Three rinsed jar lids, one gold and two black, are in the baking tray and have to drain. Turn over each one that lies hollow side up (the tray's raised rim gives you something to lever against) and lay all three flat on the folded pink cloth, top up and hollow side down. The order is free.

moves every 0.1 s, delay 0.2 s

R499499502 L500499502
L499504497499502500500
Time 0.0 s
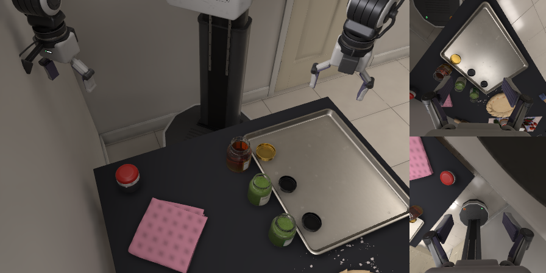C552 R421637396500600500408500539096e439559470 L577640392500600500592500461096e621560453

L498511490497505501493
L496521480495509502500
L495529471493513504495
L495535465492516505500
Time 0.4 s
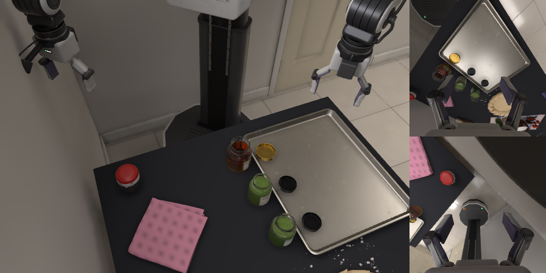C552 R421637396500600500408500539096e439559470 L576643390499600498590500457089e620560451

L495537463492517505496
L494538463492516506500
L493537463491516506495
L494537463491517507500
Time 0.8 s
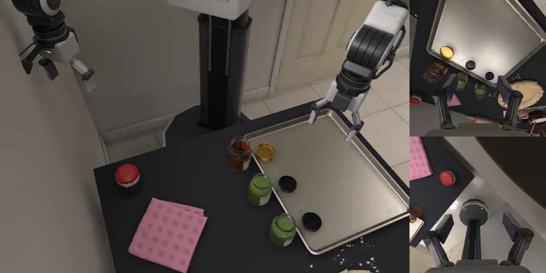C552 R421637396500600500408500539096e439559470 L575658375492599490579501438080e615563442

L494537462492517507495
L494538462492517508500
L494538462493516508496
L495537463493516508500
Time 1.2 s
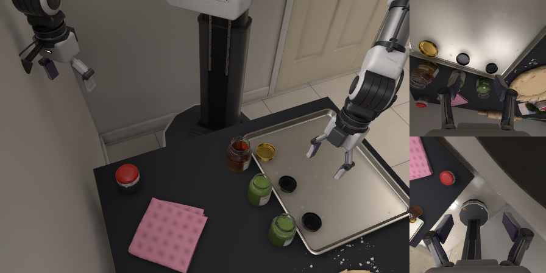C552 R421637396500600500408500539096e439559470 L572673360480597485563501422069e605570429

L495535465494515508500
L495530470494513507500
L495521478495510506500
L497511488497506504500
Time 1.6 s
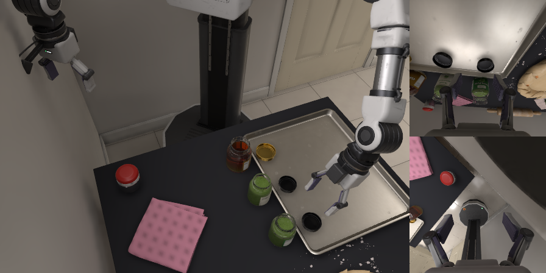C552 R421637396500600500408500539096e440559470 L570688345466593485544501410065e592584415

R500499503 L498504496498503502497
L499499500498501501497
L499498502499500500500
hold
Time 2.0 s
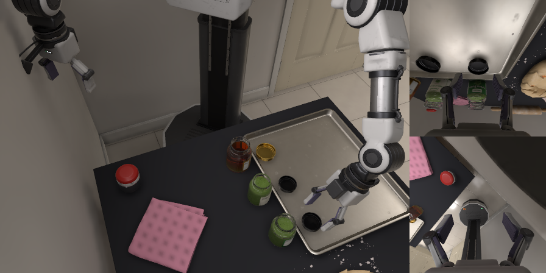C552 R421637396500600500408500539096e440559470 L569693340461591485537500407062e587594411

hold
hold
hold
hold
L500497503
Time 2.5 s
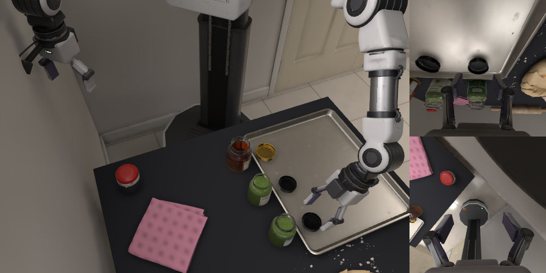C552 R421637396500600500408500539096e440559470 L569693340461591485537500407062e587594411

L500497504
hold
hold
hold
L499508502
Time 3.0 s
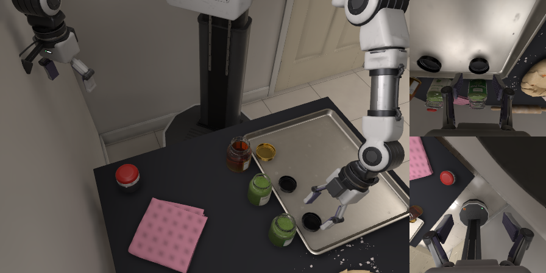C552 R421637396500600500408500539096e440559470 L569693341461591484537500407062e587593411

L499517502
L499521502
L500516502
L500509502
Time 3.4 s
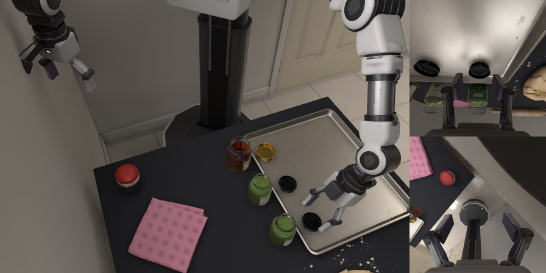C552 R421637396500600500408500539096e440559470 L569697341461591485537500407062e586596410

hold
hold
L499498502499500500487
hold
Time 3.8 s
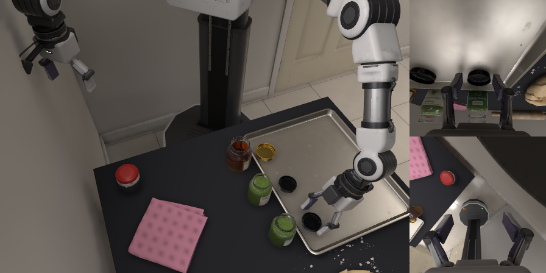C552 R421637396500600500408500539096e440559470 L569701341461591485537500407062e585599409

L499498502500500500500
hold
hold
hold
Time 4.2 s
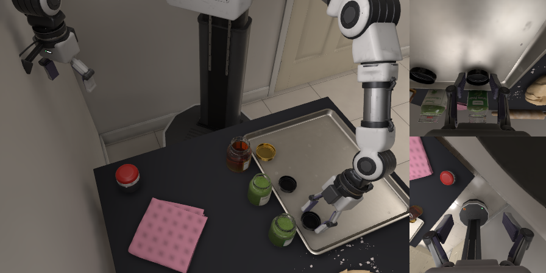C552 R421637396500600500408500539096e440559470 L569701341461591484537500407050e585599409

L501490503501501498500
L502482504502503495500
L503483507503505490500
L504491510504508486500
L505497511505509483500
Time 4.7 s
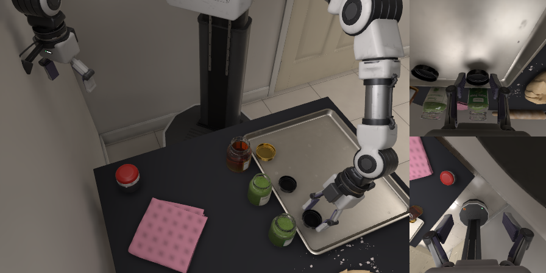C552 R421637396500600500408500539096e440559470 L570698341463592486536500407050e586597410

L506498510505510483500
L506499510504510482500
L507498510504510482500
L506498511503510481500
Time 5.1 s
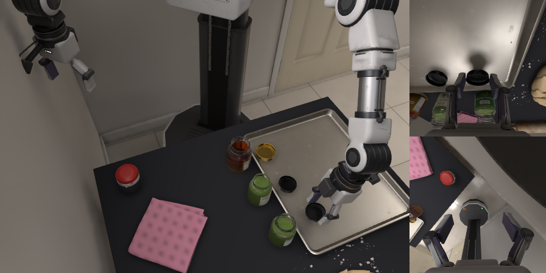C552 R421637396500600500408500539096e440559470 L572696344481598495524500403050e581593409

L506498511502509481500
L506498510501510481500
L506498509501510482500
L506498509501510482500
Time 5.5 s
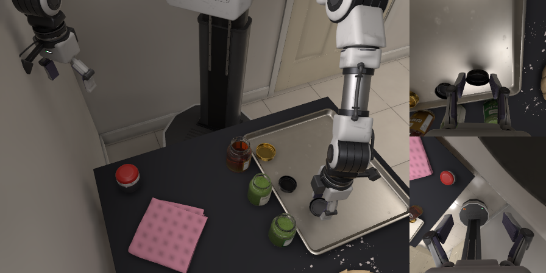C552 R421637396500600500408500539096e440559470 L574696348505600500511500401050e575590408

L506498510500509481500
L507497510499509481500
L506497510499510482500
L506498510498510482500
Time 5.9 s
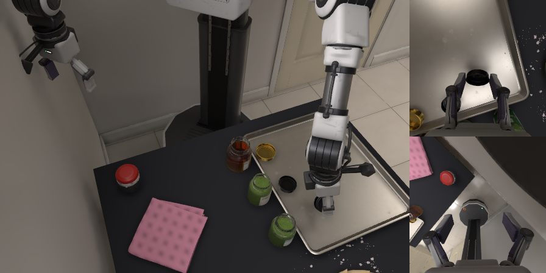C552 R421637396500600500408500539096e440559470 L577696351529596499498500400050e569588408

L506498510498510481500
L506497509497509482500
L506497509496509482500
L506497509495510482500
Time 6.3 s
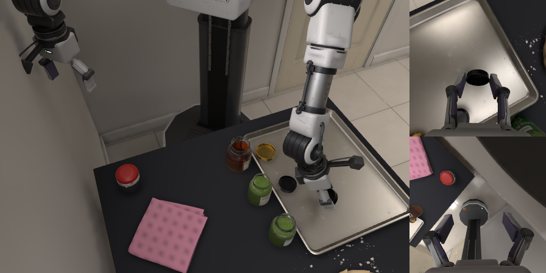C552 R421637396500600500408500539096e440559470 L580695354551586492484500401050e562587408

L505497509495510482500
L505497509495509483500
L505497508495508484500
L504497507495507487500
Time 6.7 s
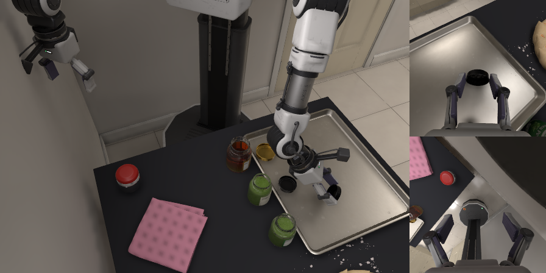C552 R421637396500600500408500539096e440559470 L582694357568570479471500404050e557588407

L502498505496505491500
L501499504498503495500
hold
hold
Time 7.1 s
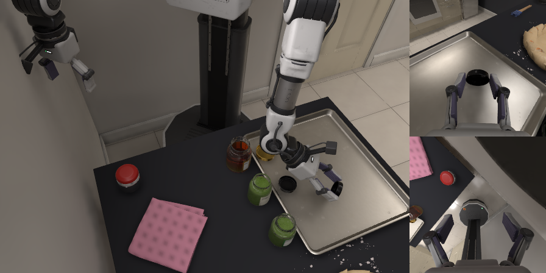C552 R421637396500600500408500539096e440559470 L583694359577556468462500408050e552591407

hold
L500503501
L500507501
L500509502
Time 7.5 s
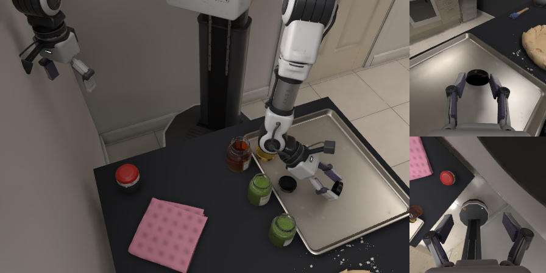C552 R421637396500600500408500539096e440559470 L584694359577554467461500408050e552592407

L499506502
L497503502
L496502503500500502500
L497501503503500507500
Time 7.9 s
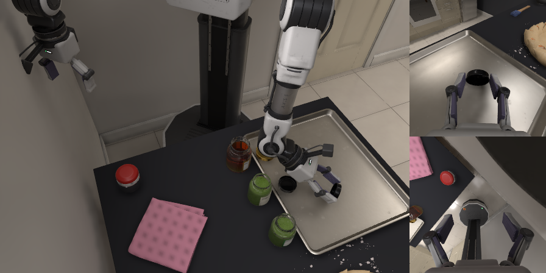C552 R421637396500600500408500539096e440559470 L583697359577554467461500408051e551594406

L499500502506500513500
L500500501508500517500
L500500501508500518500
L500499502508500519500
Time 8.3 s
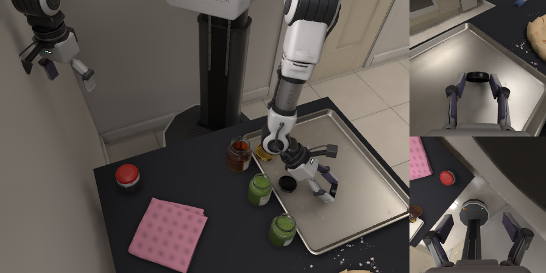C552 R421637396500600500408500539096e440559470 L583698360571564470461500408051e554592407

L500499502507500519500
L500499502507500518500
L499499502508500518500
L499499502508500518500
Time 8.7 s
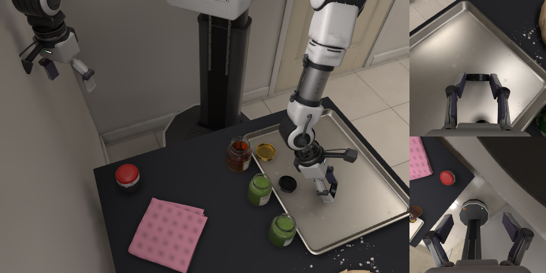C552 R421637396500600500408500539096e440559470 L583698360552583478461500408051e566584409

L499499501508500518500
L499499502507500518500
L499500501507500518500
L499500502508500518500
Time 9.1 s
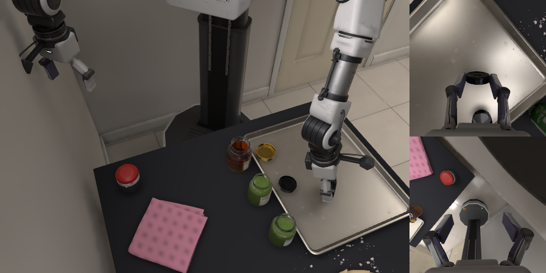C552 R421637396500600500408500539096e440559470 L582698360530595488461501408051e578582411

L499500502508500518500
L499500502507500518500
L500500502507500518500
L500500502508500518500
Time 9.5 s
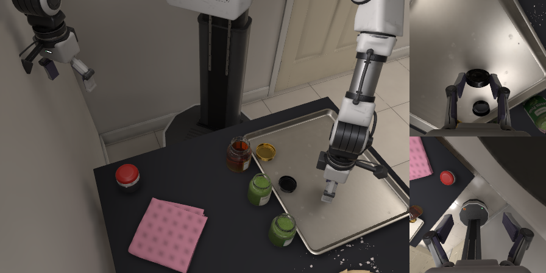C552 R421637396500600500408500539096e440559470 L582698360505600498461500408051e587584413

L500500502508500518500
L499500502508500518500
L499500503508500518500
L499500503508500518500
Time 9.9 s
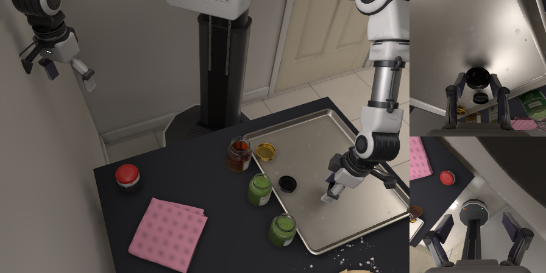C552 R421637396500600500408500539096e439559470 L582698360481598508461500408051e592589414

L498499502507501517500
L492491501504502510500
L484483500500504501500
L470473499497508495500
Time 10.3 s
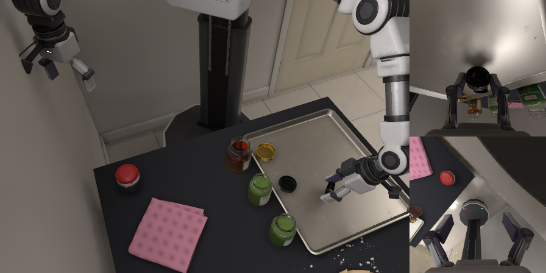C552 R421637396500600500408500539096e440559470 L582697360459589518460500408050e594599412

L460469498496511492500
L453466496495513490500
L453468495494513490500
L452469494493513491500
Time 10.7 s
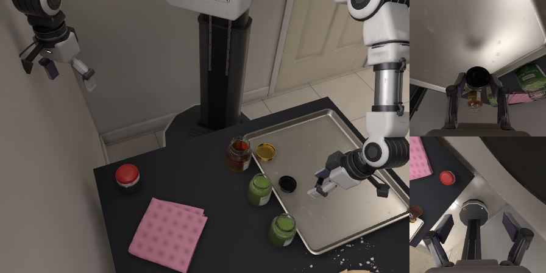C552 R421637396500600500408500539096e439559470 L570688358467592519450500413050e588591412

L451471495493513491500
L449474494492514491500
L447478494491514491500
L445484493491515491500
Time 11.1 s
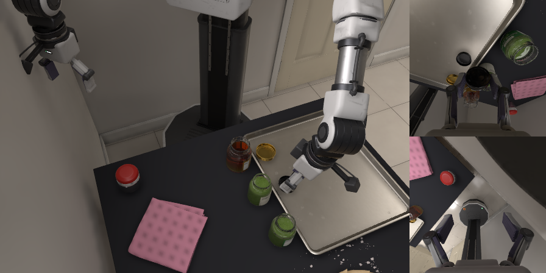C552 R421637396500600500408500539096e440559470 L551676355483597514435500424050e572579412

L445490493490515492500
L444496493490515493500
L444501493489515493500
L445506493489515494500
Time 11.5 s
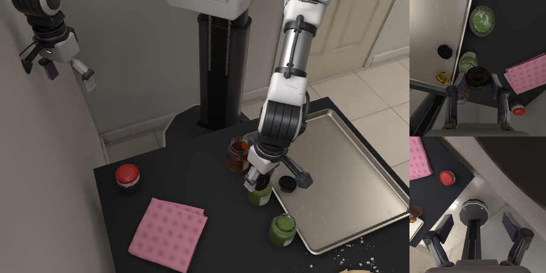C552 R421637396500600500408500539096e440559470 L529671351498600504421500439050e551573413

L445510493488515495500
L446515493488515496500
L446519492487514496500
L448523492488514496500
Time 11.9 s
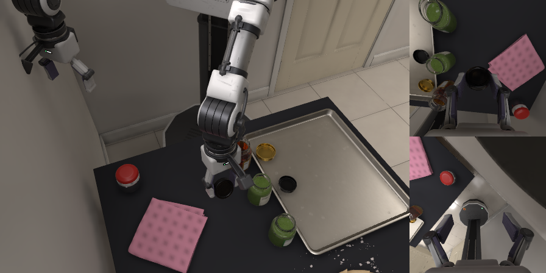C552 R421637396500600500408500539096e440559470 L507674347506599489410501457050e530576416

L448525493488514497500
L451525493488514498500
L454523493488513499500
L463518495490510500500
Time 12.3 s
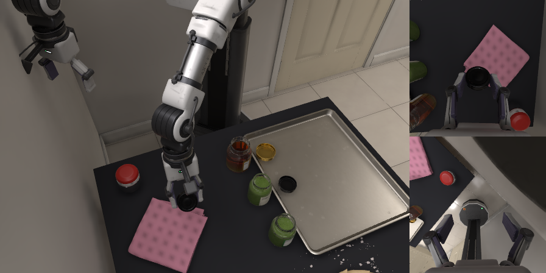C552 R421637396500600500408500539096e440559470 L486683344508596472403501475050e515587419

L473513497493507500500
L487506498496504500500
hold
hold
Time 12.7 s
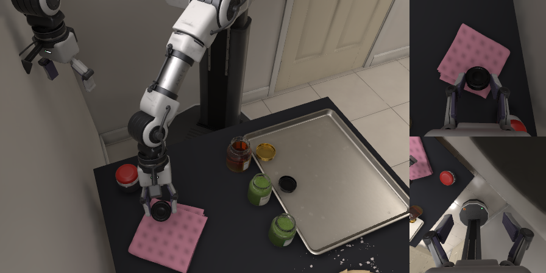C552 R421637396500600500408500539096e440559470 L472690341506592461401501487050e506599421

L502499501499500501500
hold
L501499502
hold
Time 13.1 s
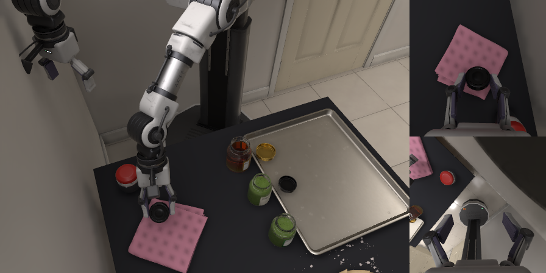C552 R421637396500600500408500539096e440559470 L471690341505591459401500488050e506600421

hold
L500507504
L498514505
L498514505
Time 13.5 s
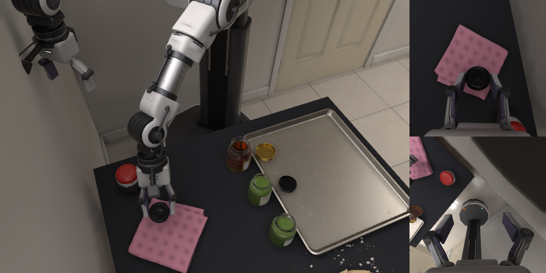C552 R421637396500600500408500539096e440559470 L471690341505591459401500488050e506600421

L499507502500500500500
L501504503502500500500
L501503504505500501500
L501502505507500501500
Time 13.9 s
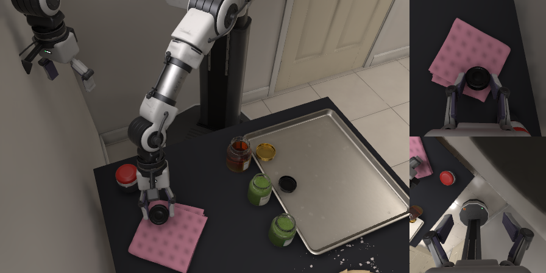C552 R421637396500600500408500539096e440559470 L470695342505591460401500488050e505604421

L500503505507500501500
L500504505507500501500
L500503504506500501500
L501501504
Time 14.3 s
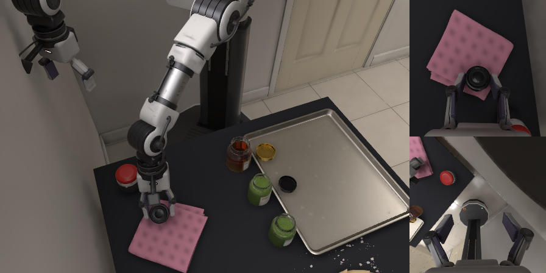C552 R421637396500600500408500539096e440559470 L470697343504595468401500488050e506607420

L501500503501500500510
hold
hold
hold
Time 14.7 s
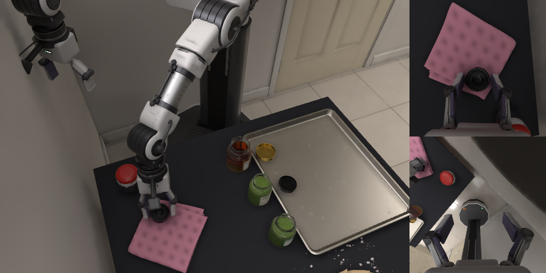C552 R421637396500600500408500539096e440559470 L470698344504596472401500488060e507610419

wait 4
L502498503
hold
L502499502
hold
hold
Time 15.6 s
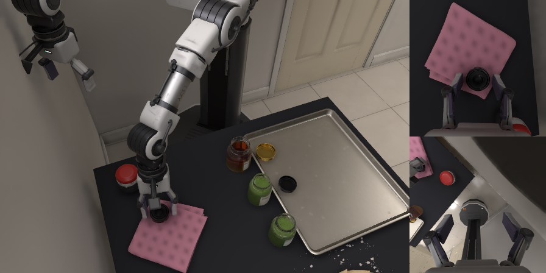C552 R421637396500600500408500539096e440559470 L470698344504596472401500488060e507610419

hold
L504487503501499500500
L509475505502498501500
L523467508506494501500
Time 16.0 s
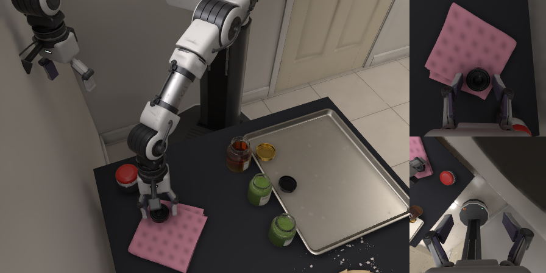C552 R421637396500600500408500539096e440559470 L471698344504596472401500488060e507610419

L537469512511490502500
L547472514514487503500
L551476514515486503503
L552480515515486504500
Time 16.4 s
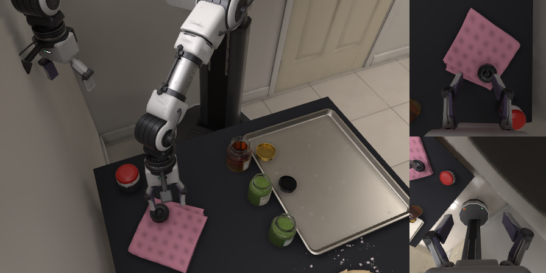C552 R421637396500600500408500539096e440559470 L478687346504598480402500480060e511596418

L552482515515486504500
L552484515514486505500
L551487515514485506500
L551490515514485507500
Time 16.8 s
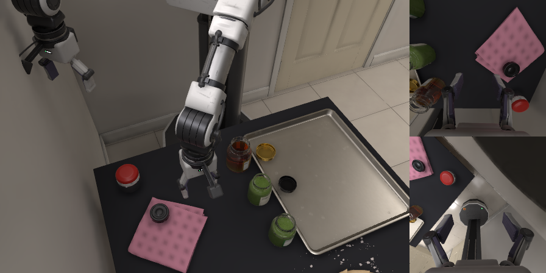C552 R421637396500600500408500539096e440559470 L498679351499600499407499462060e525584415

L551493515514485507500
L552496514513486508500
L551498515513486508500
L550499515512486509500
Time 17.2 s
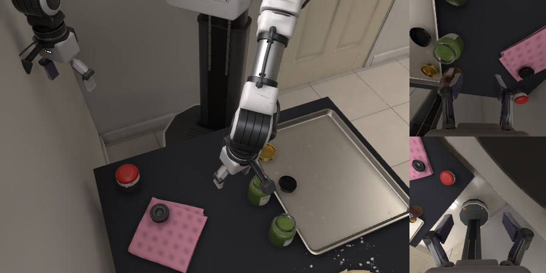C552 R421637396500600500408500539096e440559470 L518675357488598516417499444063e543578412

L550500514512485509500
L551505514511485510500
L549513514510486510500
L543526512508488509500
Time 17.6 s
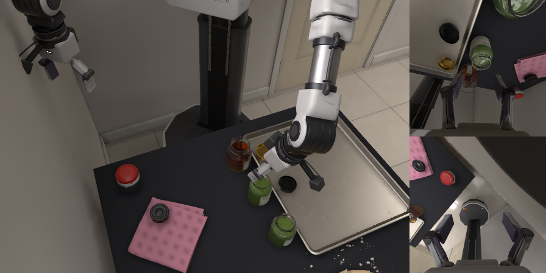C552 R421637396500600500408500539096e440559470 L538675362471592527430499429063e565578411

L534536510507491507500
L520535507504494504500
L509527504502497502500
L503515503
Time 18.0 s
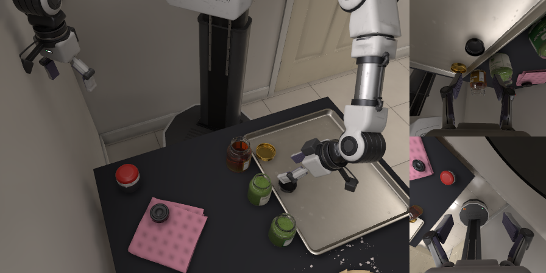C552 R421637396500600500408500539096e440559470 L556685366454583531443500418063e582588411

hold
hold
hold
hold
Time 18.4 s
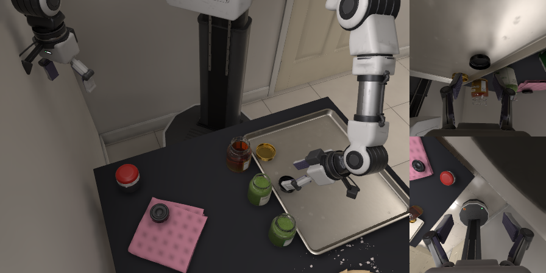C552 R421637396500600500408500539096e440559470 L558692367452582532445500416063e583594409

hold
hold
L497498501
L497498501
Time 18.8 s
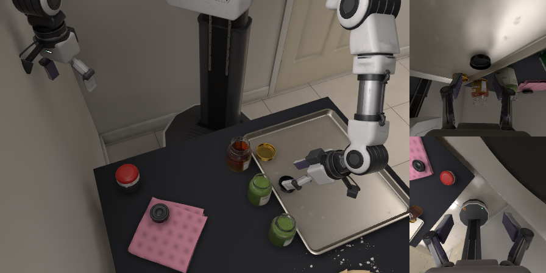C552 R421637396500600500408500539096e440559470 L559692367452582532445500416063e583594409

hold
hold
L498509501
L497519500
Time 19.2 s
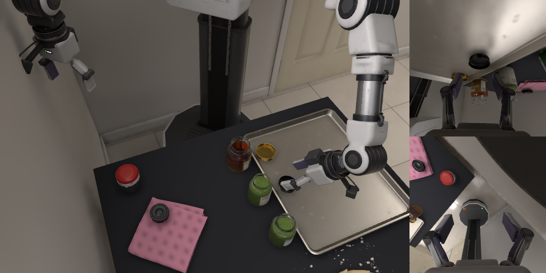C552 R421637396500600500408500539096e440559470 L558692367452582532445500416063e583594409

L497522500
L499517500
L500509502
hold
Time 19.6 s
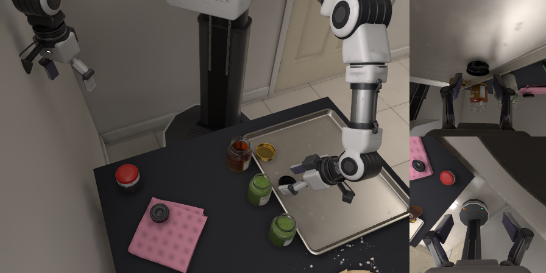C552 R421637396500600500408500539096e440559470 L557698366452582532445500417063e580600408

hold
L499498502
L499499501
L499499501500500500485
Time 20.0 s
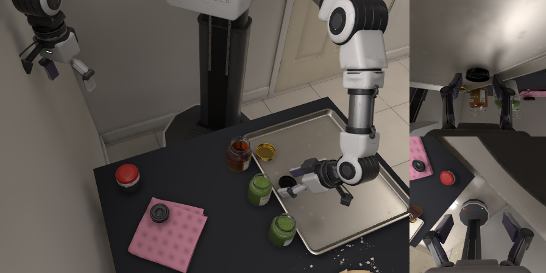C552 R421637396500600500408500539096e440559470 L557701366452582532445500416063e580601407

hold
hold
hold
hold
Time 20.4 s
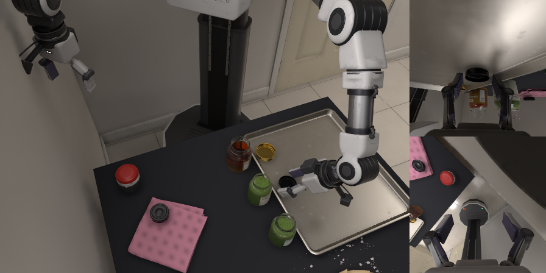C552 R421637396500600500408500539096e440559470 L557701366452582532445500416052e579602407

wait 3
L500499502
hold
hold
L501489502498500498500
L502482502496500495500
L504483501493501490500
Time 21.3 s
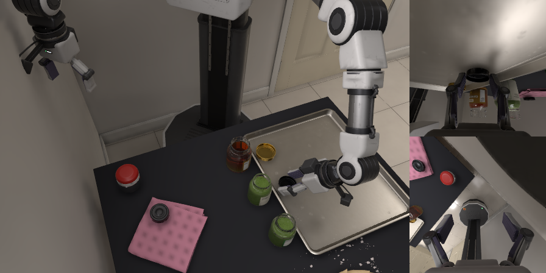C552 R421637396500600500408500539096e440559470 L557701366452582532445500416050e579602407

L506491501491501486500
L506497500489501483500
L506499500488501482500
L506499500488501482500
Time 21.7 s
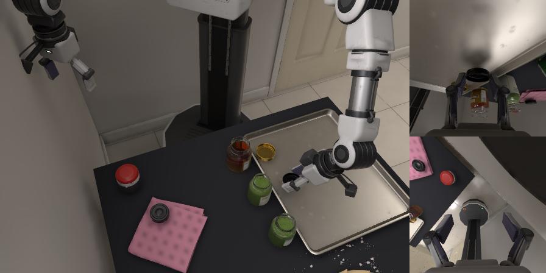C552 R421637396500600500408500539096e440559470 L559696366465591523445500417050e581592409

L507498500488501483500
L507498500488502483500
L507498501488502483500
L507498500488501483500
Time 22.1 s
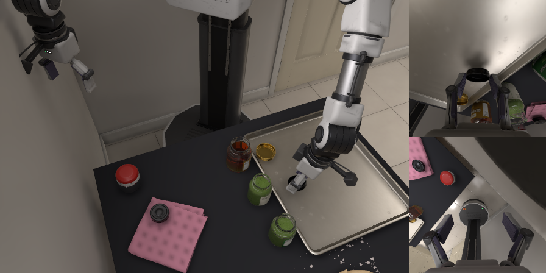C552 R421637396500600500408500539096e440559470 L562696366488599508443499418050e580583412

L507497500488501483500
L507498500488501483500
L507498501488501482500
L507498501488501482500
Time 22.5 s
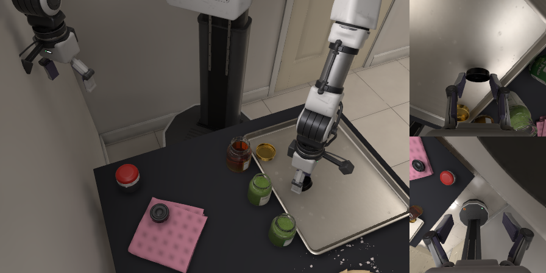C552 R421637396500600500408500539096e440559470 L565696365510599492442500419050e576578413

L507497500487501482500
L507497500487501483500
L507498500487501483500
L507498500487501483500
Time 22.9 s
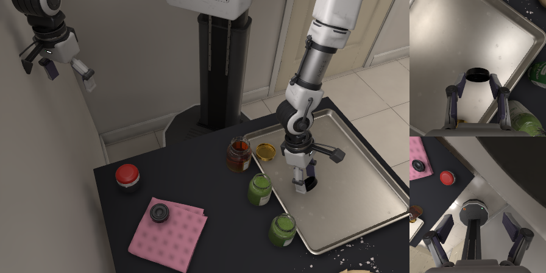C552 R421637396500600500408500539096e440559470 L567695365532591476440500420050e568576412

L507497500487501483500
L506497500487501484500
L506497501488501484500
L505498501490501487500
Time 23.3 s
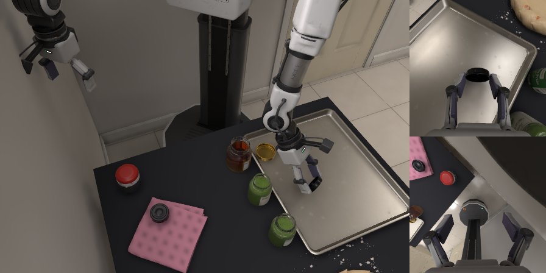C552 R421637396500600500408500539096e440559470 L570695364551577461439500421050e558579411

L503498501493501491500
L501498501496500495500
hold
hold
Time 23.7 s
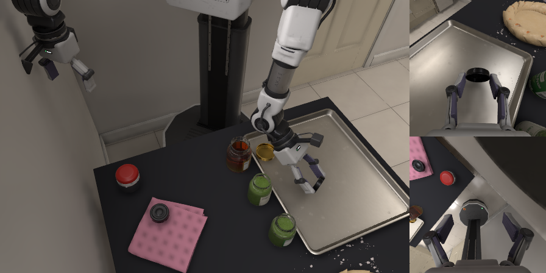C552 R421637396500600500408500539096e440559470 L572694364561563452438500422050e551584409

L500504501
L500508501
L500509501
L499506502
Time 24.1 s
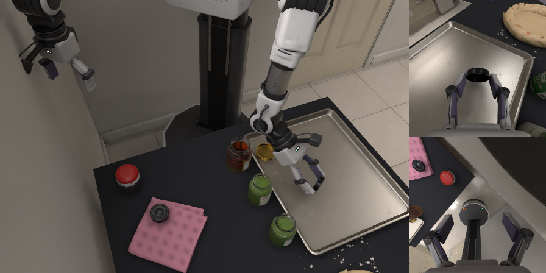C552 R421637396500600500408500539096e440559470 L572696364562562452438500421050e549585409

L498503504
L496501504500501501500
L497499504504500506500
L498498502509500512500
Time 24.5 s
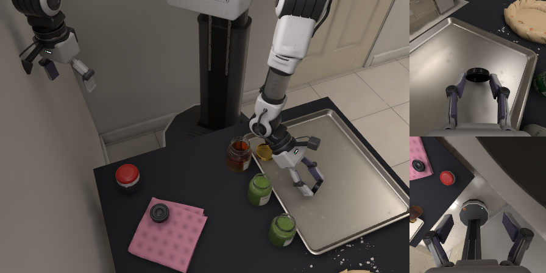C552 R421637396500600500408500539096e440559470 L572698364562562452438500421050e548588408

L500497501513500516500
L501498501514500517500
L501498502513500516500
L500499502513500516500
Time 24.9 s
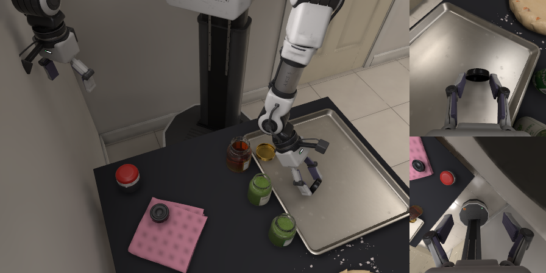C552 R421637396500600500408500539096e440559470 L571698364551576460438500421050e555583409

L500499502513500516500
L500499502513500517500
L500499501513500517500
L500499501513500517500
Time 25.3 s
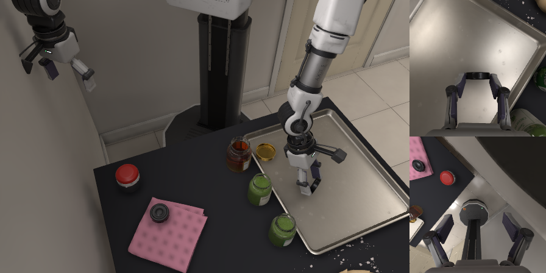C552 R421637396500600500408500539096e440559470 L571698365532591475438501421050e569578411

L500500501513500516500
L499500501513500516500
L499501501513500516500
L499501502512500516500
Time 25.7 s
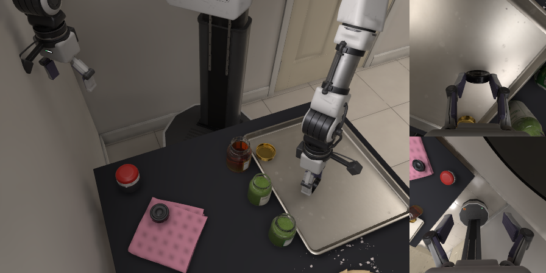C552 R421637396500600500408500539096e440559470 L572697365510599493439501421050e579579413

L499501502512500517500
L499501502513500517500
L499501502513501517500
L499501503513501516500
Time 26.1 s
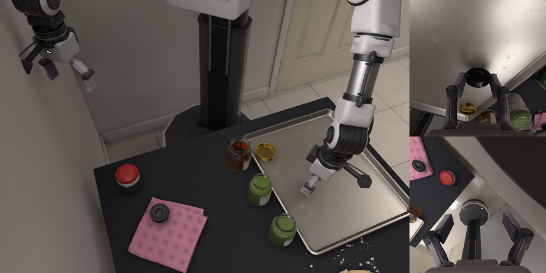C552 R421637396500600500408500539096e439559470 L571698364488599509439500421050e585584413

L498501503513500516500
L497499503512500515500
L493491502507501509500
L486480499501503502500
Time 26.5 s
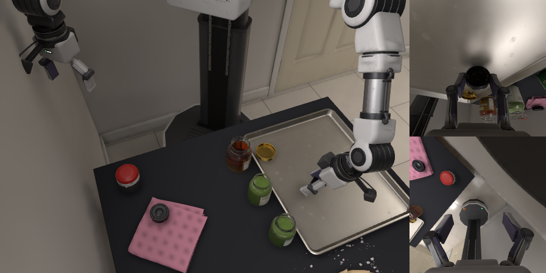C552 R421637396500600500408500539096e440559470 L571698364467591526438500421050e586594410

L475467496496506495500
L465461493493508491500
L459459490491509490500
L456462488490509490500
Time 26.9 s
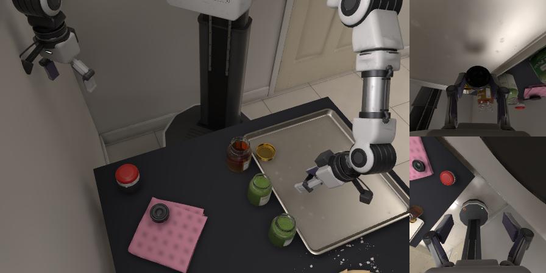C552 R421637396500600500408500539096e440559470 L565689362467590528434499425050e583593410

L453467486489510490500
L450473484488510489500
L448481485487511489500
L447487485486511490500
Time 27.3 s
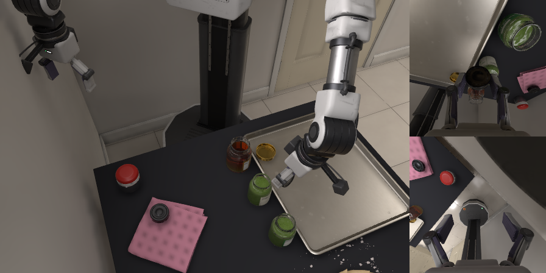C552 R421637396500600500408500539096e440559470 L547675356484597518425500434050e569578411

L447493485485511491500
L447498484485511491500
L447504484485511492500
L447509484484511493500
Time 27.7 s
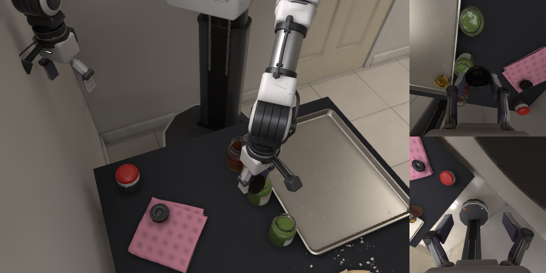C552 R421637396500600500408500539096e440559470 L526671349500600501416500446050e547574413

L448518484484511494500
L450525485484511494500
L454532486485510495500
L460535488487509496500
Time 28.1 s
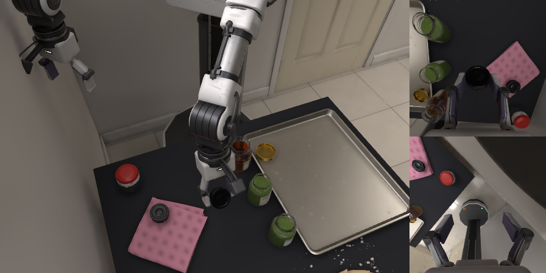C552 R421637396500600500408500539096e440559470 L505676342509597480408500460050e528579416

L470531491490506498500
L480524494492504499500
L491512497
L498504500498501500500
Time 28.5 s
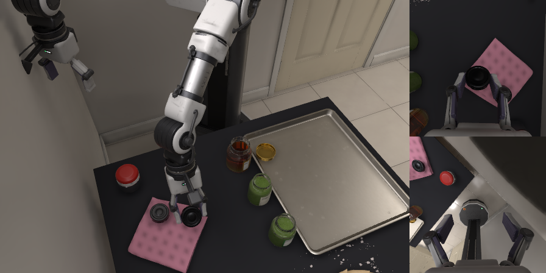C552 R421638396500600500408500539096e440559470 L490688337512593464405500470050e515594417

L501499501
hold
hold
hold
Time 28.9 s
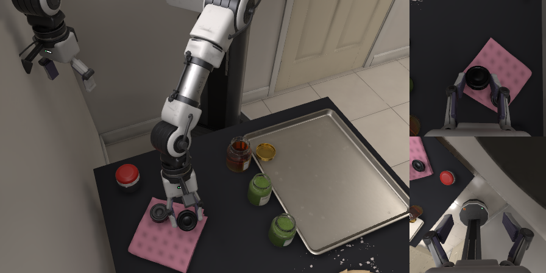C552 R421637396500600500408500539096e440559470 L488691336512592461404500471050e513598417

hold
L502499501
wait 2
L501499502
hold
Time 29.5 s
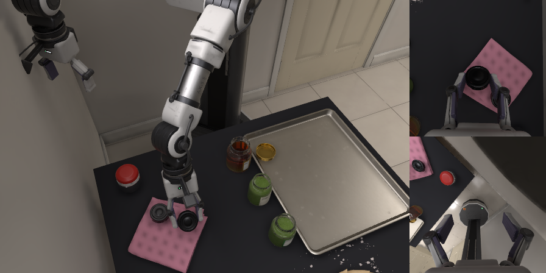C552 R421637396500600500408500539096e440559470 L489691336512592461404500471050e513598417

hold
L500507504
L500514505
L500514504
L500507502
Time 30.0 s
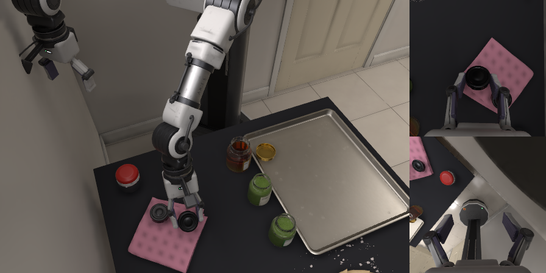C552 R421637396500600500408500539096e440559470 L489693336512592461404500471050e513599417

L500503503503500501500
L500503504507500502500
L500504505509500502500
L500505504509500503500
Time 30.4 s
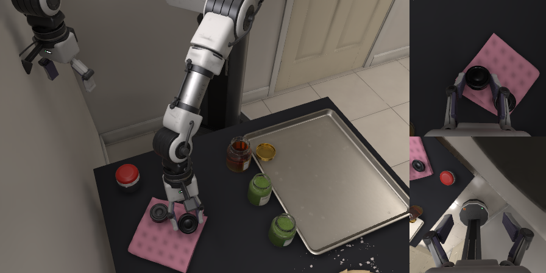C552 R421637396500600500408500539096e440559470 L488696337511593464404500471050e513602416

L500503503506501502500
L501501502503501501510
hold
hold
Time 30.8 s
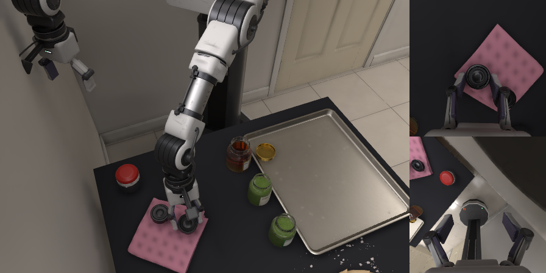C552 R421637396500600500408500539096e440559470 L488698337508596473404500471050e515607415

hold
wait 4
L500498503
hold
hold
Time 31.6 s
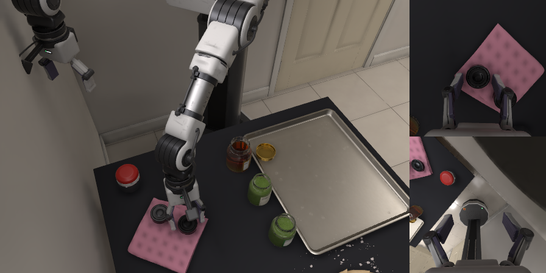C552 R421637396500600500408500539096e440559470 L488698337508596474404500471060e515607414

hold
L502487504501499500500
L505476507502498501503
L513466515505494502500
L522465524509490503507
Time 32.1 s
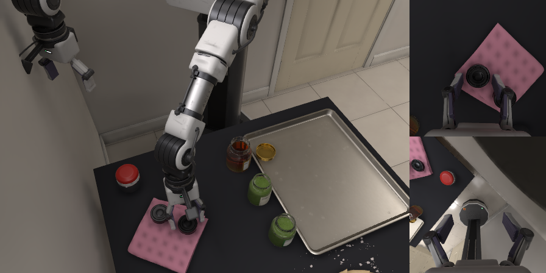C552 R421637396500600500408500539096e440559470 L488697338508596474404500471060e515606415

L529466529513488505500
L532471531514487506500
L533474532515487506500
L532476533515486507504
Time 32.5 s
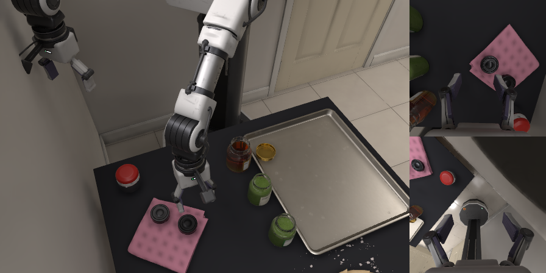C552 R421637396500600500408500539096e440559470 L495684345506599484408499461067e520588416

L532478533514486508500
L531482532513487508500
L532486532513487508500
L532490532513487509500
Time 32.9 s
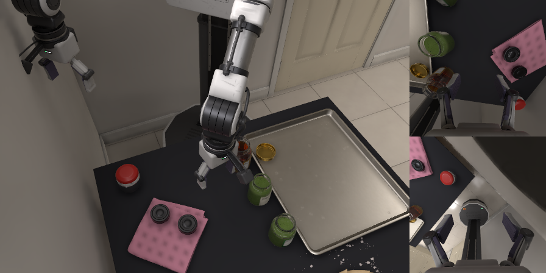C552 R421637396500600500408500539096e440559470 L508674358497600503417499444071e533573417

L531494532513486510500
L531497532512486510500
L531498532512487510500
L531498532511487511500
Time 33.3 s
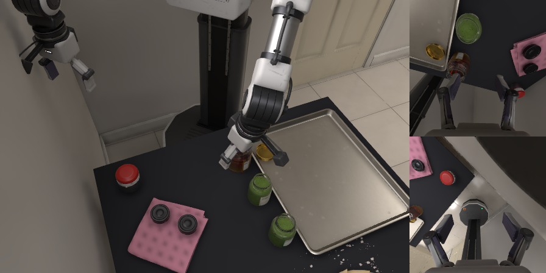C552 R421637396500600500408500539096e440559470 L520670370482597517429499430071e550565418

L531500531510487512500
L531504532509486512500
L529514531508487512500
L527526529507488511500
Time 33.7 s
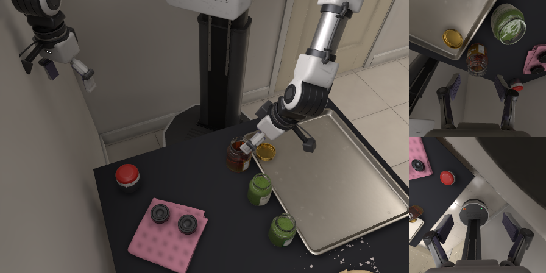C552 R421637396500600500408500539096e440559470 L533670382463590525443499418071e573564420

L521539522506491509500
L515544515504494506500
L508539509502497503500
L503529506
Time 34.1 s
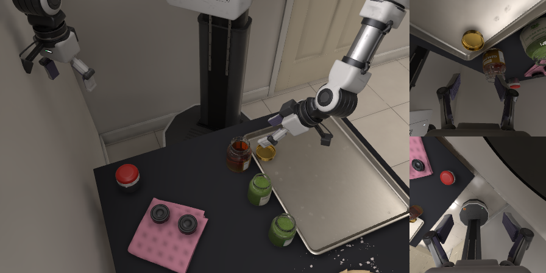C552 R421637396500600500408500539096e439559470 L543680392445580525458499409071e597574422

L501514503500499500500
L501504502
hold
hold
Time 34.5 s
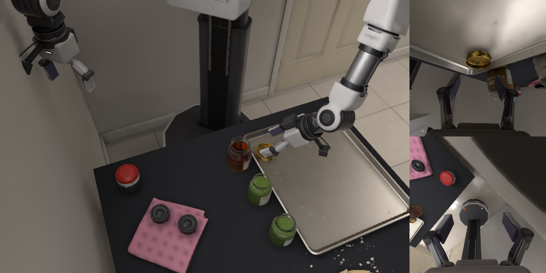C552 R421638396500600500408500539096e439559470 L545693394442577525460500408071e597583418

hold
hold
hold
L498498501
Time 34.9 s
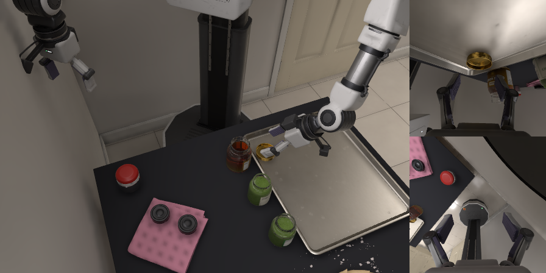C552 R421637396500600500408500539096e440559470 L546693394442577525461500408071e597583418

L498498501
hold
hold
L499509502
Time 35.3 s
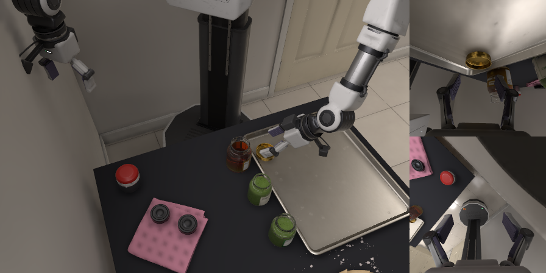C552 R421637396500600500408500539096e440559470 L545692394442578525461500408071e596583418

L499519502
L499523501
L500518501
L500510502
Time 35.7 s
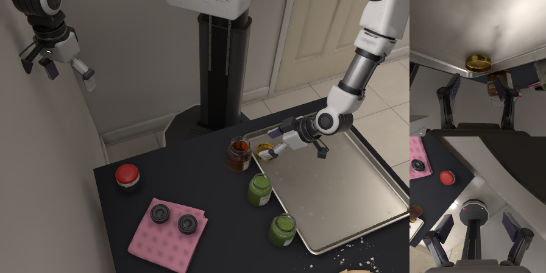C552 R421637396500600500408500539096e440559470 L545696394442577525461500408071e594585416

hold
hold
L500498501
hold
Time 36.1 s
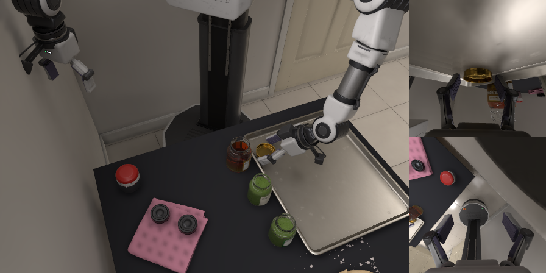C552 R421637396500600500408500539096e440559470 L545702394442577525461500408071e591589414

L500499501500500499486
hold
hold
hold
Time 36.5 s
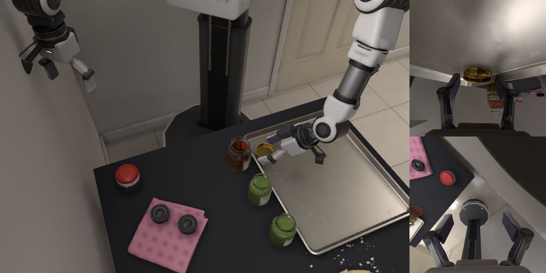C552 R421637396500600500408500539096e440559470 L545701394442578525461500408070e591588414

hold
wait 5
L501490501499501498500
L503482501497502495500
L504483501495504491500
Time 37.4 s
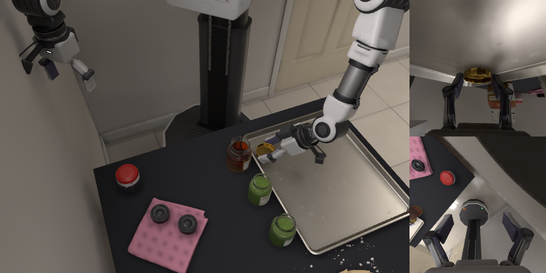C552 R421637396500600500408500539096e440559470 L545701394442578525461500408059e591588414

L506490500494505487500
L507495499493506484500
L507497498491507483500
L507497498491507483500
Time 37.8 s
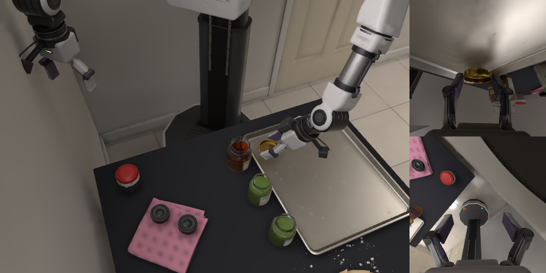C552 R421637396500600500408500539096e440559470 L547696394452585523457500410059e592582416

L508497498491507483500
L508496498490506483500
L508497499489507484500
L508496499489507484500
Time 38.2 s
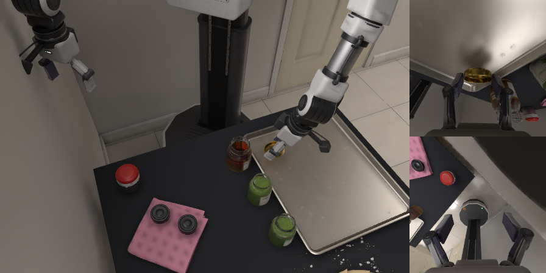C552 R421637396500600500408500539096e440559470 L550696393475596515449500414059e586575417

L508497499489507484500
L507497498488506484500
L507498498488506485500
L508498499488506485500
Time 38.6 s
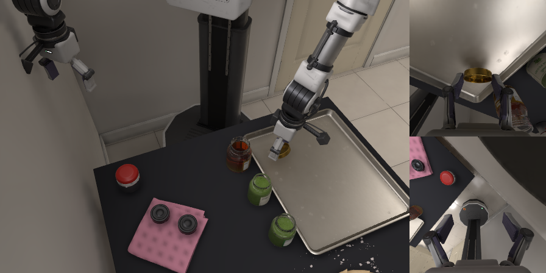C552 R421637396500600500408500539096e440559470 L553695391497600502441500419059e579570417

L508498499488507485500
L508498498487507486500
L507498497487506486500
L507499497486506487500
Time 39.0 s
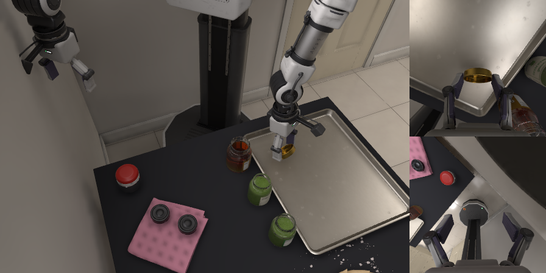C552 R421637396500600500408500539096e440559470 L556694390517598486434500425059e569567417

L507498498486506487500
L507498498486507487500
L507498497486507487500
L506499498486506488500
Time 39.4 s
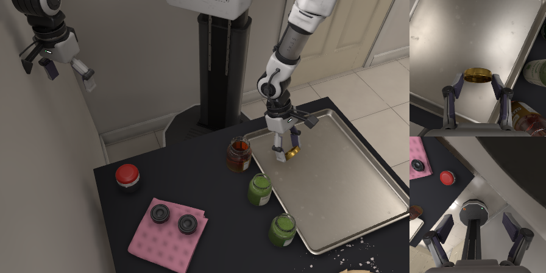C552 R421637396500600500408500539096e440559470 L559694389532589467428500431059e559569415

L505498498486506489500
L504498499489505491500
L503498500492503494500
L502499501495501497500
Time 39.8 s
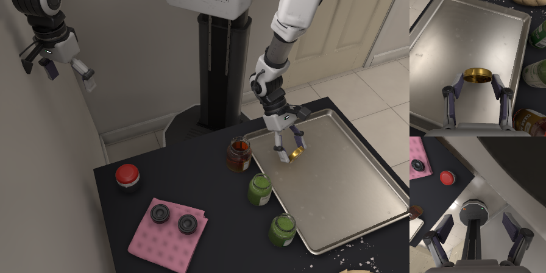C552 R421637396500600500408500539096e440559470 L562694387541575448422500438059e550575413

hold
hold
hold
L500503501
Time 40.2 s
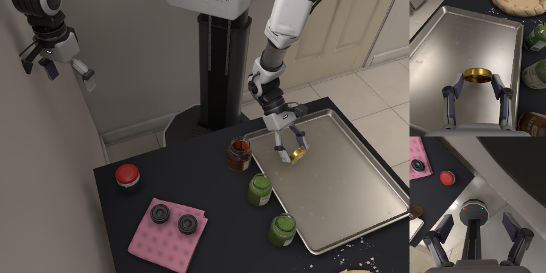C552 R421637396500600500408500539096e440559470 L563693387544568441420500440059e547578411

L500508501
L500509501
L499507502
L498503504
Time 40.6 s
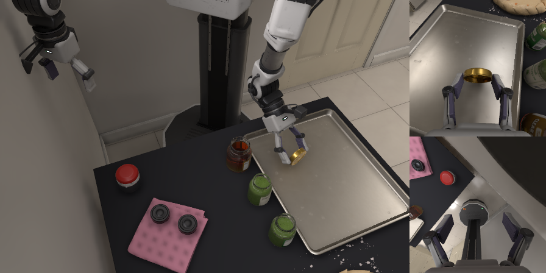C552 R421637396500600500408500539096e440559470 L563696386544568442420500440059e546580411

L497501505501501501500
L498500504506500504500
L499499503512500508500
L500498501515500511500
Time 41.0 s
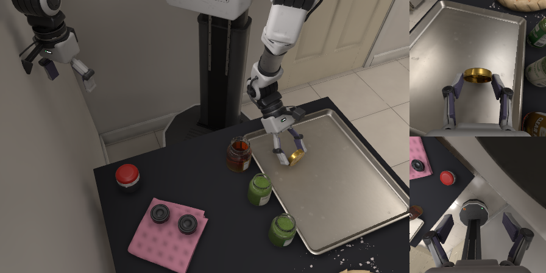C552 R421637396500600500408500539096e440559470 L562697387543569442420500440059e545582410

L500499502516500512500
L500499502516500512500
L500500502516500512500
L500500501515500511500
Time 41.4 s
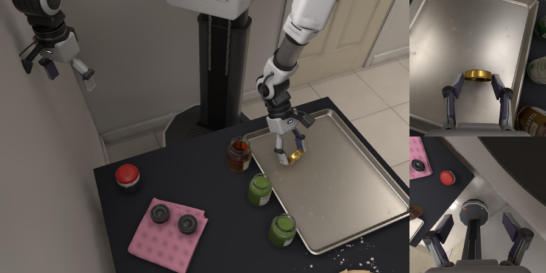C552 R421637396500600500408500539096e440559470 L562697388532585458420500440059e559575412

L500500502515500511500
L500500503516500512500
L500500503516500512500
L500500502516500512500
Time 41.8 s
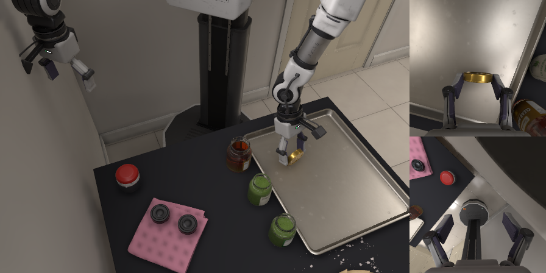C552 R421637396500600500408500539096e440559470 L562697388518596477420501440059e574571415

L500501502515500511500
L499501502515500511500
L499501503516500511500
L499501503516500512500
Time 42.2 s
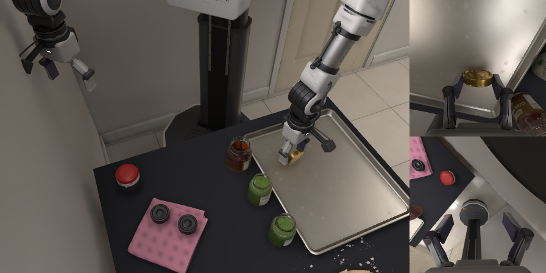C552 R421637396500600500408500539096e440559470 L562697388502600498420500440058e585573417

L499501504516500512500
L500501504516500512500
L498499504515500511500
L495490501509501506500
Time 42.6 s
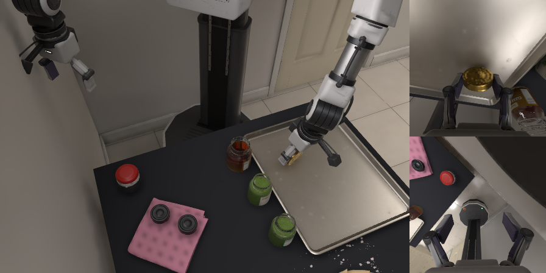C552 R421637396500600500408500539096e440559470 L562697388486597519420500440058e589577417

L490480496502502501500
L482468490496504497500
L474462485493506495500
L469460481491507494500
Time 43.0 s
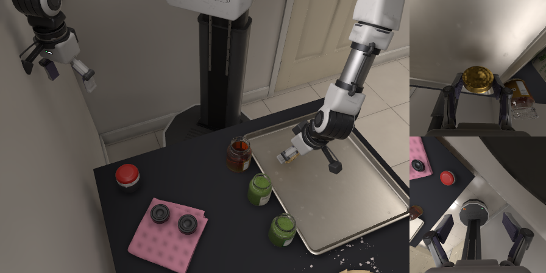C552 R421637396500600500408500539096e440559470 L559693386479594528419500441058e588579415

L466462477490508494500
L463468473489509494500
L459475471488510494500
L456484469487510494500
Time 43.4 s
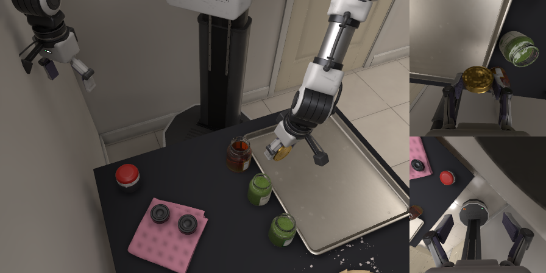C552 R421637396500600500408500539096e440559470 L547678378490598518413500450058e574567418

L454490469486510495500
L454495468485510495500
L454498468485511496500
L453500467485511496500
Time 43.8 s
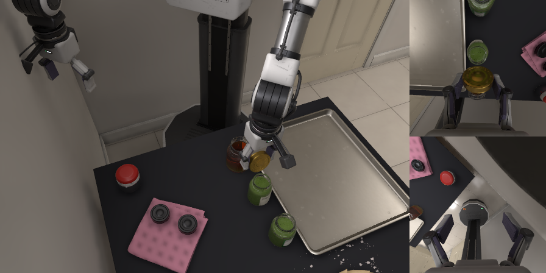C552 R421637396500600500408500539096e440559470 L530672364500600502407501462058e552563419

L453501467484511497500
L454504467484510497500
L454508468484510498500
L455514468484510498500
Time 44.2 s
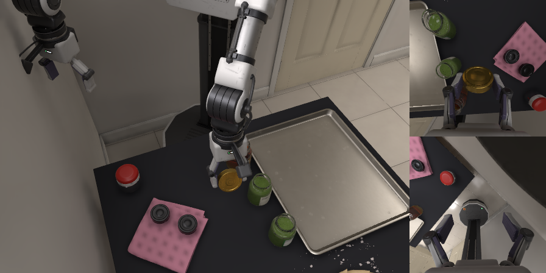C552 R421637396500600500408500539096e440559470 L511672351505598481403501477058e533568419

L456518468484511499500
L458522470484510500500
L459525471485510500500
L461526473486509500500
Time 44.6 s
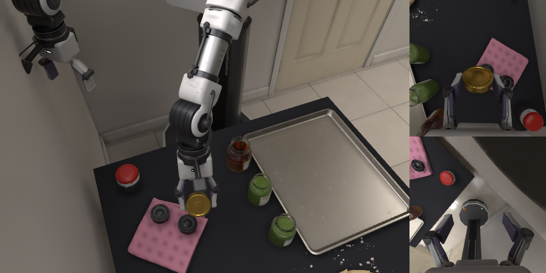C552 R421637396500600500408500539096e440559470 L493678337504592462400501490058e520581418

L464526474487509501500
L472521480489507501500
L481516486491505501500
L492507494
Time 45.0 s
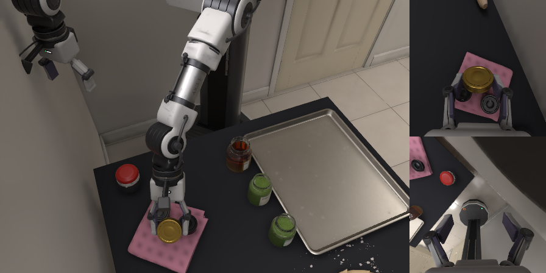C552 R421637396500600500408500539096e440559470 L478688326499585447400501503058e512601417

L499502499497501501500
L502499501
hold
hold
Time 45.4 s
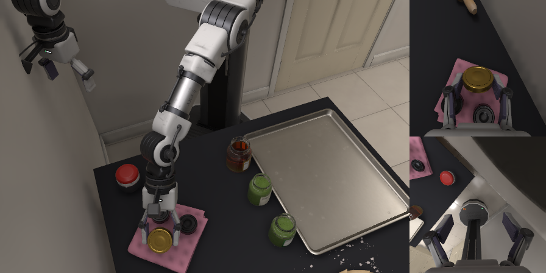C552 R421637396500600500408500539096e440559470 L474691323497581442400500506058e511611417

hold
hold
L502499503
hold
hold
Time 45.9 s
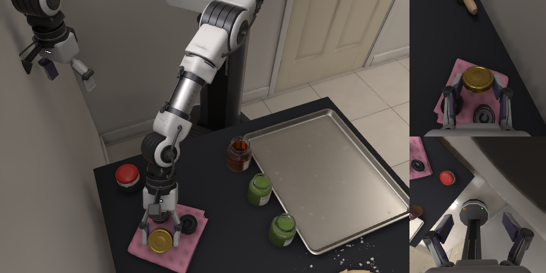C552 R421637396500600500408500539096e440559470 L474691323497581441400500506058e511611417

hold
L502506502
L502512502
L502512503
L501506503
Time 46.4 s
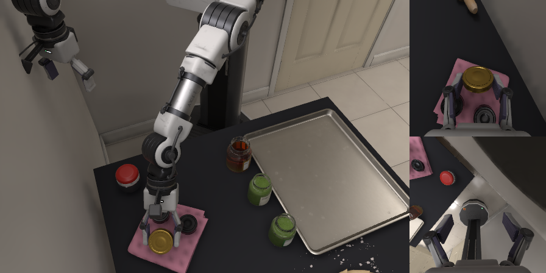C552 R421637396500600500408500539096e440559470 L474693323497581441400500506058e511611417

L501504505
L501503506
L501503506
L501503506
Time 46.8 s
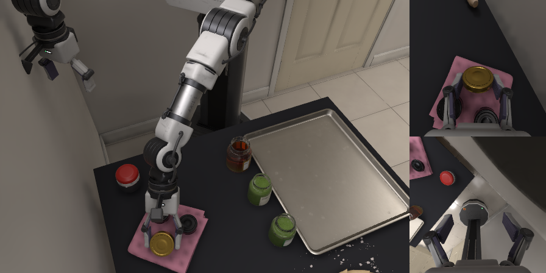C552 R421637396500600500408500539096e440559470 L475697323497581441400500506058e511615417

hold
L501500504500500500511
hold
hold
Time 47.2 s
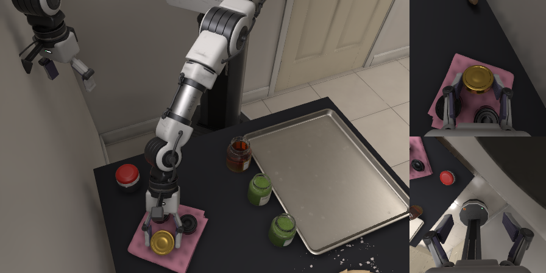C552 R421637396500600500408500539096e440559470 L475698324497581441400500506058e511615417

hold
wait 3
L501499502
L501493502
L501482503
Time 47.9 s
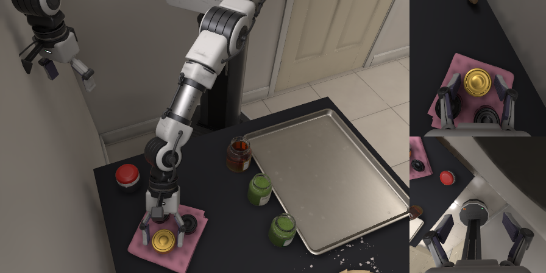C552 R421637396500600500408500539096e440559470 L474698324497581441400500506069e511614417

L502468505500500500509
L504457510
L506450514500500500519
L507449516
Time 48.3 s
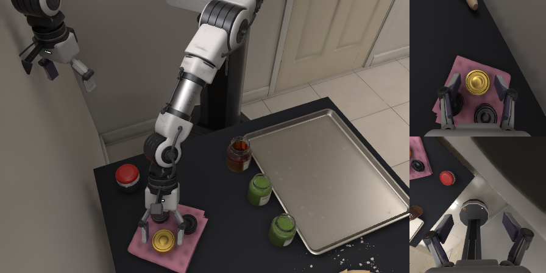C552 R421637396500600500408500539096e440559470 L475692325497581441400500506071e511608417

L507455515500500500508
L506465512
L505478508
L503490504
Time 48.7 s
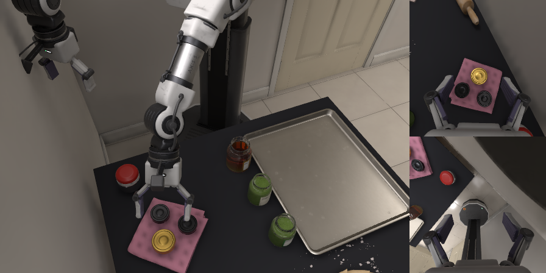C552 R421637396500600500408500539096e440559470 L477673330496580441400499506096e511587421

hold
L501499502
hold
hold
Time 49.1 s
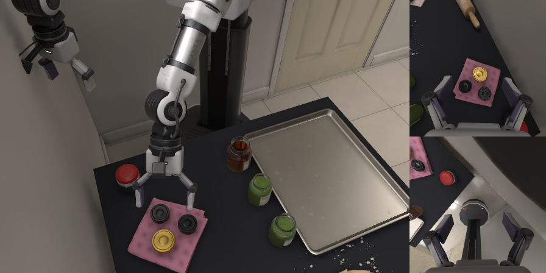C552 R421637396500600500408500539096e440559470 L478668331496581441400500506096e512581423

hold
hold
hold
hold
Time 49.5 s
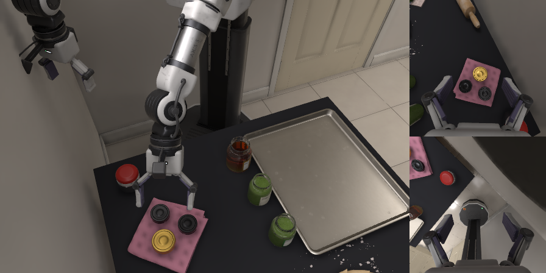C552 R421637396500600500408500539096e440559470 L478668331496581441400500506096e512581423

hold
hold
hold
hold
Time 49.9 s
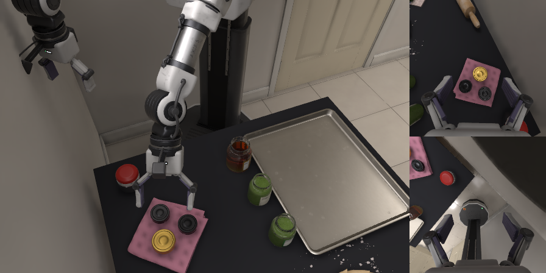C552 R421637396500600500408500539096e440559470 L478668331496581441400500506096e512581423

hold
hold
hold
hold
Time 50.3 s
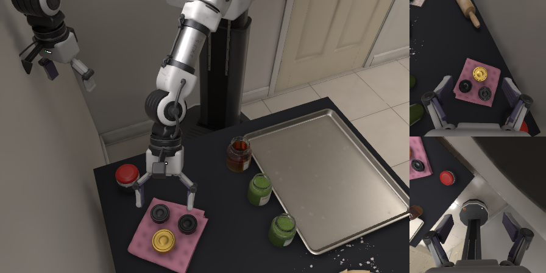C552 R421637396500600500408500539096e440559470 L478668331496581441400500506096e512581423

done
